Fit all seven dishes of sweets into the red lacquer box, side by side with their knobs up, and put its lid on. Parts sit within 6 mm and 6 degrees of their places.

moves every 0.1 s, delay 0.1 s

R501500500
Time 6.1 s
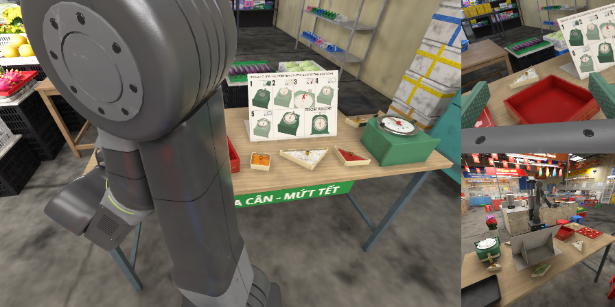C540 R451583371531507595594509468110e485508295

R505501502499502500500
R512503505498505500500
R524506510495511501500
R537510515492517502500
R547513519490522504500
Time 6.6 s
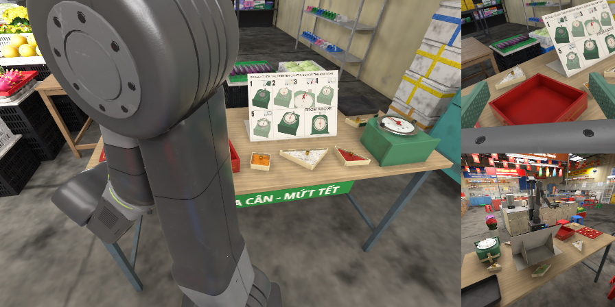C540 R458585374542512590590508456110e485508296

R553515521489526505460
R554516520488528507460
R553516519489529509460
R552516519490529510500
R551517519491529511460
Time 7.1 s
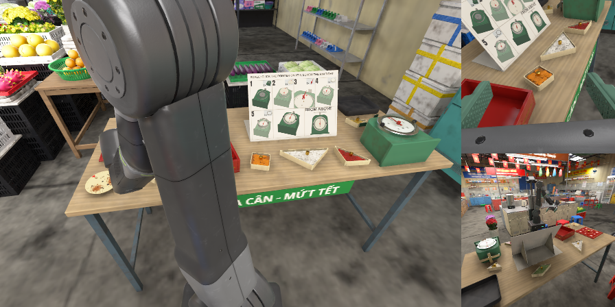C540 R486593385576536554557504418093e485509303

R550517518493528513460
R549516518494527515466
R549516519496526516500
R548517520497525517500
R547517521499524518500
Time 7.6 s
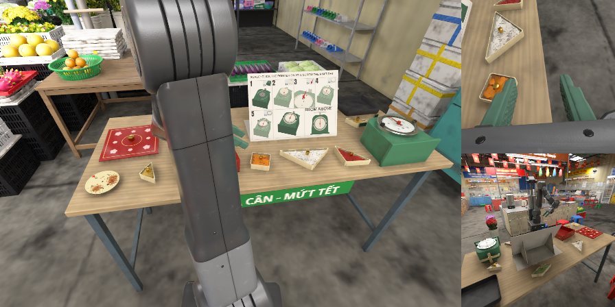C540 R513603395579561507508502400037e486512319

R546517522501523518500
R546517522502521518500
R546517523504519518500
R546517524506518518500
R546517525507517517500
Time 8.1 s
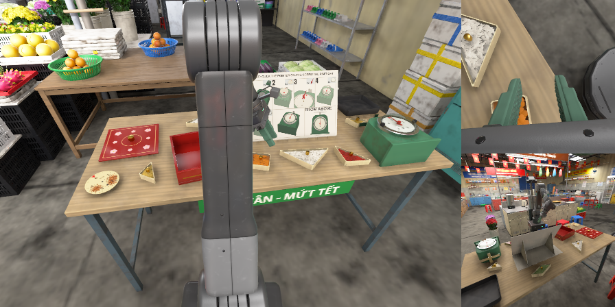C540 R538613408550585483467500405036e496518336

R546517526508515517500
R545518527509513516500
R545518527510512515500
R545519527511511515500
R542519525511509513500
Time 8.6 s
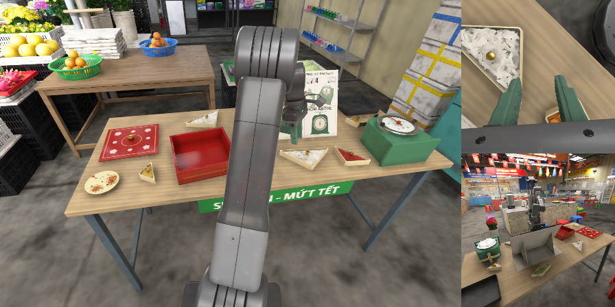C540 R562623423517598488443500418036e514528352

R536519522510507511500
R526517516507505508500
R515513509504502505500
R505507503502501502500
R500502500
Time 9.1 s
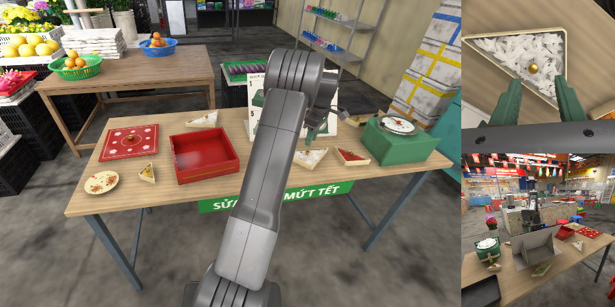C540 R577632432500600499436499424036e529539360

hold
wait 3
R499498499
R498498499
hold
hold
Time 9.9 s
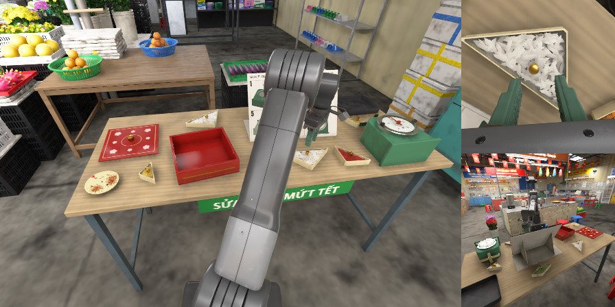C540 R577632432500600500435500424036e529539360

R500500499
R500506501
R500514503
R500522503
R500526502
R500523501
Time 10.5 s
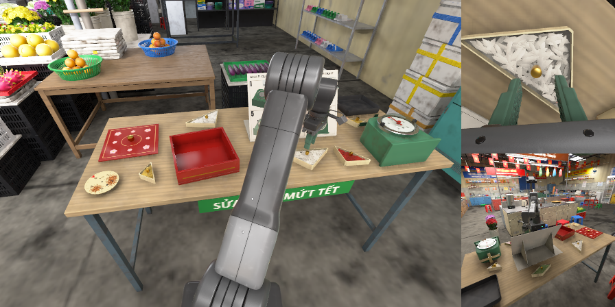C540 R578638433500600500435500424036e530542362

R499519499
R499512498
R499506499
hold
hold
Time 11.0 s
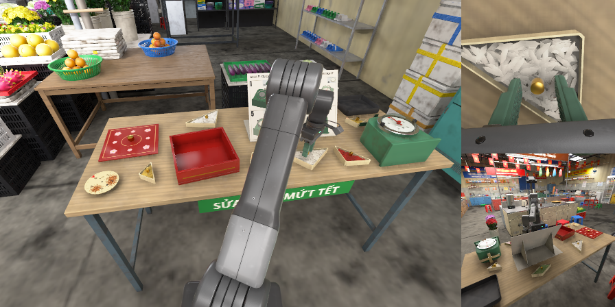C540 R578648433500600500435500424036e532546365

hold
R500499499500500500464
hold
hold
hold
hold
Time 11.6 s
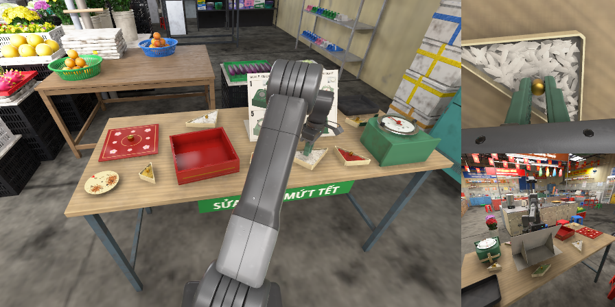C540 R578648433500600500435500424014e532546365

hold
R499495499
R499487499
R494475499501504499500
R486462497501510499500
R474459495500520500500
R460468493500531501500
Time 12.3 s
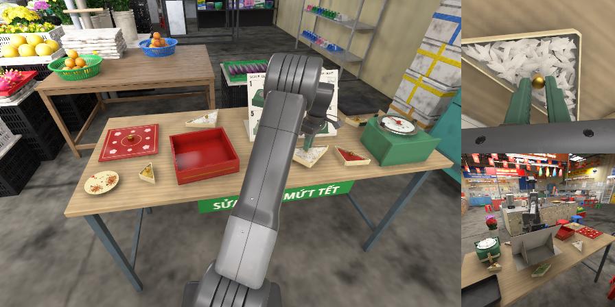C540 R575638433500600501430501429015e529541361

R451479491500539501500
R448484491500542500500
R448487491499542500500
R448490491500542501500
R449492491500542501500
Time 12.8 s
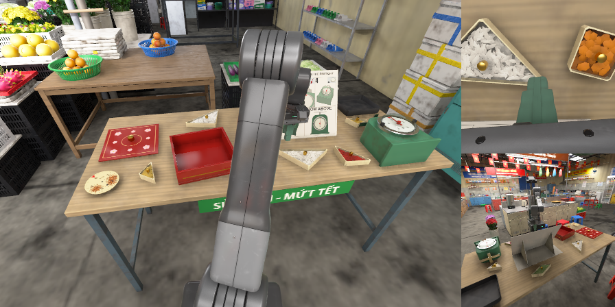C540 R550626429501600500400501491000e515529352

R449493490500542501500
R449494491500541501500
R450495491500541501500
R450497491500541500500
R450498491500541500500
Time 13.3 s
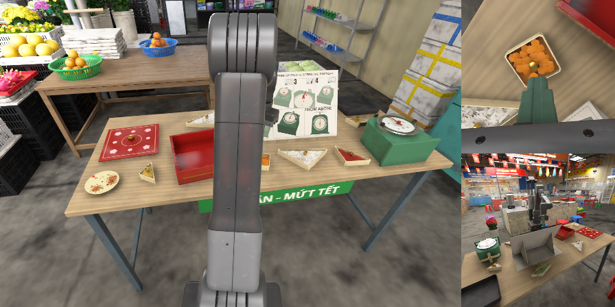C540 R523623425500600500423500564000e502522344

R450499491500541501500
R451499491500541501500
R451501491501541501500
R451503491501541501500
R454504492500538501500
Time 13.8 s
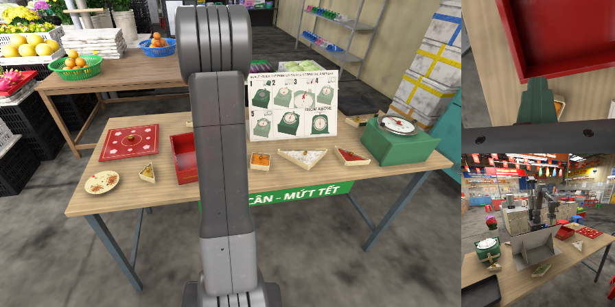C540 R496623420500600500490500599000e492519339

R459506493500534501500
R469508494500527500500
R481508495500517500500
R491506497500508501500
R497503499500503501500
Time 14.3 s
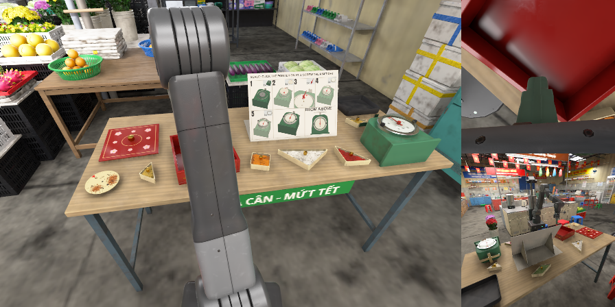C540 R477627417501600500544500590000e484520338

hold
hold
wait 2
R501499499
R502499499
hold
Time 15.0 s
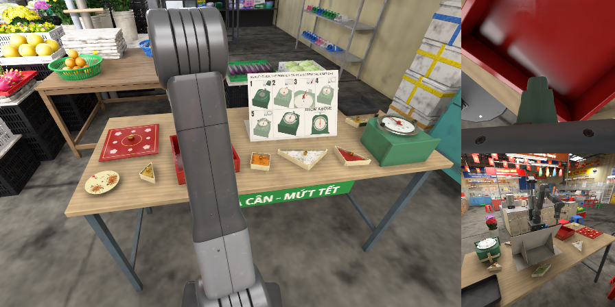C540 R476628417500600500546500589000e484520338

hold
hold
R507499500500495500536
R515499501500489500500
R526499503500479500500
R537499505500470500500
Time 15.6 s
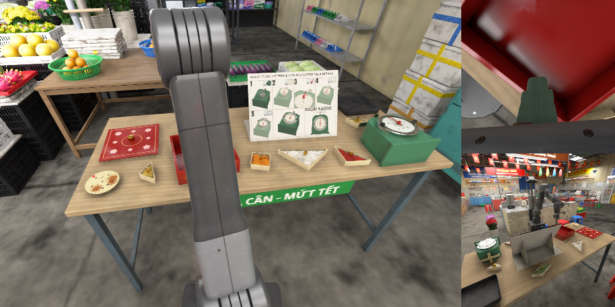C540 R479628417500600500539500592000e485520339

R545499506500464500500
R548498506500461500500
R549498507501460499500
R550499507501459499500
R550499507500459500500
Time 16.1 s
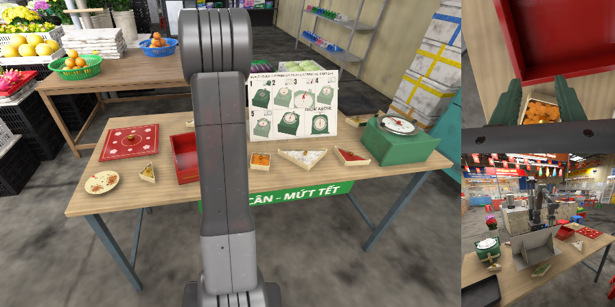C540 R502627421500600500474500596036e494521342

R550499507500459500500
R550500507500459499500
R550500507500459499500
R550500507500459499500
R550501507500458499500
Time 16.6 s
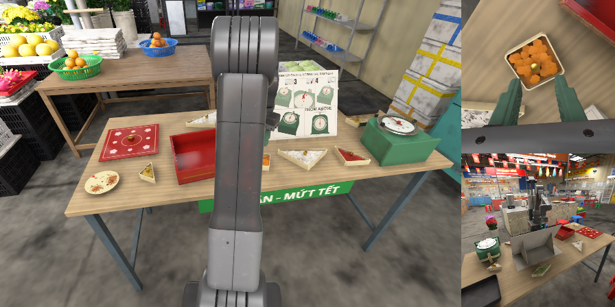C540 R530627426499600500414499550036e506524347

R550501507500458499500
R551502508500458499500
R551503508500458499500
R550504507500458500500
R546506506500462500500
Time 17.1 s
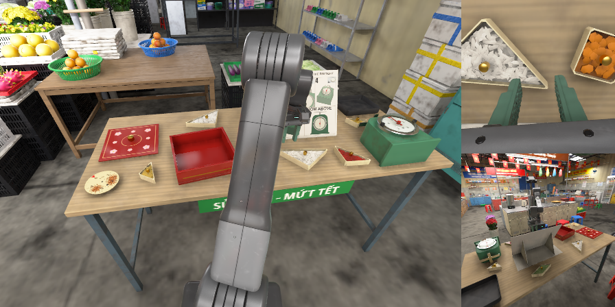C540 R558629430500600500403500474036e519532355

R539508505501468499500
R526508503501478499500
R514507502500487499500
R505504500500494499500
hold
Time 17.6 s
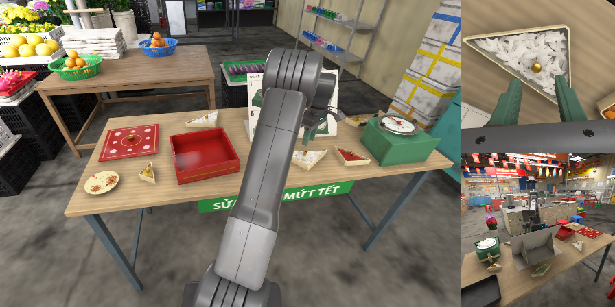C540 R576633433500600500429500430036e529540361

hold
hold
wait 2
R498499499
hold
R498499500
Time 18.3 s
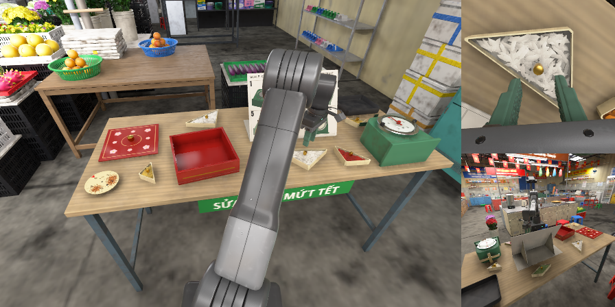C540 R576633433500600500430500429036e529540360

hold
hold
hold
R499506499
R499514500
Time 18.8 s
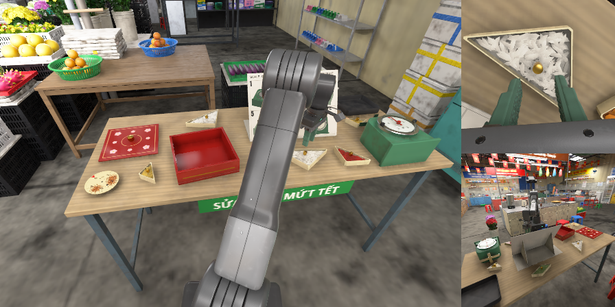C540 R576634433500600500430500429036e528540361

R499521500500500501500
R499524500
R500522499
R499517499
R499511499
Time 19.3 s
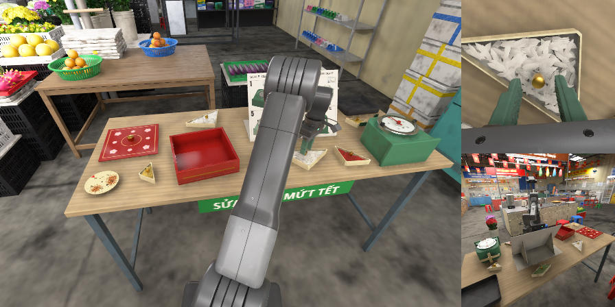C540 R576645433499600500430499429036e530544364

R499506499
hold
hold
hold
R499499500500500500464
hold
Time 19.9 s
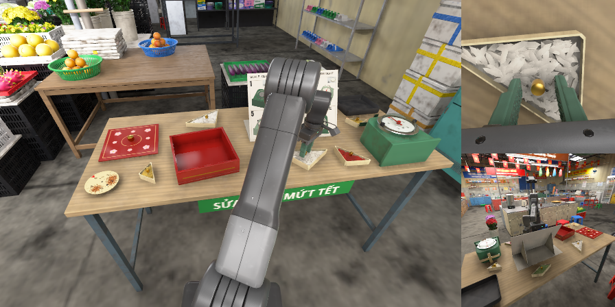C540 R575648433499600500430500429036e530545365

R499499499
hold
hold
hold
R499496499
R499492499
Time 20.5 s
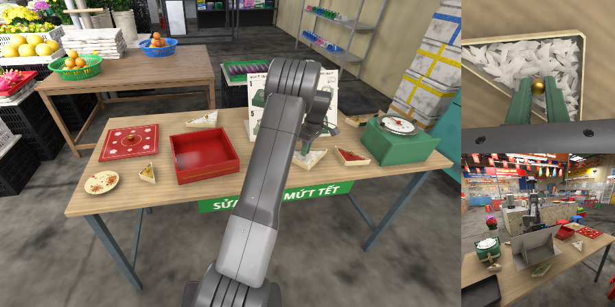C540 R575648433499600500430499429014e530545365

R499483499
R499474499
R500471499
R500476499
R499484500
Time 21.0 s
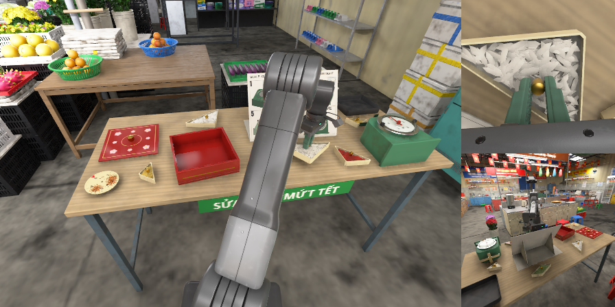C540 R576637433499600500430500429014e529542362

R499493500
R499497499
hold
hold
R496492499500502499500
R492486498500506499500
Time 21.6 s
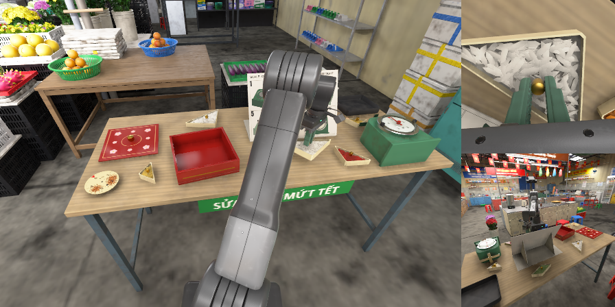C540 R575635433499600500430499429014e529540361

R479481496500516500500
R467481494500526500500
R458484492500533500500
R454488491500537500500
R452492491500538500500
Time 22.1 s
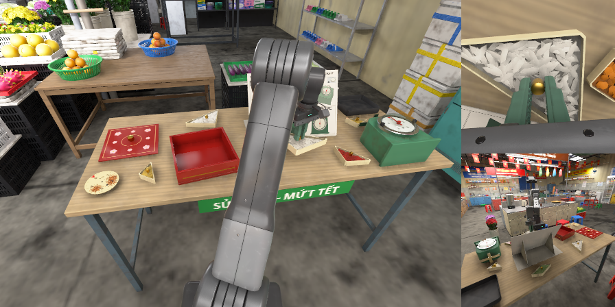C540 R563627431500600500409500459014e521533356

R452494492500538500500
R452496492500538501500
R453497491501538501500
R454498491500538500500
R454498491500538500500
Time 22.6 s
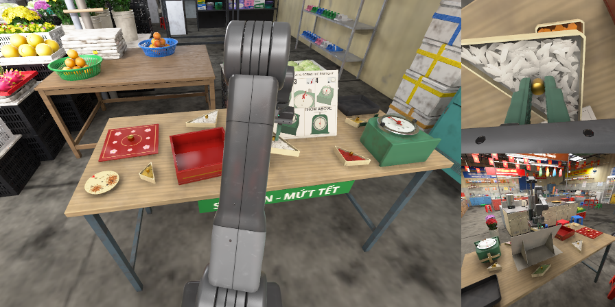C540 R537625427500600500404500530014e508525348

R454500492500538501500
R454500492500538501500
R454500492500537500500
R454501492501537500500
R455502492501537501500
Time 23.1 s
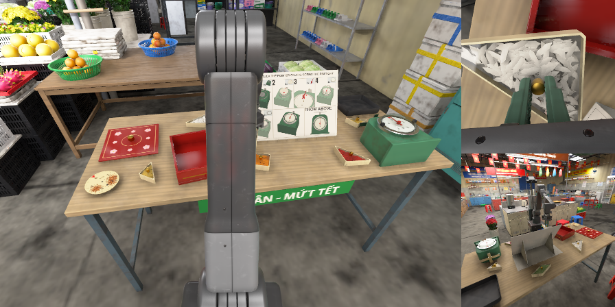C540 R512625423501600500447501585014e498521343

R456501491500537501500
R455501492500537500500
R456502492500536500500
R460503492500533501500
R466502493500528501500
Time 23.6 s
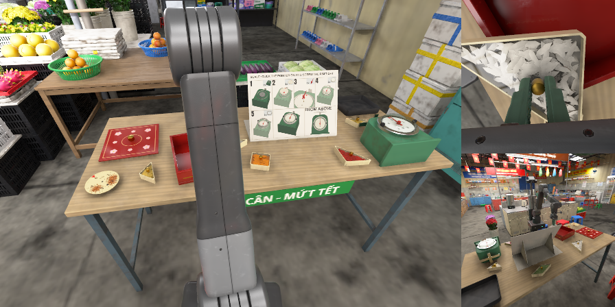C540 R487626419501600500514500599014e488520339

R476501495500520500500
R486500497501513500500
R494499498
hold
hold
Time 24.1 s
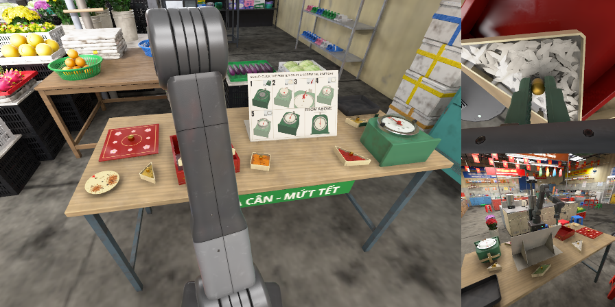C540 R476628417501600500546499589014e484520338

hold
hold
hold
R502499499
hold
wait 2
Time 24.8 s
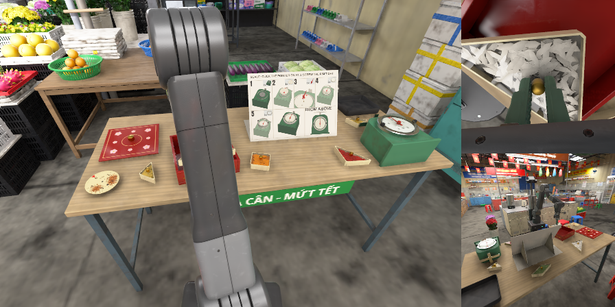C540 R476628417500600500546499589014e484520338

R501502500
R501505501
R501509500
R500512499
R500515499
R500517499
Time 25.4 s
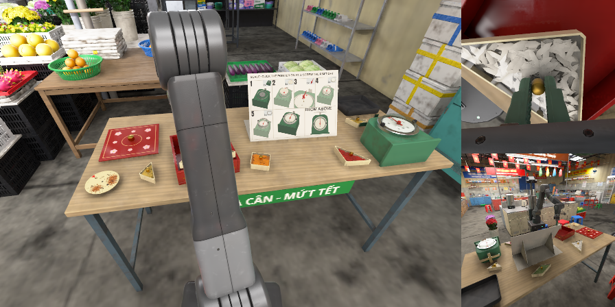C540 R476632417500600500546499589014e483521340

R501517499
R501515499
R501513498
R501512497
R500509498
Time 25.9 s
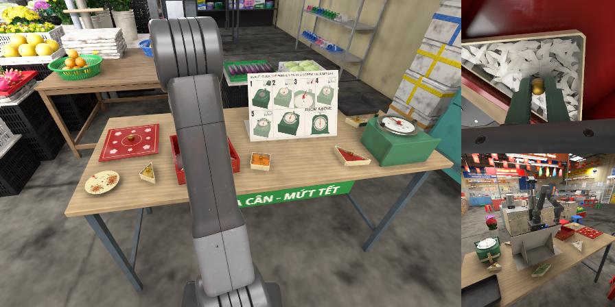C540 R476641417501600500546499589014e482524345

R500506498
R501504498
R501502498
hold
hold
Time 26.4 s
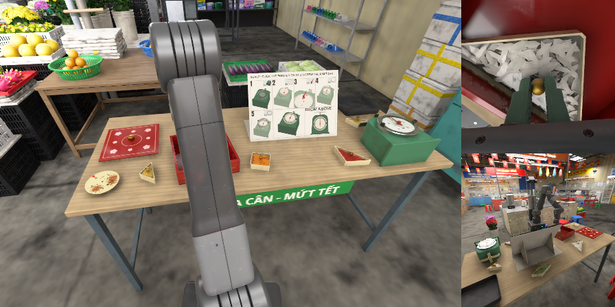C540 R476645416500600500546499589014e482525346

R500501499500501500515
R500501499500501500508
R500501499500500500500
hold
R501500499
hold
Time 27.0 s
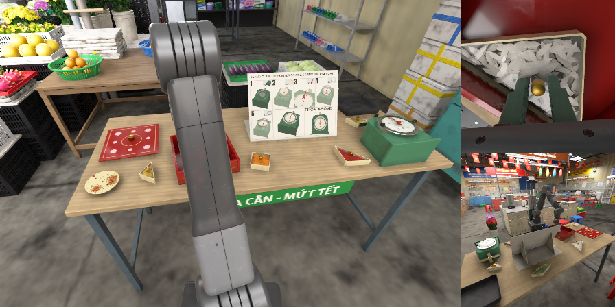C540 R476645416501600500546500589022e481526347

hold
hold
R500492499
R500483501
R499471510502502503500
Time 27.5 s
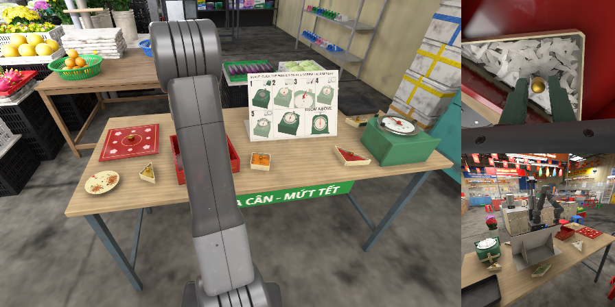C540 R476643416501600500546500589022e482525346

R498464521503505506500
R497468538506508510500
R495478553509511514514
R494487561511513516500
R494491563512513516500
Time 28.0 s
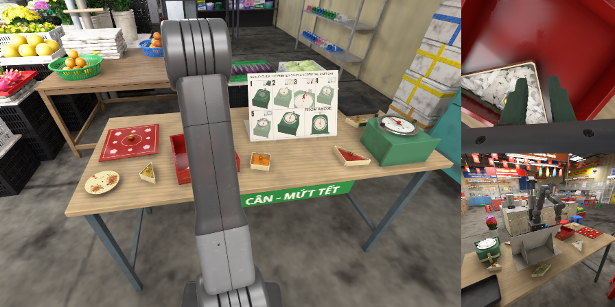C540 R474629436484598512558500581022e486525346

R495493563513513515500
R495495563514513514500
R496498563515513514500
R496500564515513513500
R497501564516513512500
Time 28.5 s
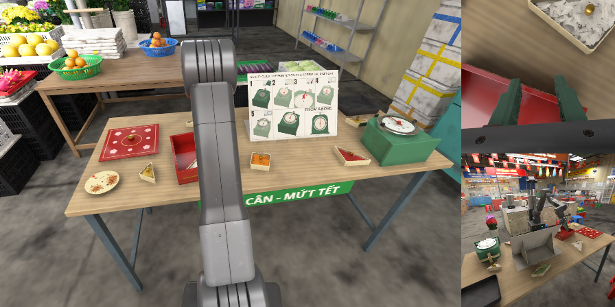C540 R471626471466585541576500565036e489535361

R496503563516513512500
R497506556515512510500
R499508547514510508500
R499508531510507505500
R500508516506504503500
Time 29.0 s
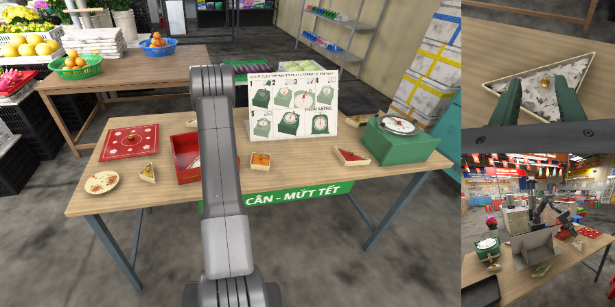C540 R470630501463564567588500548036e489551375

R500504506503502501500
hold
hold
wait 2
R498507501
R497515503
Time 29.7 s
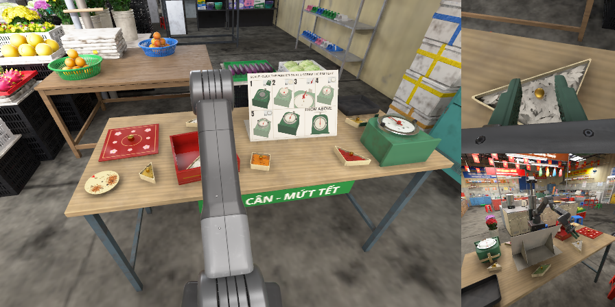C540 R470631504464562570589500545036e488554377

R496522505
R497523505
R497521505
R497517504
R498511502
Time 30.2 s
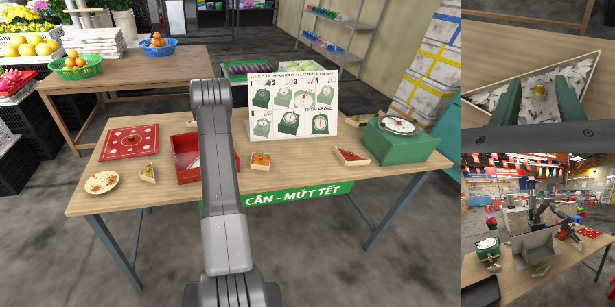C540 R468643506464562570589500545036e487562382

R499506501
R500501500
hold
hold
R501499499500500500464
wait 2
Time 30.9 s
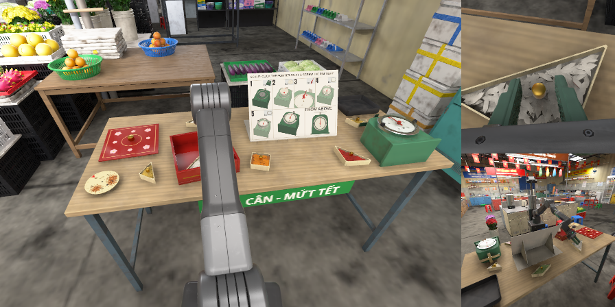C540 R468646507464562570589500545036e487565383

hold
hold
hold
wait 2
R500495499
R500489499
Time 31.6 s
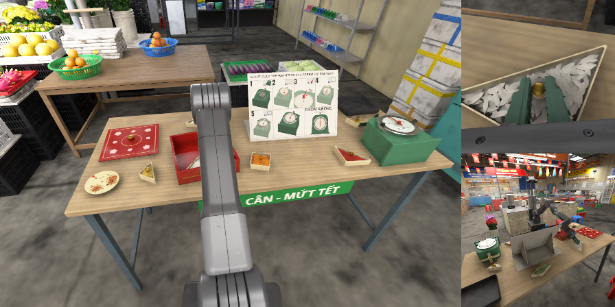C540 R468646507464562570589500545014e487565383

R499476496500499500500
R498463490500496500500
R495458477501491500500
R492465460501484500500
R489474448500478500500
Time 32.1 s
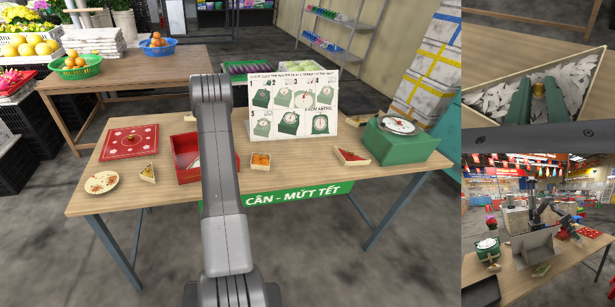C540 R466633502460562568586500551014e488555378

R488481444499476500500
R487486442499475501500
R487490440500474501500
R488492439500474500500
R488495438500474500500
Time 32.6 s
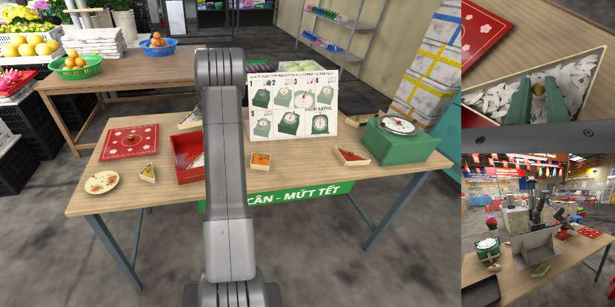C540 R460623473435561545556500583014e494539365

R488497438499474500500
R489500438499474500500
R490503441500476500500
R491505448500478500500
R494507460499483500500
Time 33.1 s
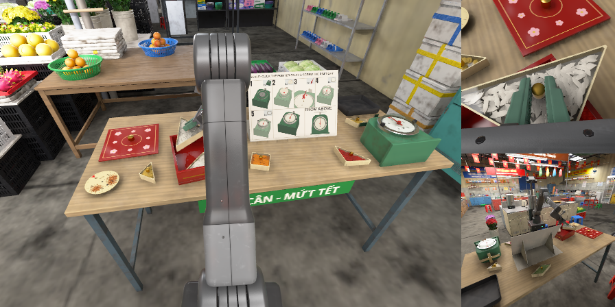C540 R453622441422562511513499599014e495531357

R497509475499489500500
R498507488
R499503495500498501500
hold
R501499499500500500500
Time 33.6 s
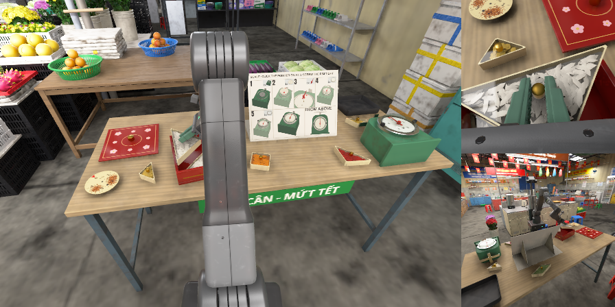C540 R451626429421561496495500600014e494531356

hold
R500501499
R500503500
R500507500
R501510500
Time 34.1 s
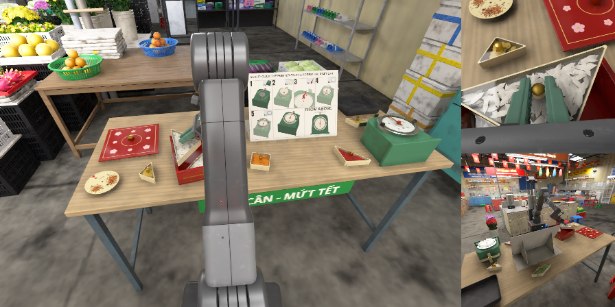C540 R451627429421562496495500600014e494531357

R501514499
R501517499
R500518499
R500516500
R500513499
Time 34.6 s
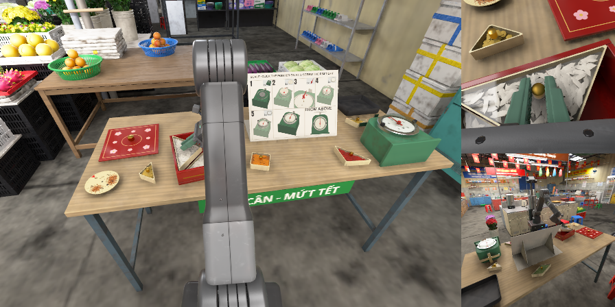C540 R451636429421561496495500600014e494535361

R500512498
R500510497
R501508497
R501506498
R501503499
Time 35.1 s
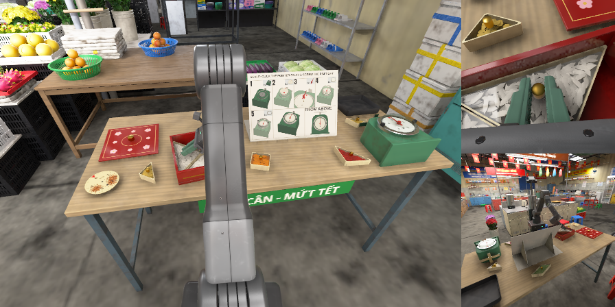C540 R451642428421561496495500600014e494538364

R500501499
hold
hold
R500501499500500500515
R500501499500500500508
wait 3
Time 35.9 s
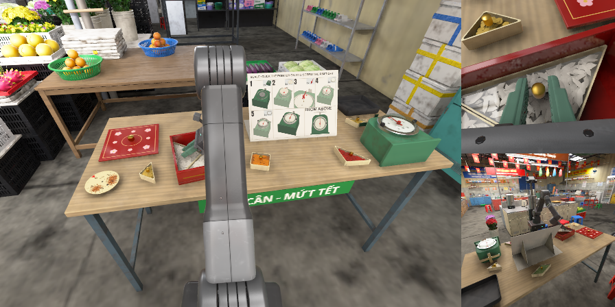C540 R451643428421561496495500600022e494539365

hold
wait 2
R500491499
R499482498500500499500
R492472493501498493500
R483467487501495486500
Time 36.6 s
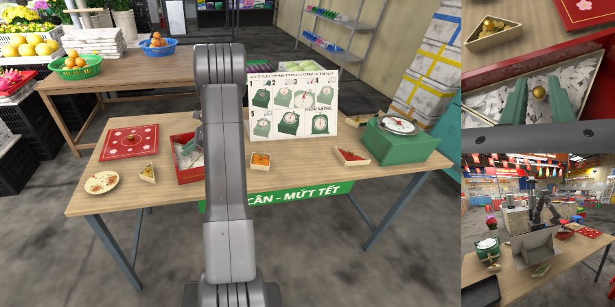C540 R451640428422562496495500600022e494537363

R471474479503491477500
R463486474504489469514
R459495471506488465500
R459500472508487465500
R463504476509488469500
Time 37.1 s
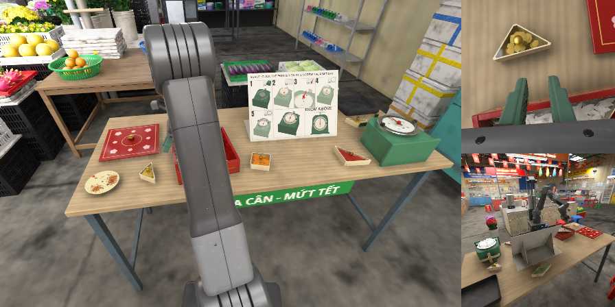C540 R436629417458590491479500598026e477526345

R469507480508490474500
R480508486506494483500
R490507492504497491500
R498505497502498496500
hold
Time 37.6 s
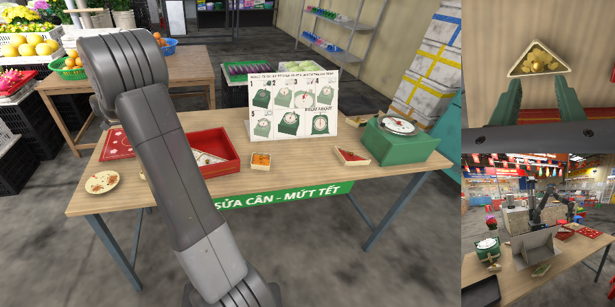C540 R422633408499600499464500593036e460527338

R500500499
hold
R501500499
R501506499
R501514499
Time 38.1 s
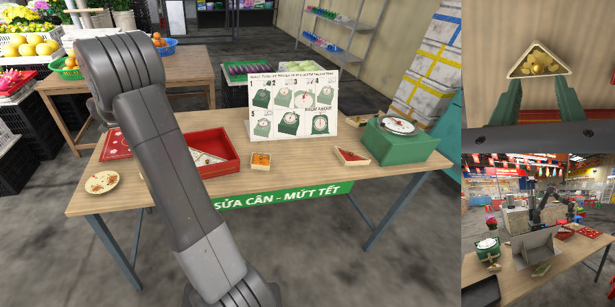C540 R421634408500600500463500593036e459528338

R501520499
R501522499
R501521499
R501518499
R501512499
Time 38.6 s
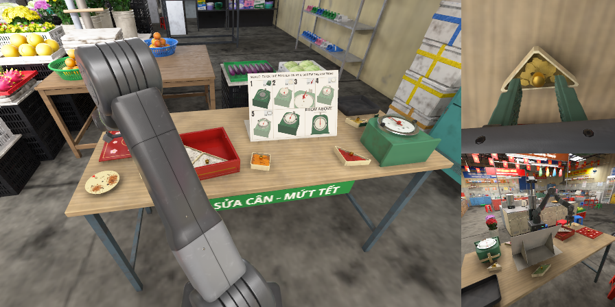C540 R421644408500600500463500593036e456531341

R501505499
R501501499
hold
hold
hold
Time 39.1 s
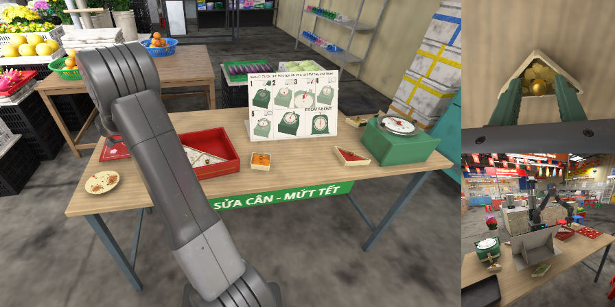C540 R421648408500600500463500593036e455533342

R500499499500500500464
hold
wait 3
R501499500
R501495500
R501488499
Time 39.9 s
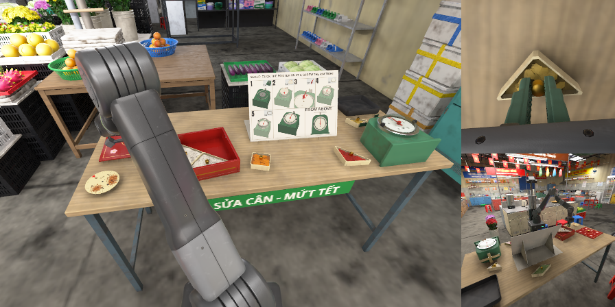C540 R421648408500600500463500593014e455533343

R504476500
R510464502
R523461505500501500500
R539467509
R549475513500501500500
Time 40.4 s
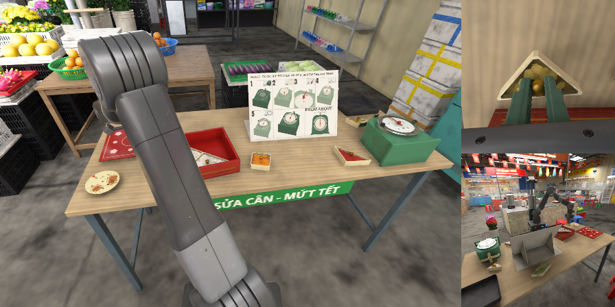C540 R426634409500600500464500593014e461527338

R554482515500502500500
R556487515
R557490514500501499500
R557492514500502499500
R557494515
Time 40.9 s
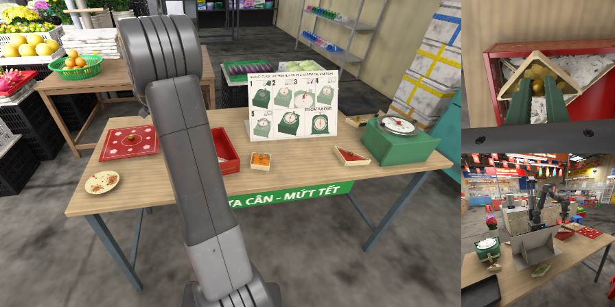C540 R454625417500600500466500594014e475522339

R557497515500501500500
R557500515500501500500
R553503514500502499500
R547505512
R536507509
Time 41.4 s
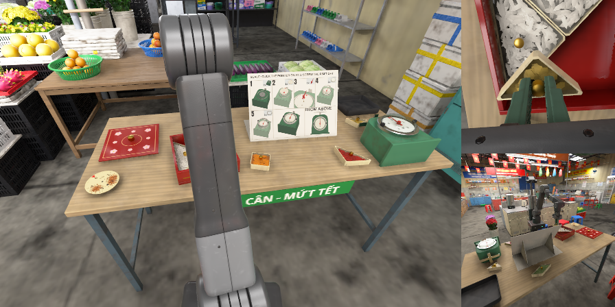C540 R485625426500600499469501595014e487523344

R522508505
R510506502
R503502500501501500500
hold
hold
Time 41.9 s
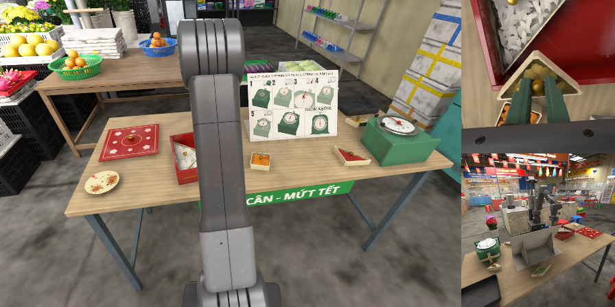C540 R496628429500600500470500595014e491525348

hold
hold
hold
R499499499
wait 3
R500502499
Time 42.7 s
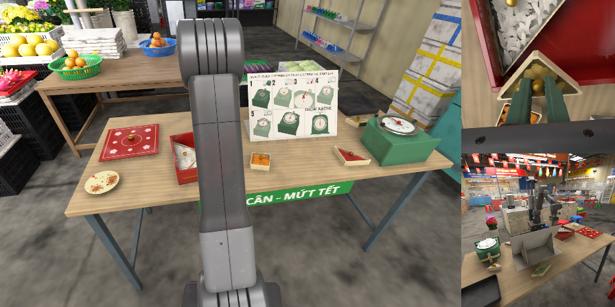C540 R495628429500600500470500595014e491525348

R500505499
R500509499
R500512499
R500516499
R500518499
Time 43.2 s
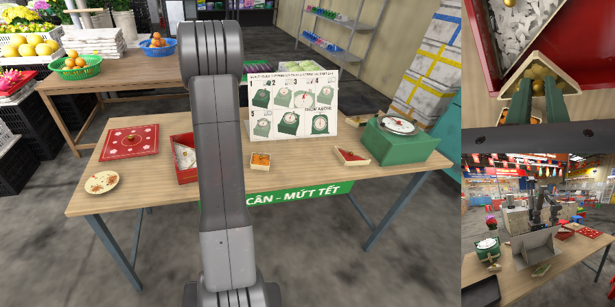C540 R495632429500600500470500595014e491526349

R500517499
R501515499
R501514499
R502512497
R502509497
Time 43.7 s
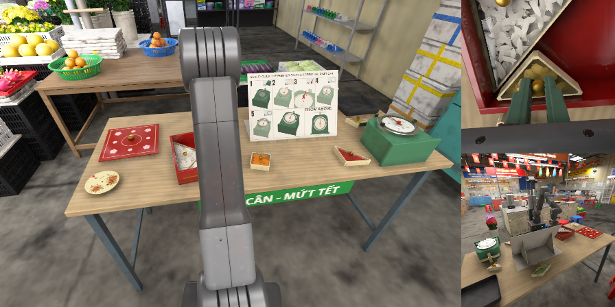C540 R495641429500600500470500595014e490529353

R502506497
R501504498
R500503499
R500501499
hold
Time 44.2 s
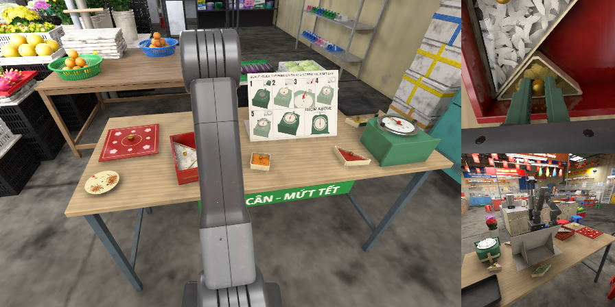C540 R496645428500600500470500595014e490530355

hold
R500501499500500500514
R500501499500500500508
hold
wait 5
R500491499
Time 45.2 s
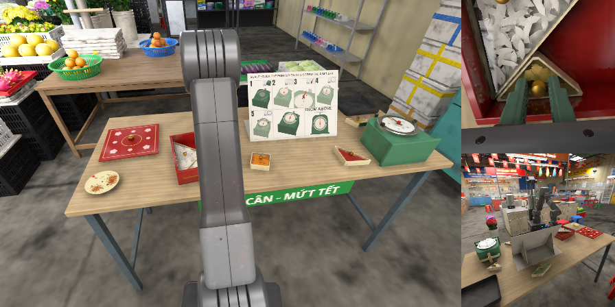C540 R496646428500600500470500595022e490530355

R501481498499500502500
R504473497496503512500
R510469496494508524500
R524471495494516531500
R538477495496524533514
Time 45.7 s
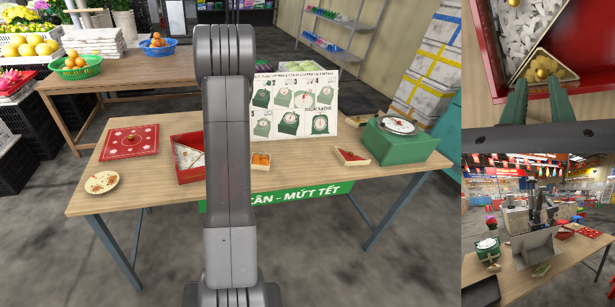C540 R499634427477597495478500598022e497527352

R548486496499529530500
R552492496501531526500
R550498497503529521500
R544503498504525516500
R529507499503517510500
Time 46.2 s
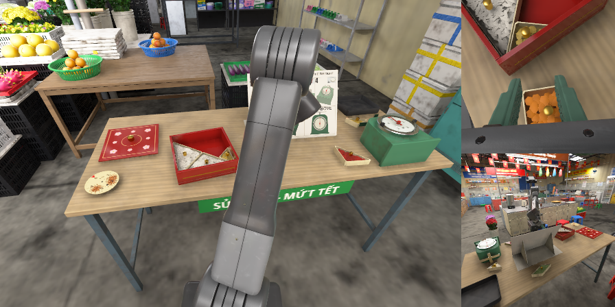C540 R524629425437575521531500595036e521528349

R516508499502509505500
R506505499501504501500
hold
hold
hold
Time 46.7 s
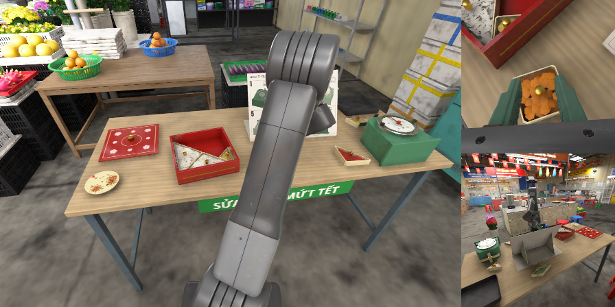C540 R531632425435570531543500590036e528529348

R497507500
R495515501
R494521501
R493523501
R494522501
R495518501
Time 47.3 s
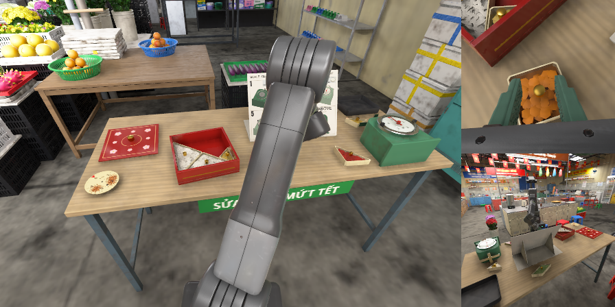C540 R529640426435570531543500590036e529533352

R496511501
R497505500
hold
R499500499
hold
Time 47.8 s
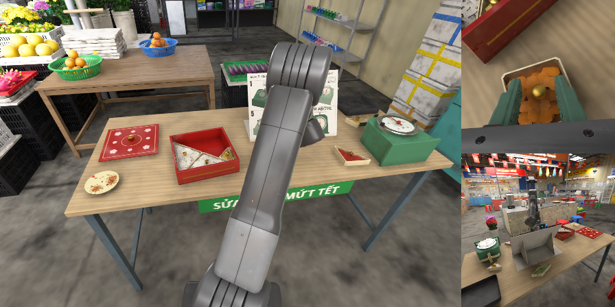C540 R527646427435570531543500590036e530535355

hold
R500499499500500500464
hold
hold
hold
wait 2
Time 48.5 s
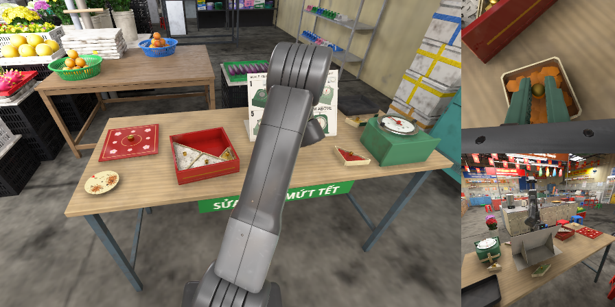C540 R527646427435570531543500590014e530536356

R499496500
R499489500
R497477500
R494463500500501500500
R483457503500503500500
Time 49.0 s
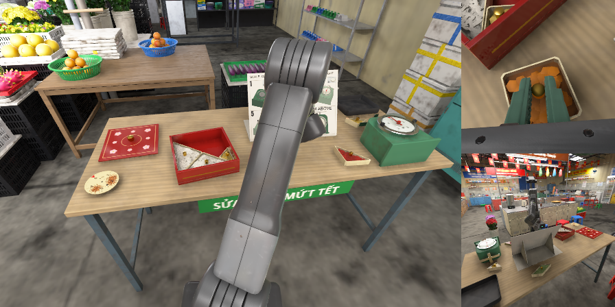C540 R526639427435570531543500590014e528533353

R468460508500506500500
R456470513500508500500
R449480515501509500500
R446488515501510501500
R445493515500510501500
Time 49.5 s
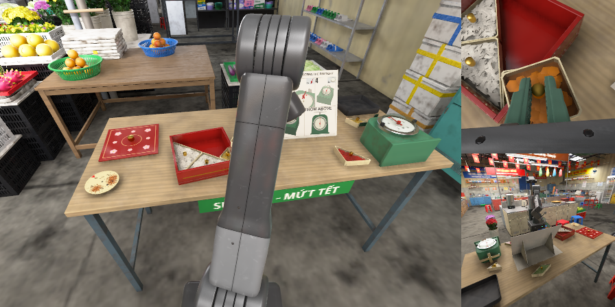C540 R506623433440570539555500584014e515523343

R449499514500509500500
R455504512500508500500
R466507509501507500500
R480508505
R491506501500502500500
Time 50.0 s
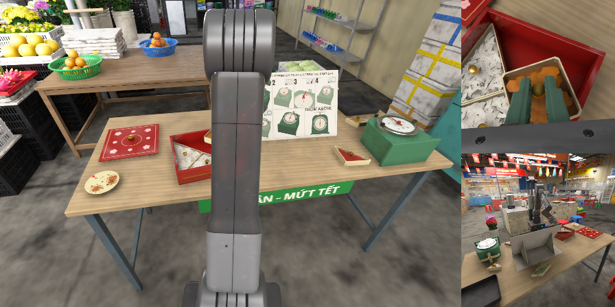C540 R483625440447570548567500574014e502521342

hold
R500500499
hold
hold
R500502499
R500505499
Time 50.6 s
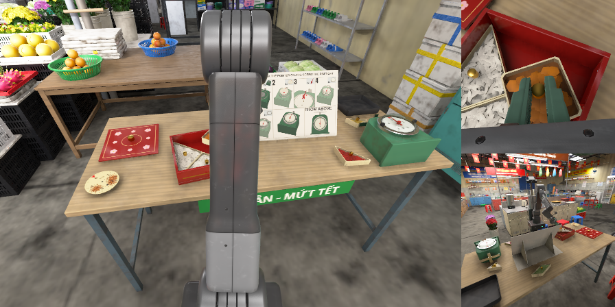C540 R481626441447570548568500574014e501522343

R500509499
R500512499
R500515499
R500517499
R501517499
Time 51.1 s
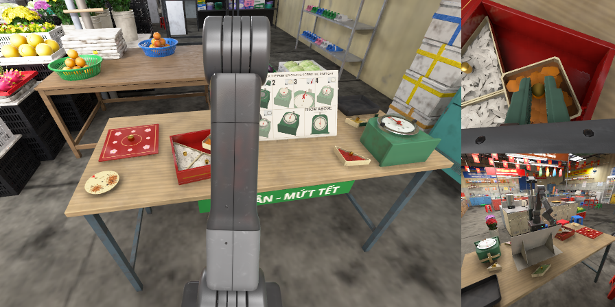C540 R481633441447570548568500574014e501524347

R501515499
R501514498
R500512497
R501509496
R501507497
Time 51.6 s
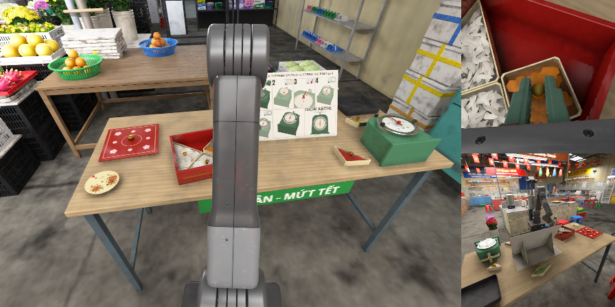C540 R482641440447570548568500574014e502527352

R500504498
R500502499
hold
R500500499
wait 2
R500501499500500500514
R500501499500500500508
hold
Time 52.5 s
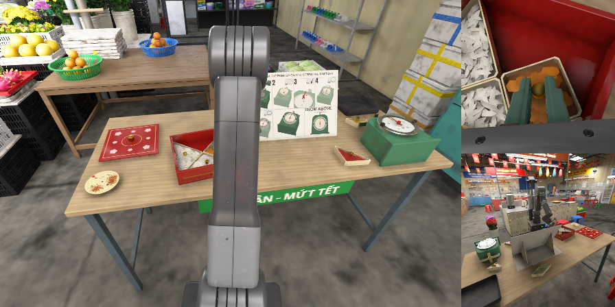C540 R482643440447570548568500574014e503528353

hold
hold
hold
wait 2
R500491499
R500481499
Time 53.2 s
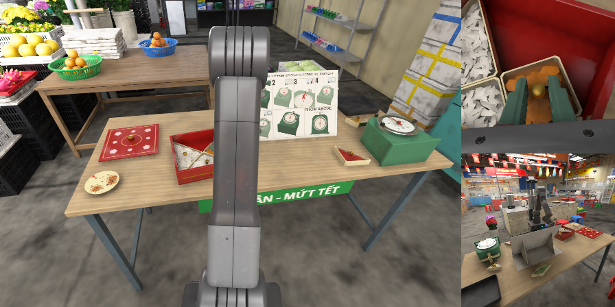C540 R482643439447570548568501574022e503528353

R501465499
R503452499500501500500
R508443500500502499500
R514440501500504499514
R522440501499506499500
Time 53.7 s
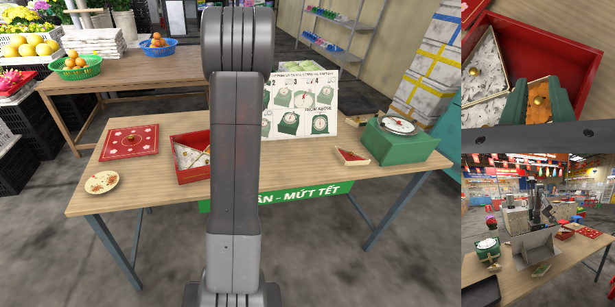C540 R484620440448570549569500572022e502520341

R528443501499508499500
R535447502499510499500
R540451503499512499500
R546455503498513499500
R550458503498514499500
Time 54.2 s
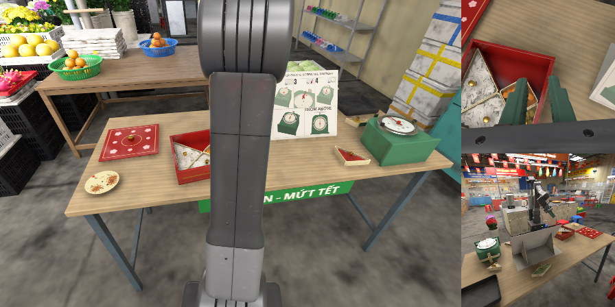C540 R503591441459572556581500558022e503513325

R554463503498515498500
R556467503498516498500
R558472504498517499500
R560476504498518499500
R562481503498518499500
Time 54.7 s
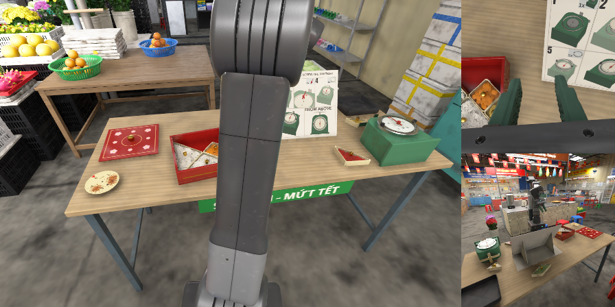C540 R533573444478575562595501532036e508513322

R562485502497518499500
R558491502497517499500
R549496502498515499500
R533503501499510499500
R518506500500505499500
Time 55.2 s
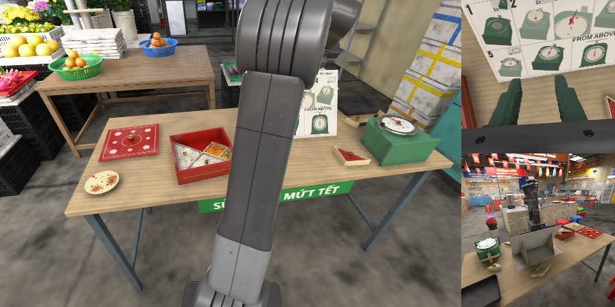C540 R564567445498579562600501502036e515516329

R507503499500502499500
R501500499
hold
hold
hold
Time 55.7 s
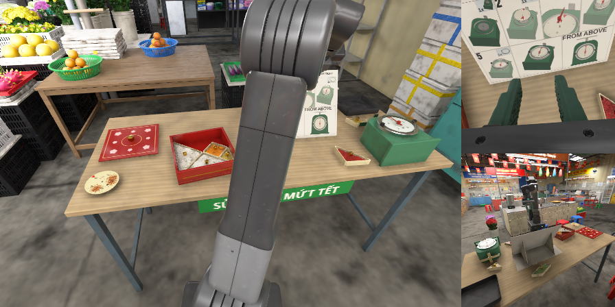C540 R567569445501579561600500499036e517517330

hold
hold
R498499498
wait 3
B501498501
B504492502
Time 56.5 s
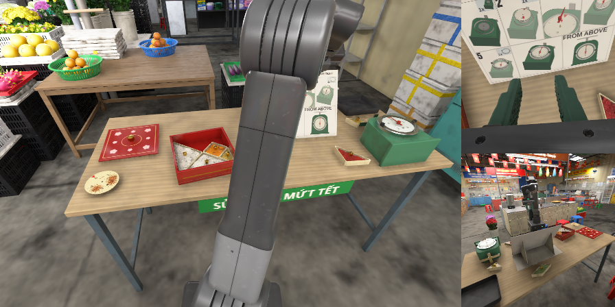C540 R567569445501579562600500499036e517517330

B509484504
B515476506
B520468508
B524461510
B527455512
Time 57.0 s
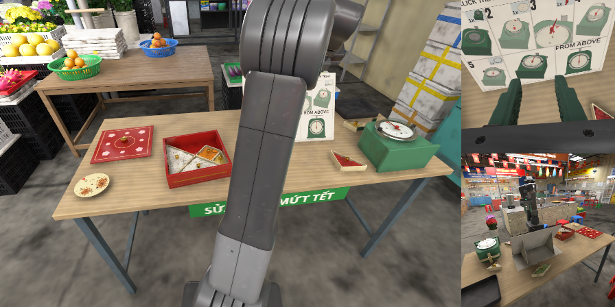C540 R567569445501579562600500499036e515517329

B530450514
B532447515
B534444515
B535442515
B536441516
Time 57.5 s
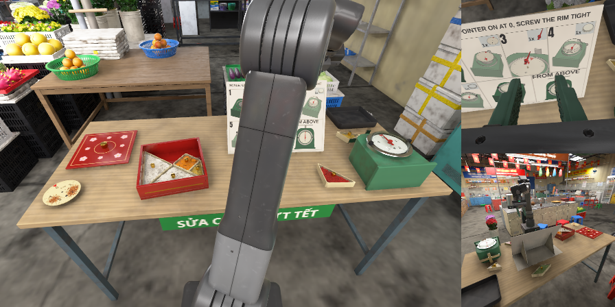C540 R567569445501579562600500499036e514517328

B535442516
B534444515
B532447514
B529452512
B526458511
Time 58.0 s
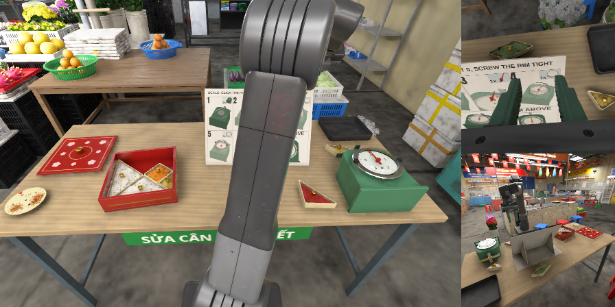C540 R566569445500579561600500499036e514517328

B522464510
B518470508
B513478506
B508486504
hold
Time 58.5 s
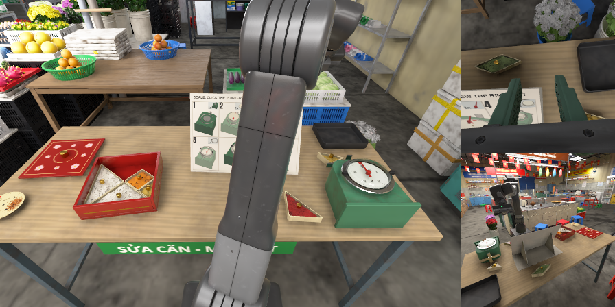C540 R566569445500579561600500499036e515517329

hold
hold
hold
hold
R498504493499500500500
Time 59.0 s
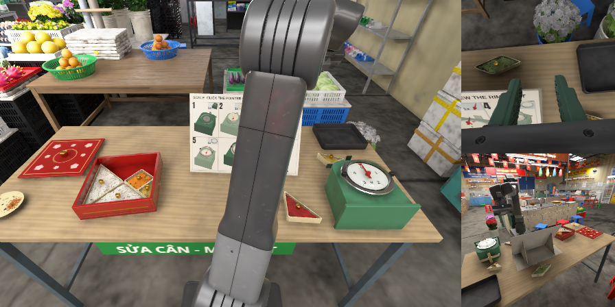C540 R567569445500579561600500499036e517517330

R496509483497499500500
R494519470493498500500
R492529459490497500500
R490535452488496500500
R490537448487496499500
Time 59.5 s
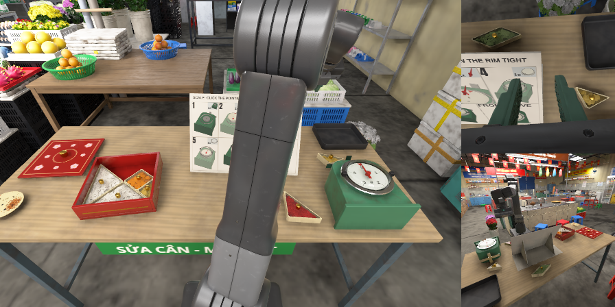C540 R564580431498585552600500503036e515514325

R490539446487497499500
R490539445487497499500
R490539446487496499500
R491539447487496499500
R491540447487496499500
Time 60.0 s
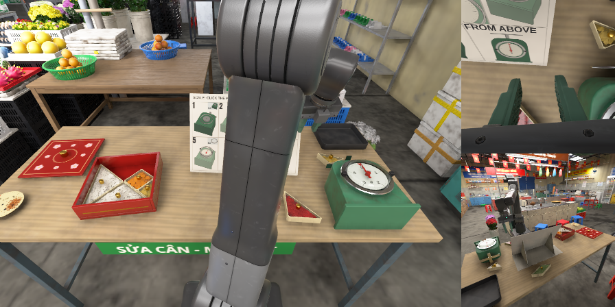C540 R559601402497595531599500510036e511511314

R491540448487496499500
R491541448487497498500
R491540450488497498500
R492537456489497498500
R494533463491497498500
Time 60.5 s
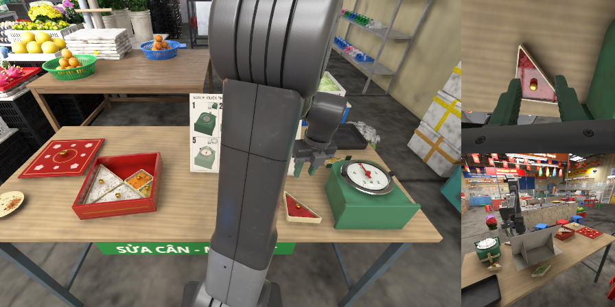C540 R554623375499600508599500517036e510510311

R496525476494498499500
R497516487
R498508494498500500500
hold
R500500500
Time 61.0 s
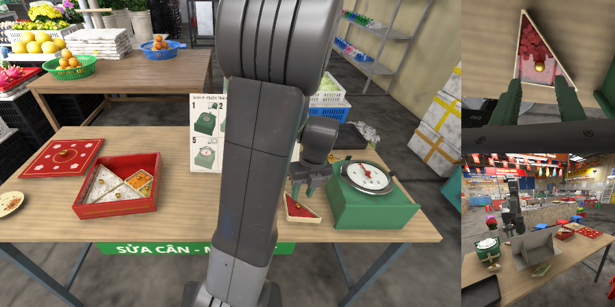C540 R553633365500600500598500519036e511510313

hold
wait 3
R500500501
hold
hold
hold
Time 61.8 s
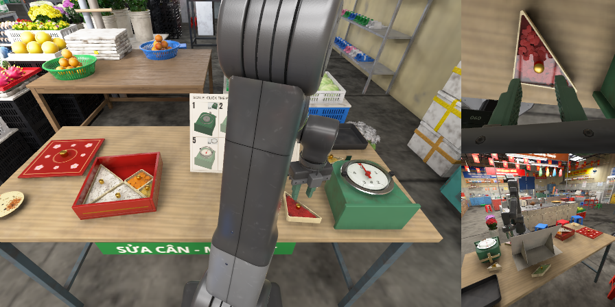C540 R553634366500600500598500519036e511511314

R500506500
R500514500
R500521500
R500524500
R500522500
R500517500
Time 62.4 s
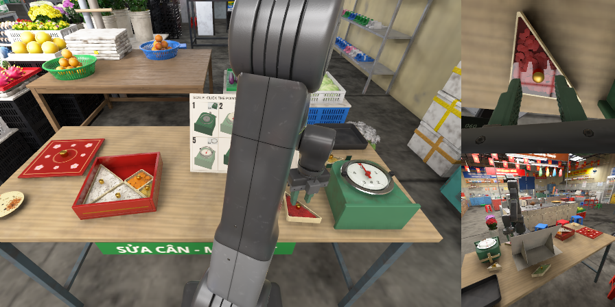C540 R553642366500600500598500519036e514513321

R499511499
R499506499
hold
hold
hold
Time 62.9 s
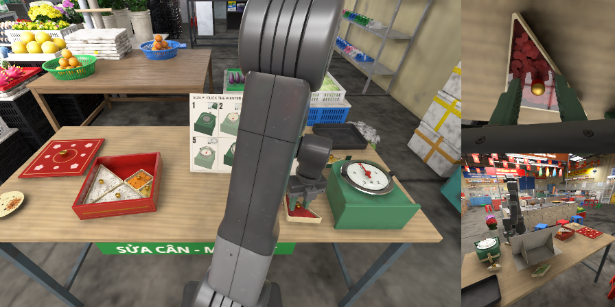C540 R553648366500600500598500519036e516515325

R500500499500500500464
hold
hold
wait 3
R499495500
R499488500
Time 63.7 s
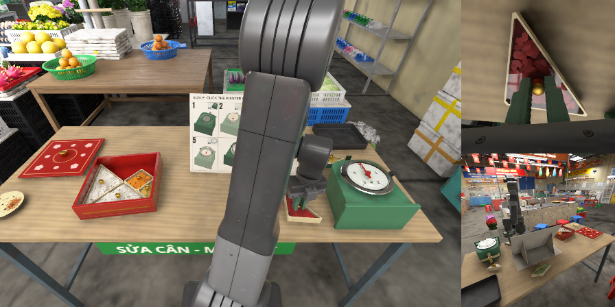C540 R553648366500600500598500519014e516515325

R495477499500497499500
R488465498500493500500
R474462499500485500500
R459468499500475500500
R449477500500468500500
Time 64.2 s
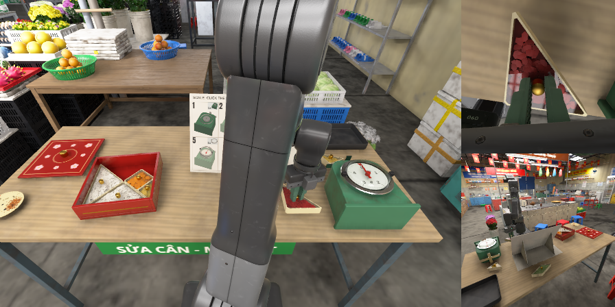C540 R548634366500600500595500530014e509510313

R446483501500465501500
R445487503500464501500
R445490504500464501500
R445492507500464501500
R446493509500463501500
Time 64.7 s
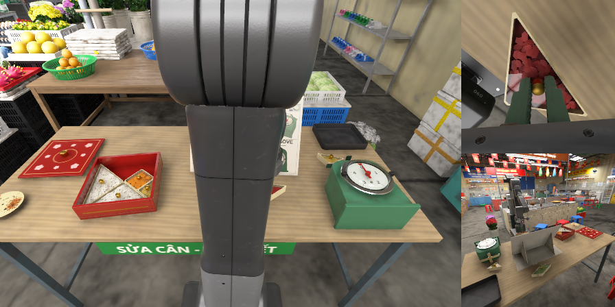C540 R519625367501600500558499581014e500507298

R446493511500463501500
R446494512500463501500
R446496514500463501500
R447497516500463501500
R448498518500463500500
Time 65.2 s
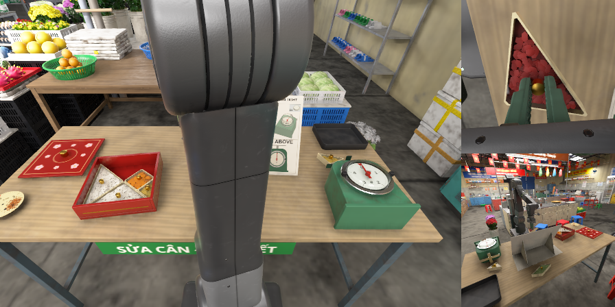C540 R490622373501600500492500600014e497508299

R449498520500463500500
R449499521500462501500
R450500523500462501500
R451500525500463500500
R451501527500464500500
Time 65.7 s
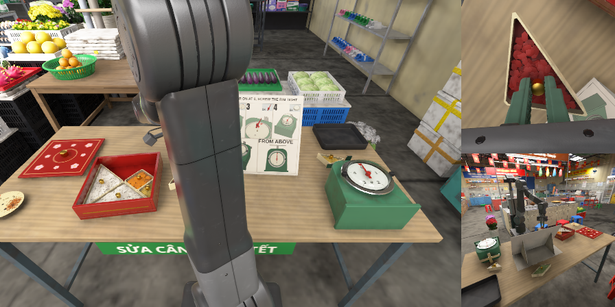C540 R463621383500600500430500571014e487510311

R452502529500464501500
R454503530500463501500
R455503531500464500500
R456504532500465500500
R460507531500467500500
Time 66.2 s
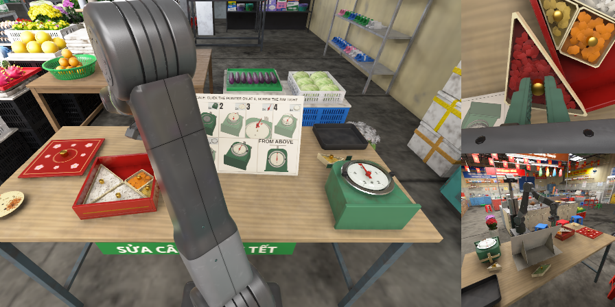C540 R437622399501600500400501510014e472518327

R466509528500470501500
R474509522501477501500
R485508513501486500500
R494505505501494500500
R499502501500498501500
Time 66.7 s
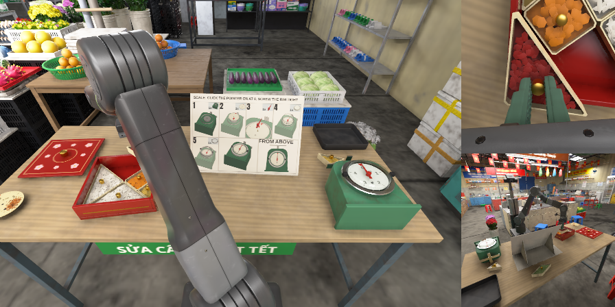C540 R420627413501600500407501463014e460528339

hold
hold
hold
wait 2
R502498499
hold
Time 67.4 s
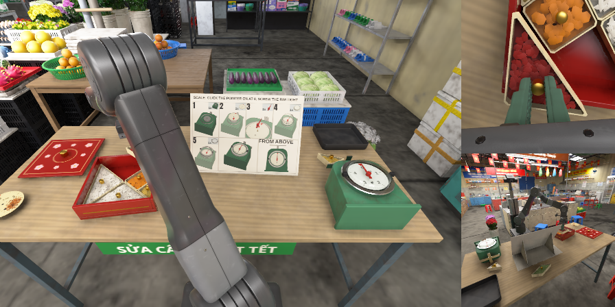C540 R420628413500600500408500461014e459529339

hold
hold
R501501499
R502505500
R502509500
R501512500
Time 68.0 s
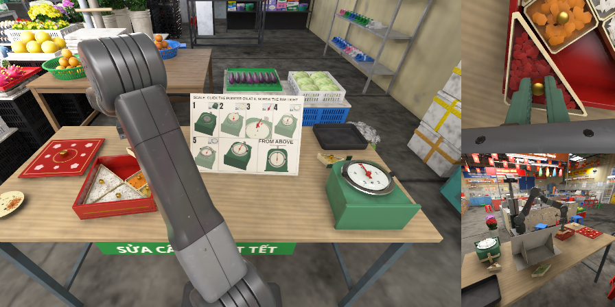C540 R420629413500600500408500461014e459529340

R500515499
R501517499
R501516499
R501515499
R501514499
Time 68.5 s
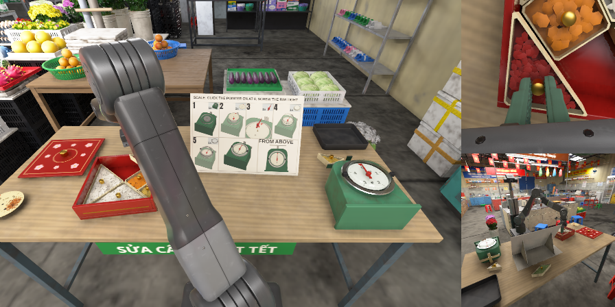C540 R420639413500600500408500461014e456532343

R501511499
R501508499
R501506499
R500504499
R500503499
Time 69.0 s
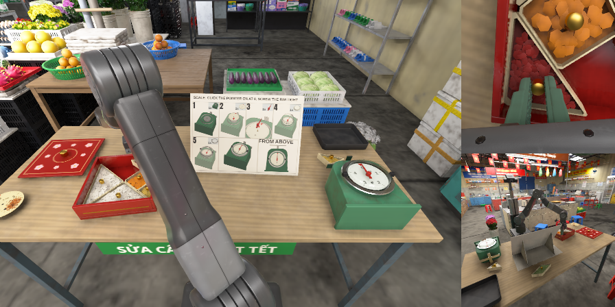C540 R420644413500600500408500461014e455534344

hold
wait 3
R501499499500500500514
R501499499500500500508
hold
hold
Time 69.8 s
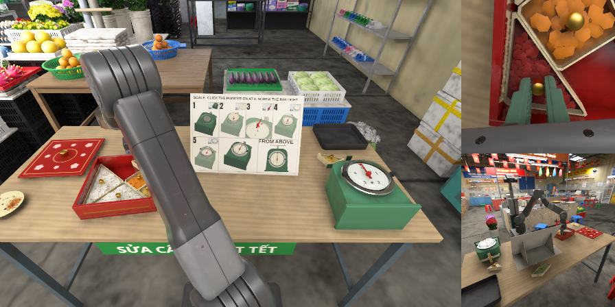C540 R420645413500600500408500461014e455534345

hold
hold
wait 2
R501496499
R501490499
R501482499
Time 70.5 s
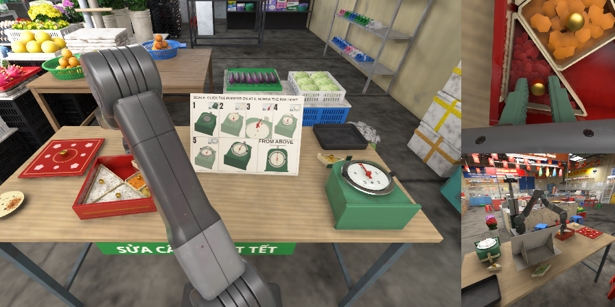C540 R420645413500600500408500461022e455534344

R501476499
R501473500
R501475499
R501482499
R500488499
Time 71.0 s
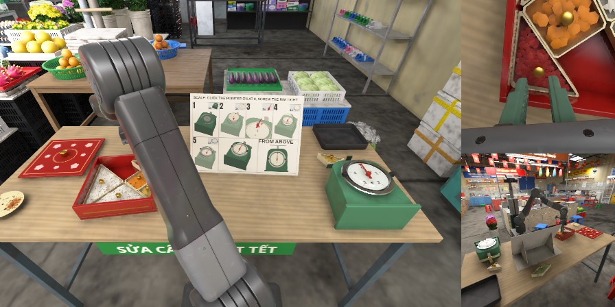C540 R420633413500600500408500461022e458530341

hold
R501498499
hold
hold
R501498499
R501494499e499494500
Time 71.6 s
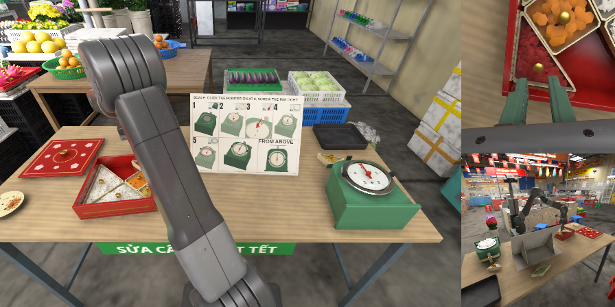C540 R420630413500600500408500461022e459529340

R501487499e499488500
R501481499e499482500
R501477499e500479499
R501472499e501477498
R501474499e500479499
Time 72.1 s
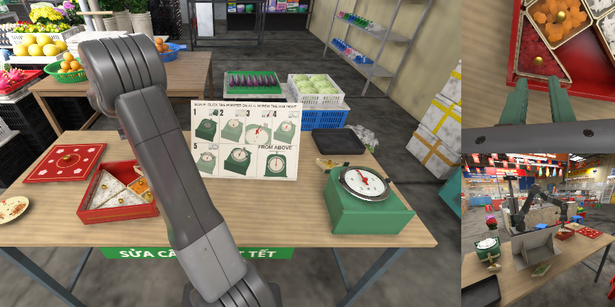C540 R420629413500600500408500461022e459530340

R501478499e499480500
R501480499e499480500
R501479499e499480500
R501478499e499480500
R501478499e499480500
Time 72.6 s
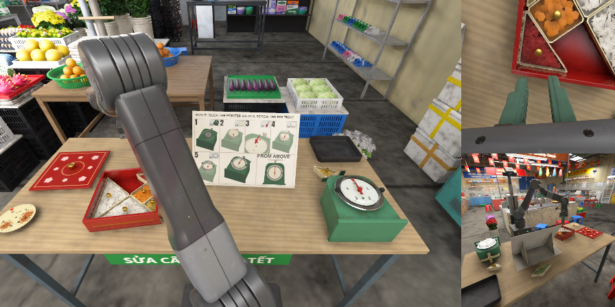C540 R420628413500600500408500461022e459530340

R501479499e499480500
R501480499e499480500
R501479499e499480500
R501479499e499480500
R501479499e499480500
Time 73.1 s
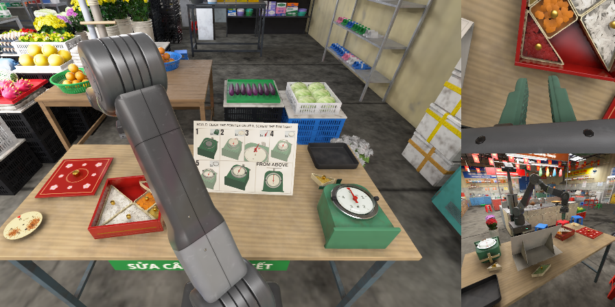C540 R420628413500600500408500461022e459530340

R501480499e499480500
R501483499e498481501
R501488499e498485502
hold
hold
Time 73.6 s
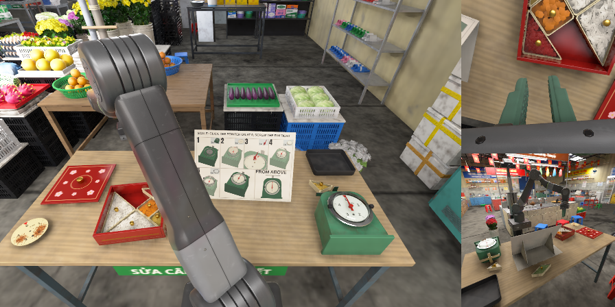C540 R420630413500600500408500461022e459530340

hold
hold
R501498499
hold
B508498500
B522495501
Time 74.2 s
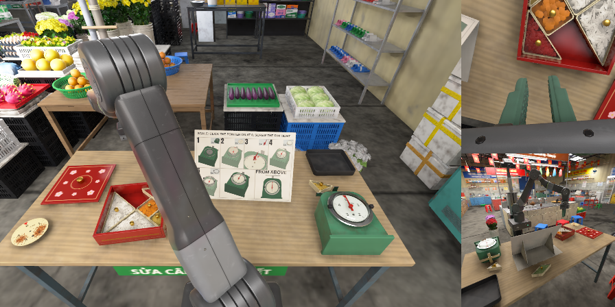C540 R420630413500600500408500461022e459529340

R502500502500500500500 B537491502
B547489503
B549488503
B542490502
B529493501
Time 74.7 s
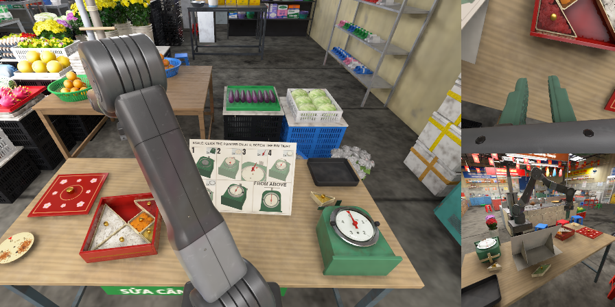C540 R420630413500600500408500461022e459529340

B514497501
hold
hold
hold
hold
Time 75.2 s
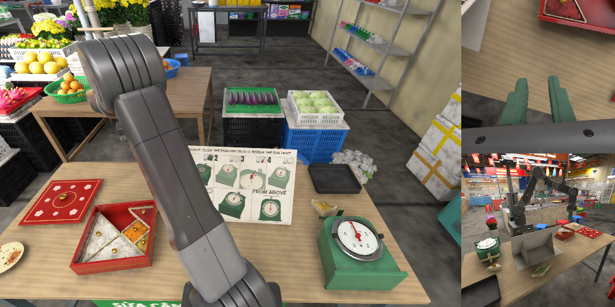C540 R420630413500600500408500461022e459529340

hold
hold
hold
R505495495
R512490490500499500500
R525487480500498500500
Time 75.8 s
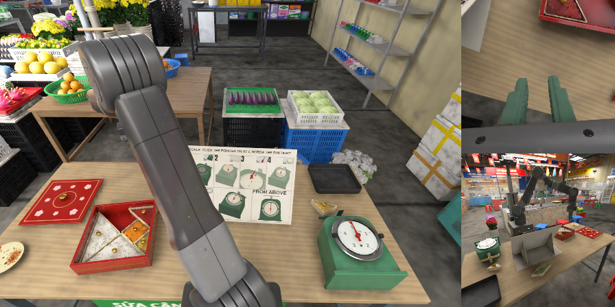C540 R421630413500600500408500461022e460529339

R537488470500497500500
R546490465500496500500
R550493464500495500514
R553496465500495500500
R555497466500495500500
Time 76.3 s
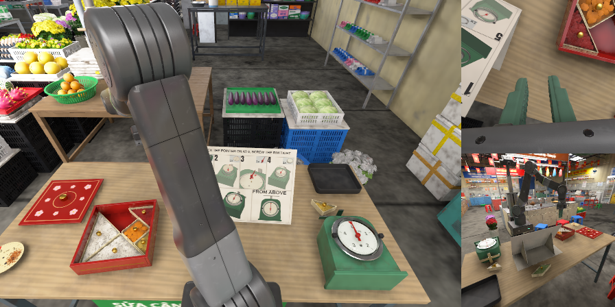C540 R440624398500600500411500455022e473517326

R557498468500495500500
R558499471499495499500
R559501474499494499500
R559502477500494499500
R561503481500495499500
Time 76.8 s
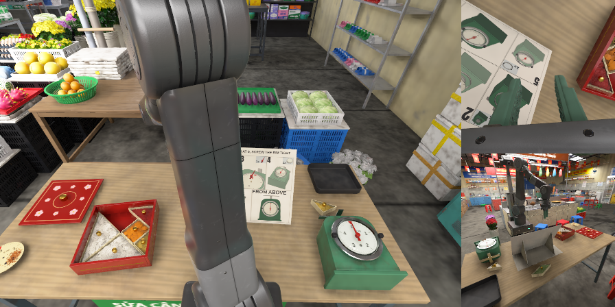C540 R471624382500600500416500446036e489510310

R562504484500495499500
R562506488500495499500
R563507492500494499500
R563508496500494499500
R564509499500495499500
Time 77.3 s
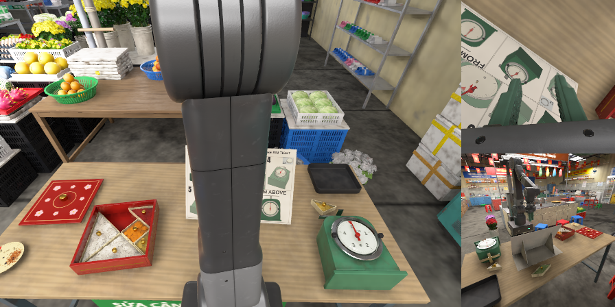C540 R504627374499600500422500438036e498508304

R564511503499495499500
R563512507500494499500
R562514510500494499500
R562515512500495499500
R561517515500495499500
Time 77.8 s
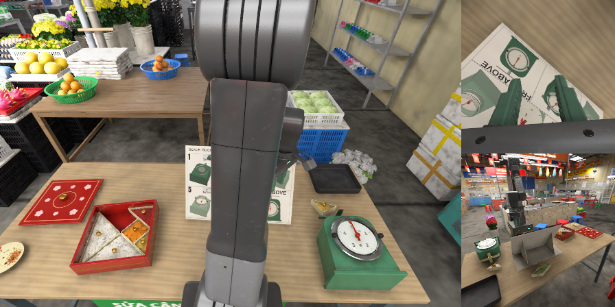C540 R538633375499600500429499430036e507511316

R559519518500495498500
R557521521500495498500
R556523522500495499500
R554527523500496499500
R551531524500496499500
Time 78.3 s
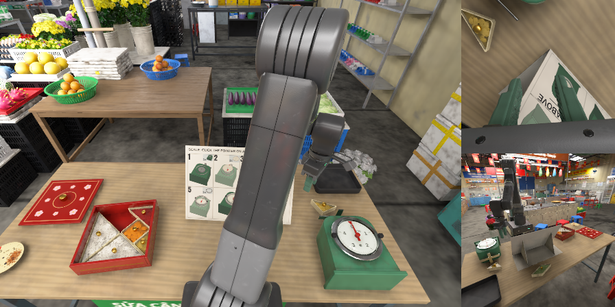C540 R569644385499600500436499423036e524521336

R547536525501496499500
R541541523501497499500
R531543518500498499500
R520541513500498499500
R510532507
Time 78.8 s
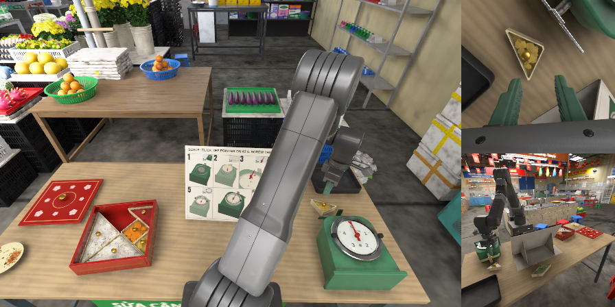C540 R592664397499600499440499420036e543540353

R504520502
R501508500
R499502500
R499500500
hold
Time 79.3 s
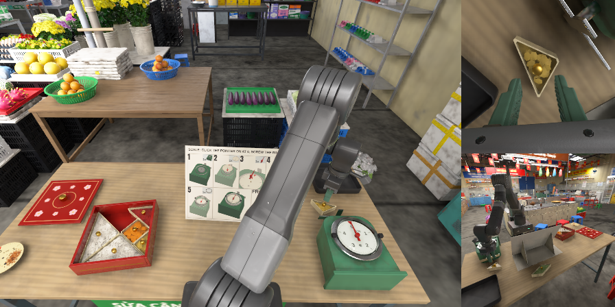C540 R595674398500600500441500419036e547547358

hold
hold
R498499499
hold
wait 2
R498506500
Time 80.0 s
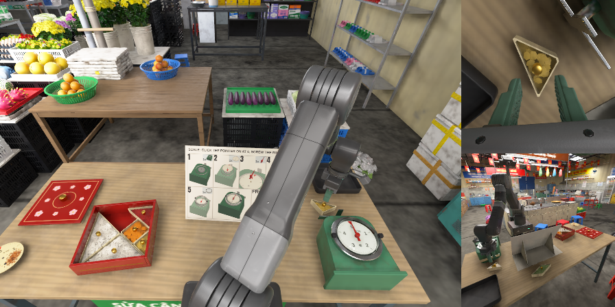C540 R595674398500600500441500419036e547547358

R498514501
R499520501
R499522500
R499521499501500500500
R499517499
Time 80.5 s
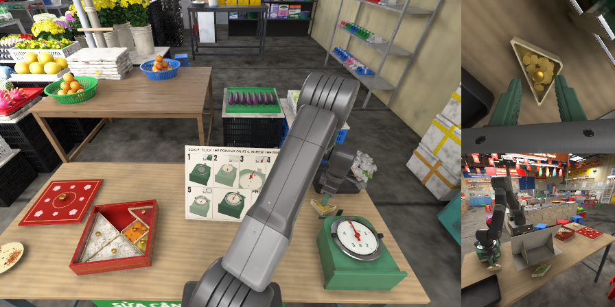C540 R594682399500600500441500419036e549552361

R499511499
R499506499
hold
hold
R499499499
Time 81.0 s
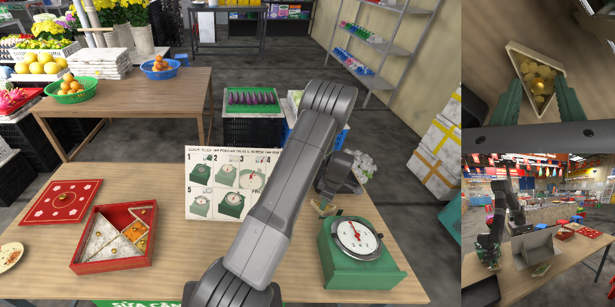C540 R594688399500600500441500419036e550556363

hold
R499499499500500500464
hold
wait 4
R499498499
R499491499
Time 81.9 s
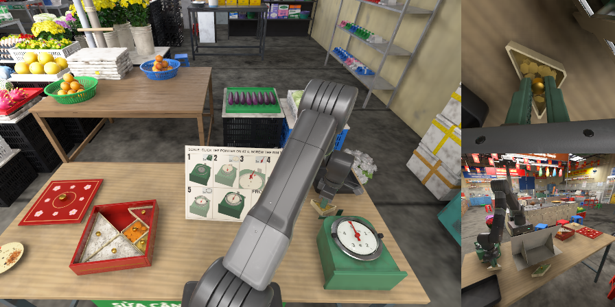C540 R594688399500600500441500419014e550556363

R499482499
R498466499
R496452497
R491443492500499500500
R484443486
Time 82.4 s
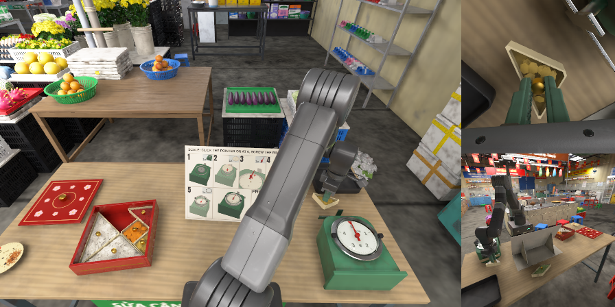C540 R593672398500600501441501419014e544542355

R475447480500498500500
R467452475500497500500
R460459471499497500500
R455467469499497501500
R451474469500496501500
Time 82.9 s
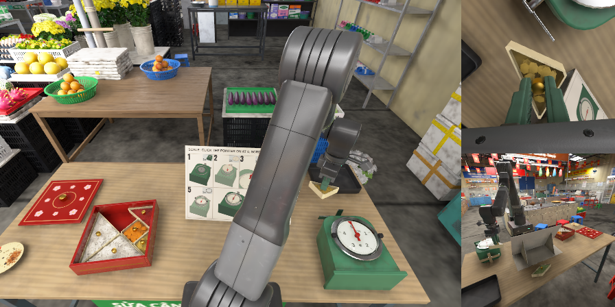C540 R580648388501600501445501417014e531525340

R449479469500496500500
R446483469500496500500
R444487470499496501500
R442491472499496501500
R441494475500496501500
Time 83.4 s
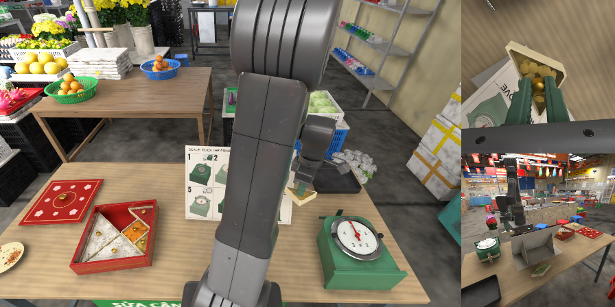C540 R552637371500600501451501413014e512512319

R440497477500496501500
R439499479500495501500
R438501483500495501500
R438503485500496501500
R438505488500496501500
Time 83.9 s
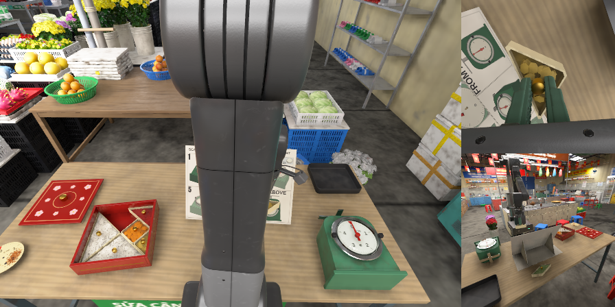C540 R520635360500600501458501409014e500508301

R438507491500495501500
R437508494500495501500
R437509496500495501500
R436510499500496502500
R436512502499496502500
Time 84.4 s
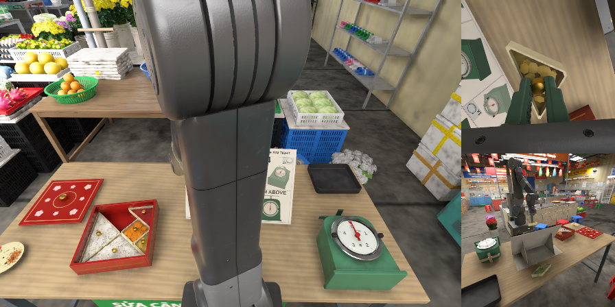C540 R487639355501600501466501406014e496507298

R436513505500495501500
R437513507500495501500
R438514510500496501500
R438515512500496501500
R438517514500496501500
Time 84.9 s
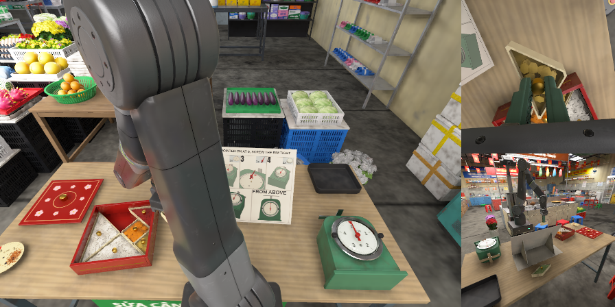C540 R453646357501600501474501404014e478511310

R440517516500496501500
R441518518500496501500
R442519520500496501500
R443521521500496501500
R445522522500496501500
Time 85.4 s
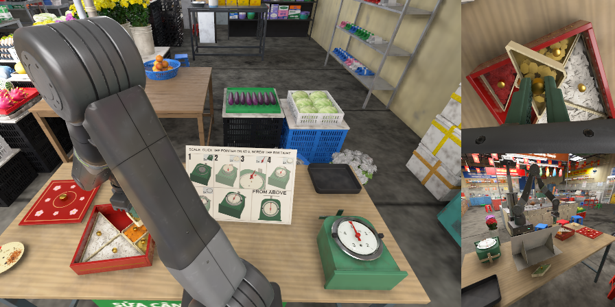C540 R421655366501600500481500402014e455522322

R452522521500497501500
R460521519501497501500
R474517513
R486512506
R495506502
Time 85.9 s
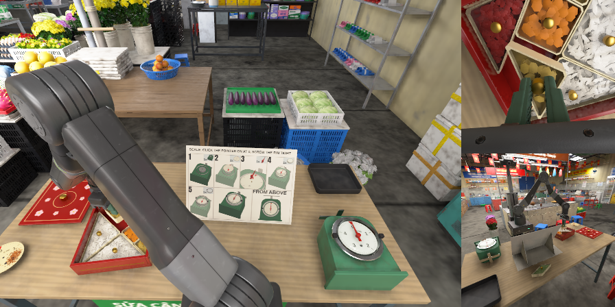C540 R398666376500600501486501401014e438537330

R499502500
hold
hold
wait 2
R502499500
hold
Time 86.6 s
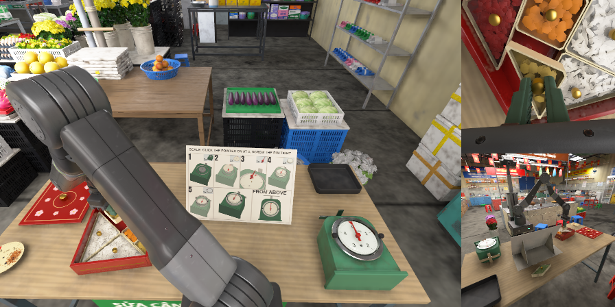C540 R396668377500600501486501401014e436539331

hold
hold
R502502499
R502506499499500500500
R502509500
R501512500
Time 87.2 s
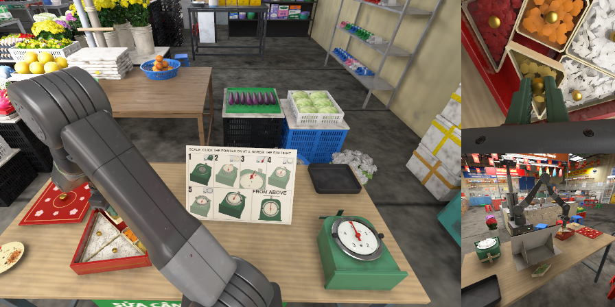C540 R397670377500600500487500401014e436539332

R501515499
R501518499
R501517499
R501516499
R501513499
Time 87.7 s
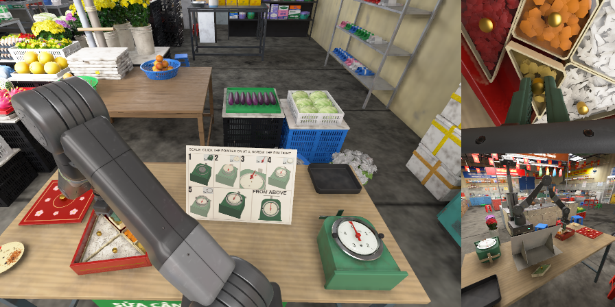C540 R397678377500600500486500401014e432545334

R501512498
R501509497
R501506497
R501504498
R501503499
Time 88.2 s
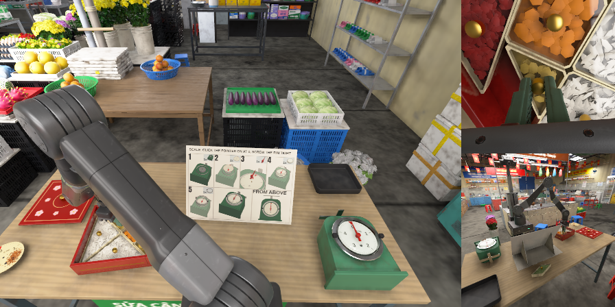C540 R397685376500600500486500401014e429548336

hold
hold
R501500499500500500514
R501500499500500500508
hold
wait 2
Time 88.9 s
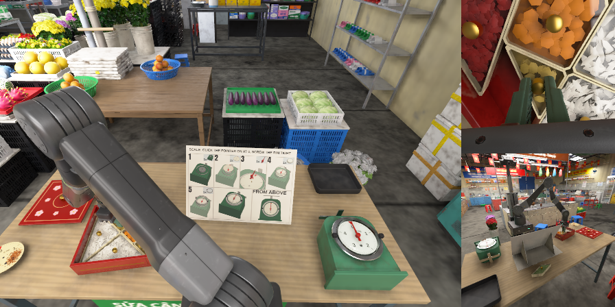C540 R397685376500600500486500401024e429549336

hold
R501499500
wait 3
R501492500
R500482501
R500467506
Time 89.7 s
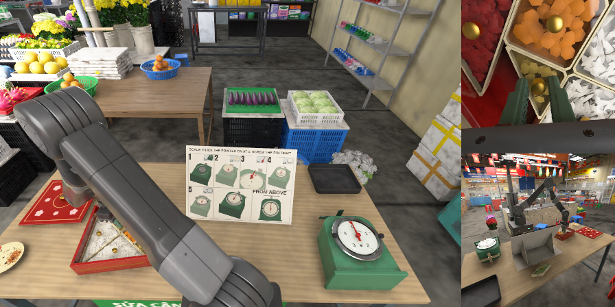C540 R397685376500600500486500401022e429548336

R500455514
R501450524
R503450532500502499514
R506454539500504498500
R511459544500506497500
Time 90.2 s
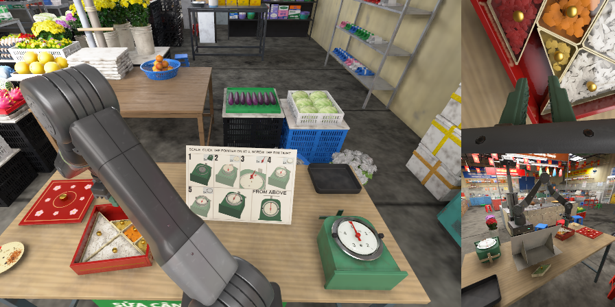C540 R397662386500600500485500401022e439538335

R517464547499508496500
R522468549499509496500
R528473548499510495500
R533477546499510495500
R539481544499511495500
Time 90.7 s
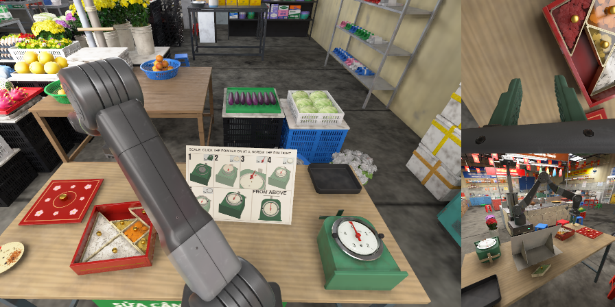C540 R407643412507600498471500404036e447540345

R544485541499511495500
R548490537498510496500
R551492534498510496500
R554495531498510496500
R556498527498509496500
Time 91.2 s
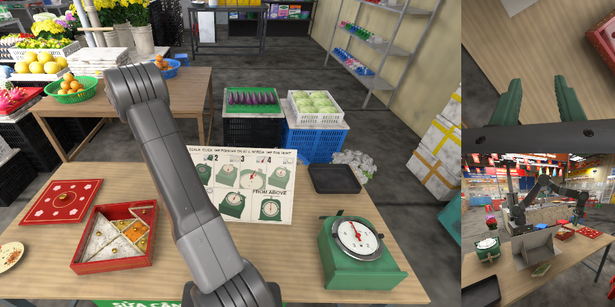C540 R431636434514599492452500412036e455545358

R558501523498508496500
R559503520499507497500
R560506517499506498500
R560508515499505498500
R560510512499504498500
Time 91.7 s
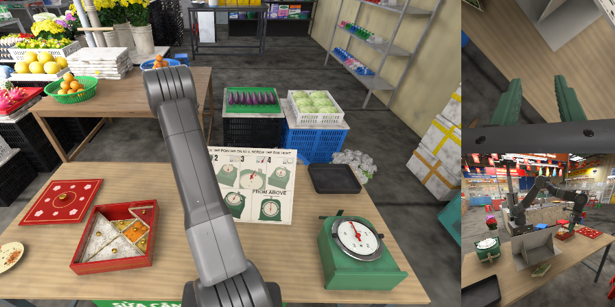C540 R462637447518597486440500420036e468550369

R560513509499504498500
R560516507
R559519506500501499500
R557523504
R555527502
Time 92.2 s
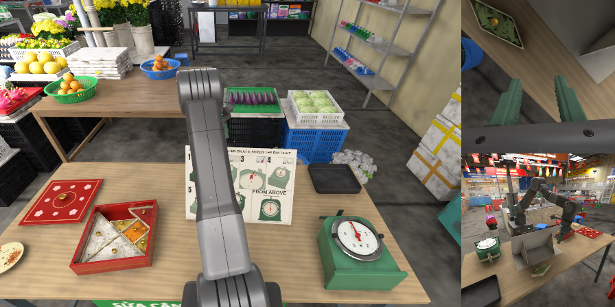C540 R494645452519597483435500424036e483554376

R552532500
R547537498
R536540497
R525538498
R514528498
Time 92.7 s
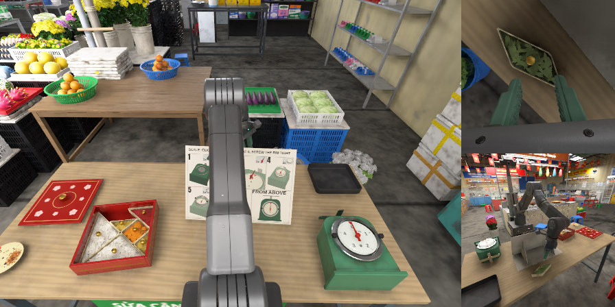C540 R520664453519597483435499424036e496562383

R507517498
R502507499
R501502499
R500499499
hold
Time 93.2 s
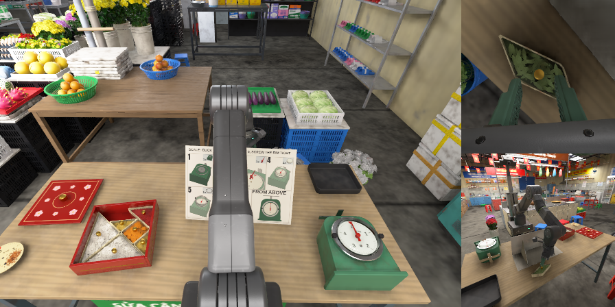C540 R524673452520597483435500424036e498567385

hold
hold
R499499499
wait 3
R501506498
R501514497
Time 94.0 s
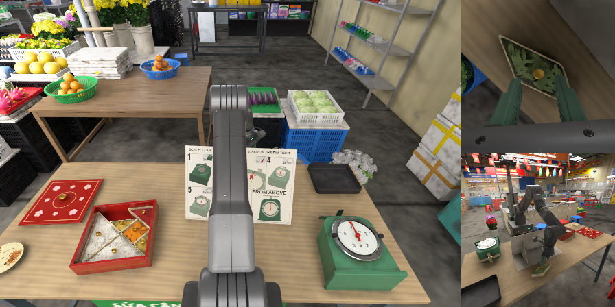C540 R524674452520597483435500424036e498567385

R502521497
R502524497
R502522498
R501517498
R501511498
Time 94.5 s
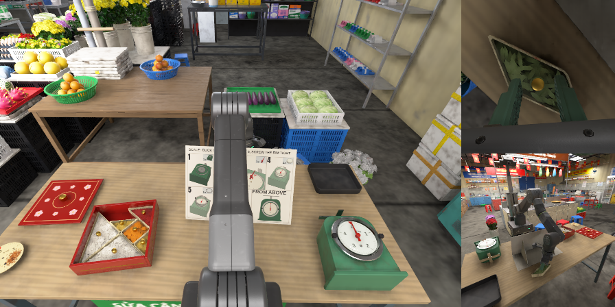C540 R525685451520597483435500424036e498573388

R500506499
R500502499
hold
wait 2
R500500499500500500464
hold
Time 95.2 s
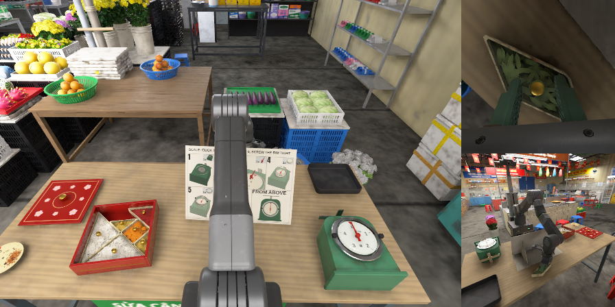C540 R525688451520597483435500424036e499575389

R500499499
hold
hold
hold
R500495499
R499487499
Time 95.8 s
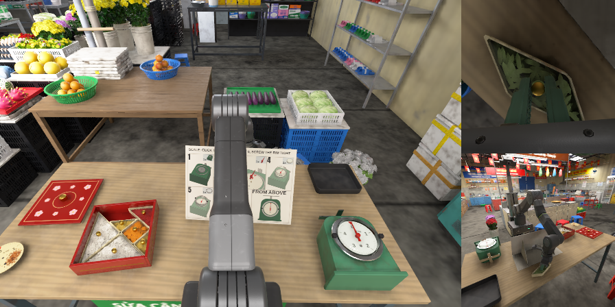C540 R525688451520597483435500424014e499575389

R493475499
R485461500
R473454499
R462455498
R453460497
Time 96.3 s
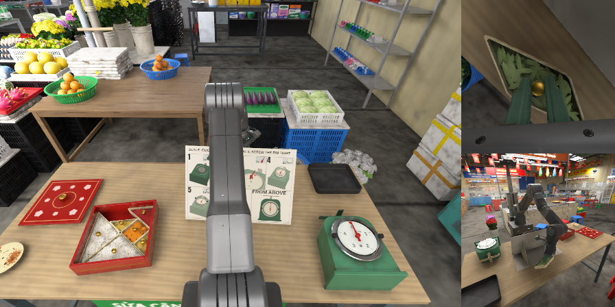C540 R516670451520597483435500424014e495565384

R447466496
R444471495
R442475494
R441478493
R440481491
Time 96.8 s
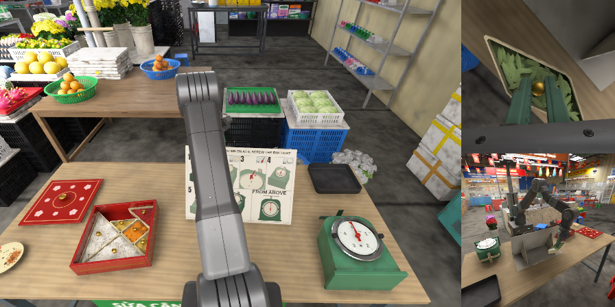C540 R484653448520596483435500424014e477555375

R440483489500501501500
R440486488
R441487487500501500500
R440489485500502500500
R440491482
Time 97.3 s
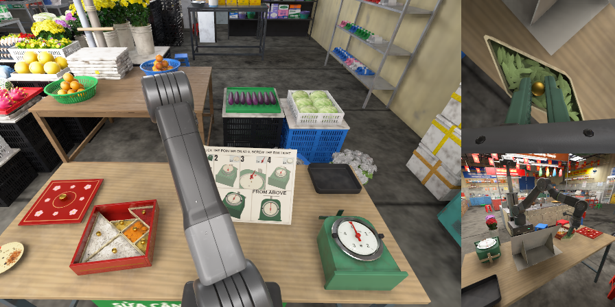C540 R454646443520596483434500425014e464554370

R441492480500502501500
R442493478500503501500
R443495475500503500500
R445497472500503500500
R446499469500504501500
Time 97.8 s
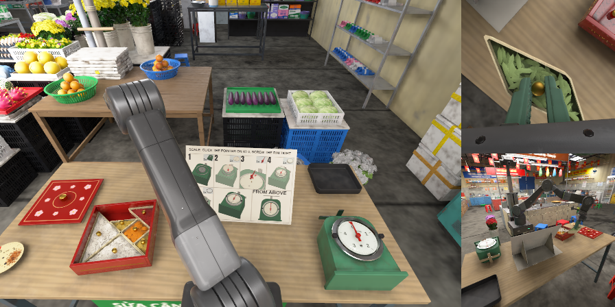C540 R421643431519596482431501428014e449556363

R449501465500504501500
R452504460500505500500
R457508455500505500500
R464512451500505501500
R474518448500505501500
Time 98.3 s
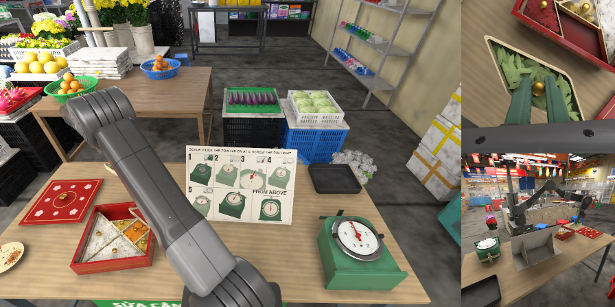C540 R395646410518597481425501434014e436556352

R484524447499504500500
R493531453499503500500
R501535465
R504532478
R503523489
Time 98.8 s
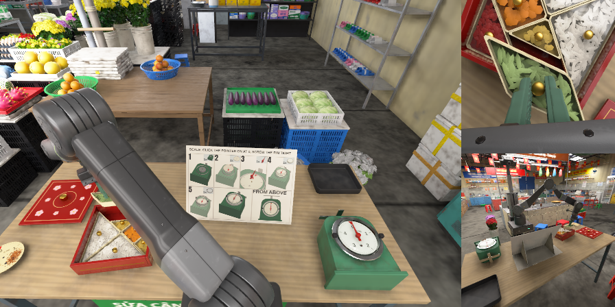C540 R389663387517596479421500439014e430552342

R502512496
R502504499
hold
hold
hold
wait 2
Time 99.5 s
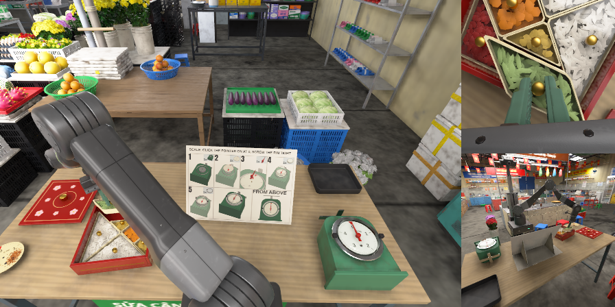C540 R390668386516596479421500439014e429554342

hold
R502499499
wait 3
R501501499
R501504499
R501509499
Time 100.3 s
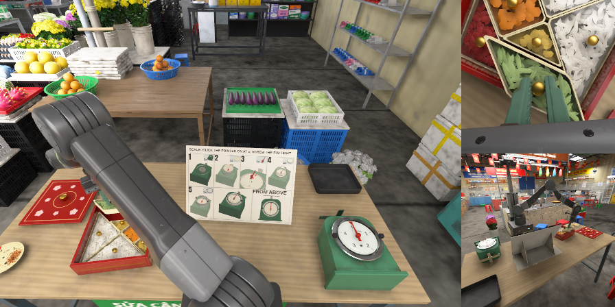C540 R390668386516596479421500439014e429554342

R501512499
R501515499
R501517499
R501517499
R500515499
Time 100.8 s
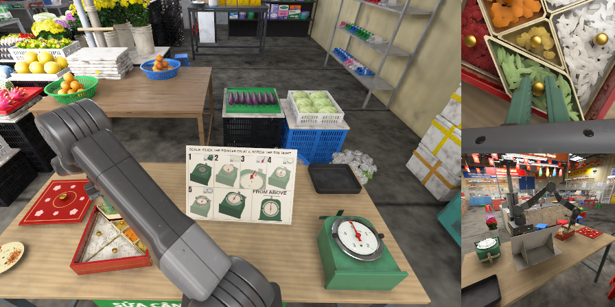C540 R390677385517596479421500439014e426559344

R501513499
R501511499
R501509499
R501507499
R501504499
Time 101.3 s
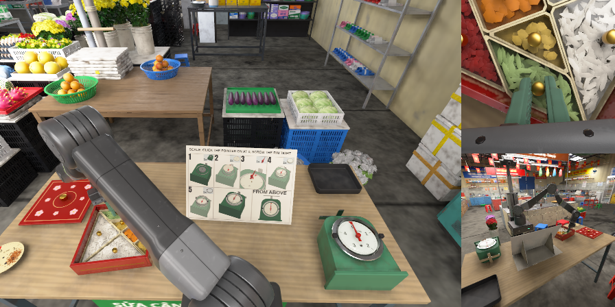C540 R390684385516596479421500439014e424563345

R501501499
R501500499
hold
hold
R500499500500501500514
R500499499500501500508
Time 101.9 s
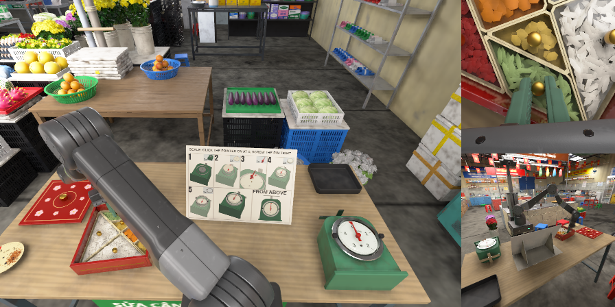C540 R390685385516596479421500439014e424564346

R501499499
hold
hold
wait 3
R501491499
R500483499
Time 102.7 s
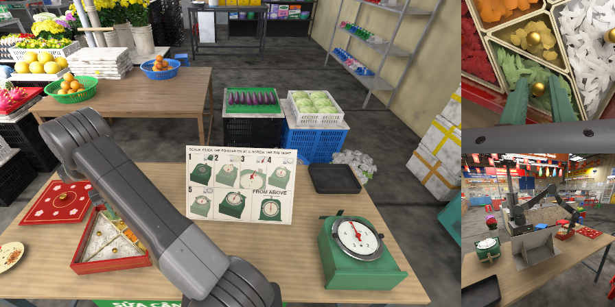C540 R390685385516596479421500439022e424564346

R499473499495503497500
R495468499489509493500
R484472501485520491500
R473480503483531492533
R464487507483538494500
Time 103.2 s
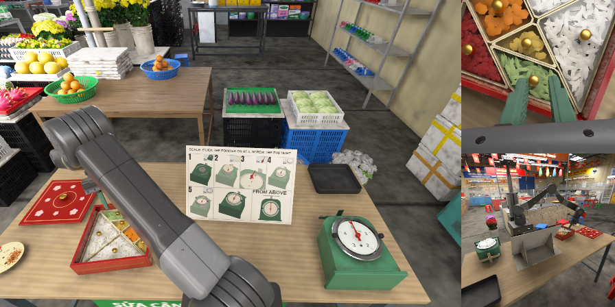C540 R386672386519591464412500452022e424566348

R459491509485542497500
R456494510486544500500
R455496511488545503500
R454498514489546504500
R453500516491546505500
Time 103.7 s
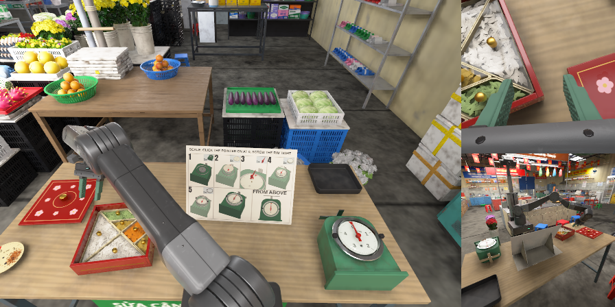C540 R364668391483577438404500527055e426581359

R453502518493546507500
R454502519494547508500
R455504521496547508500
R457506522497546508500
R463508520498541507500
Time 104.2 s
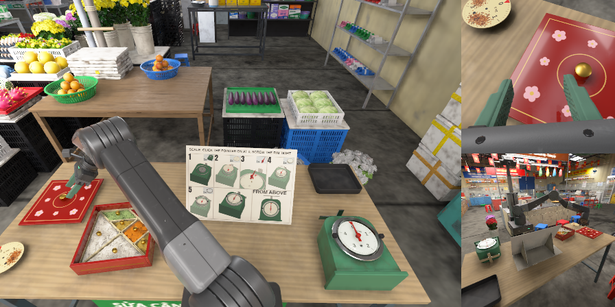C540 R338669401431565467457500590055e428577359

R470509518500535506500
R480509512501525504500
R490509506501515503500
R496505503500507501500
hold
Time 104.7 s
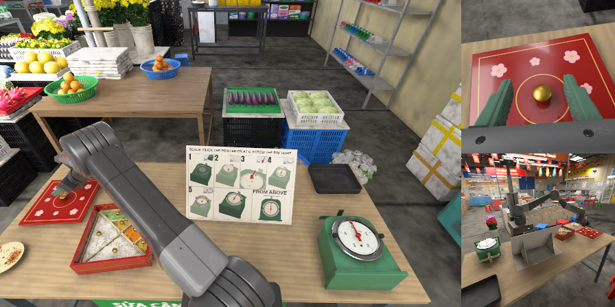C540 R324674409419557508510500600055e422578353

R501499499
hold
hold
hold
R499506499
R496514500
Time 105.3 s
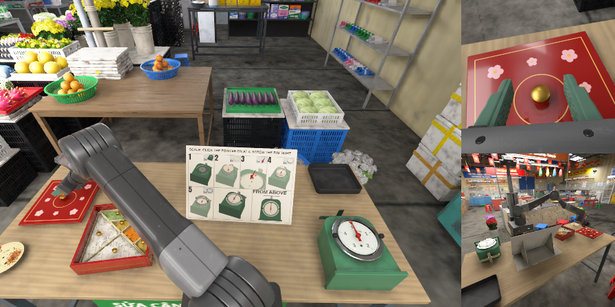C540 R323675409419558510512500599055e422578353

R494521500
R493523500
R493521500
R495517500
R498511499
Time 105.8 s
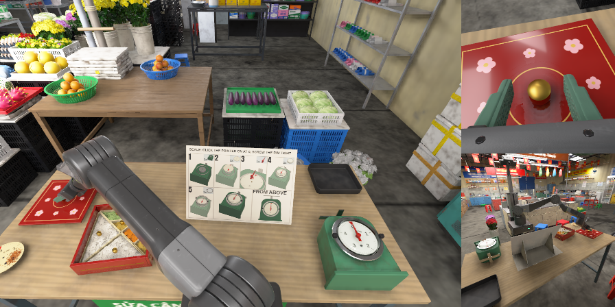C540 R320686410419558509512500599055e419589354

R499505499501501501500
R500502499
R501500499500500500500
hold
hold
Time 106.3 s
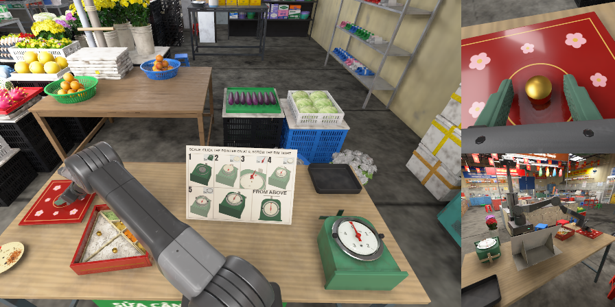C540 R319690410419557510512500599055e418593354

R501498499500500500460
R501498499500500500460
R501499499500500500460
R501499499
R501499499500500500466
hold
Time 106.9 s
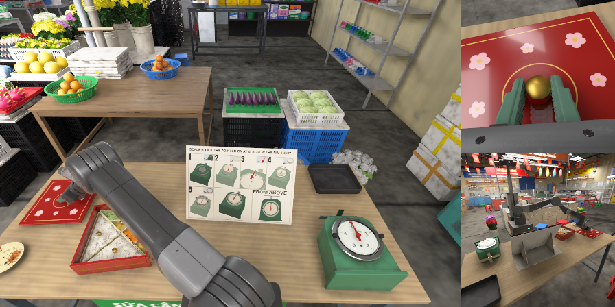C540 R319690410419558510512500599027e418592354

R501497499
R501491499
R501482499
R505468497
R512458493
R527459485501499501500
R540469477
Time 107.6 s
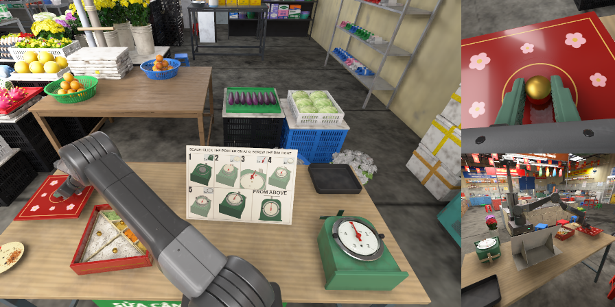C540 R321678409419558510513500599027e420581352

R548478473500498500500
R551483472
R552488471499498500500
R552491470
R552493470500498500500
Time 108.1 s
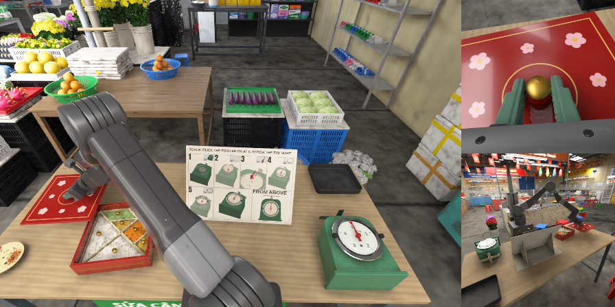C540 R346667395419557509510500599027e434556350

R553495471500498500500
R553497471500498500500
R553498470500498500500
R552500470500498500500
R551503471499498501500
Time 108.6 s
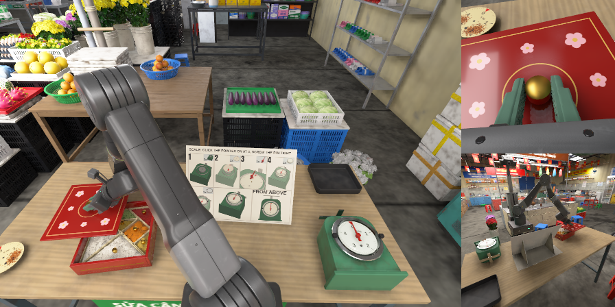C540 R374664379419558507507499600027e447543349

R547506474499498501500
R540508478
R527508484500499500500
R515508491
R507505496
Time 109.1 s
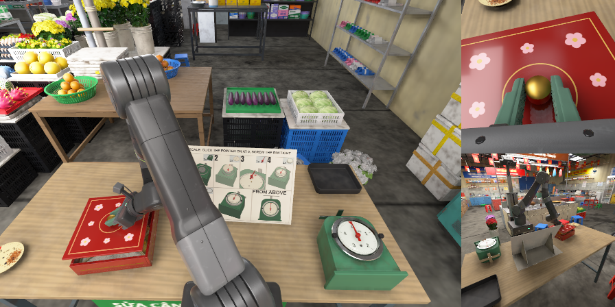C540 R395668367418557504505500600027e456541354

hold
hold
R501500499
R501502499
R501505499
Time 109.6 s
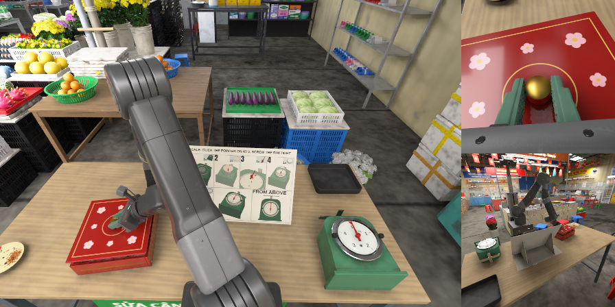C540 R397670367418557504505500600027e456542356

R501506499
R501506499
R502504499
R502503499
R501503499
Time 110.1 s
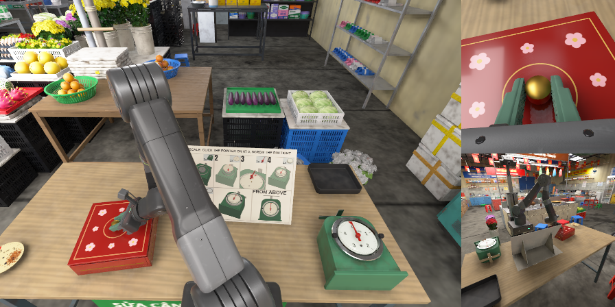C540 R397673366418557504505500600027e455545358

hold
R501500499
hold
hold
R501500499500500500517
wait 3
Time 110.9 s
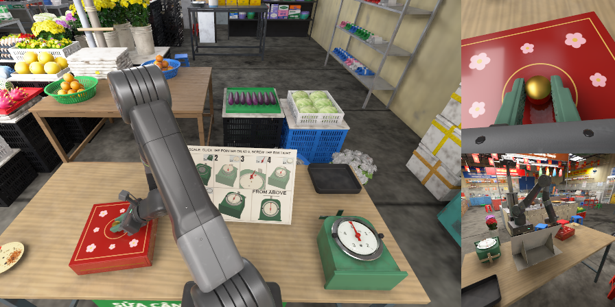C540 R397675367418557504505500600027e454547359

hold
hold
hold
hold
R503493499501500500511
R505484499
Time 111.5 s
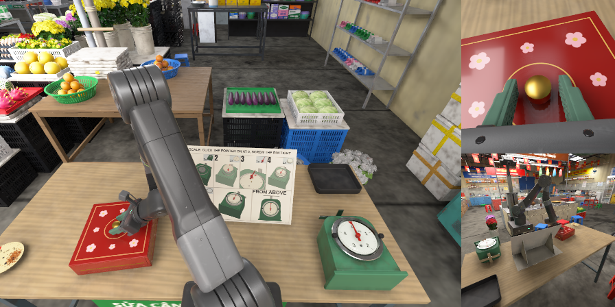C540 R397675366418558504505500600054e454547359

R511472499
R517463498
R525458498
R529458498
R530462498
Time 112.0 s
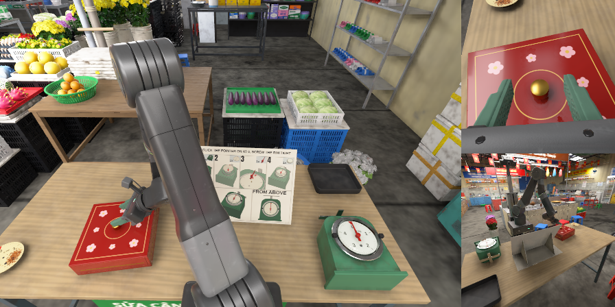C540 R406657366418558504505499600055e464533349

R528469497
R521479498
R513488499
R506495499
hold
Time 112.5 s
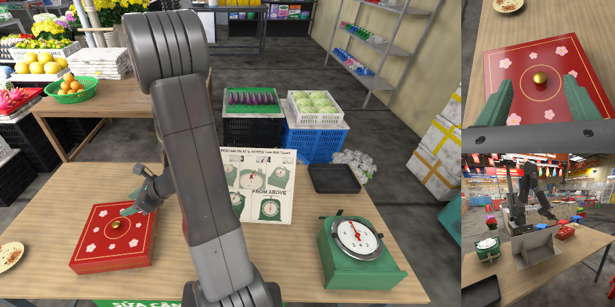C540 R417645366418558504505499600055e477521337

hold
hold
hold
hold
R500500500
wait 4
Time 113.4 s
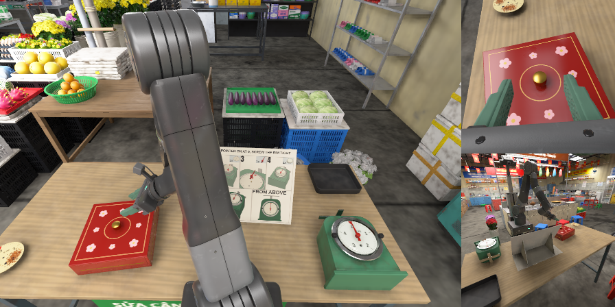C540 R417645366418558504505499600055e477521337

hold
hold
hold
hold
hold
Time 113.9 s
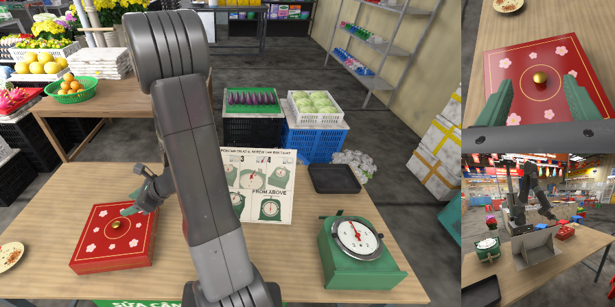C540 R417645366418558504505499600055e477521337

done
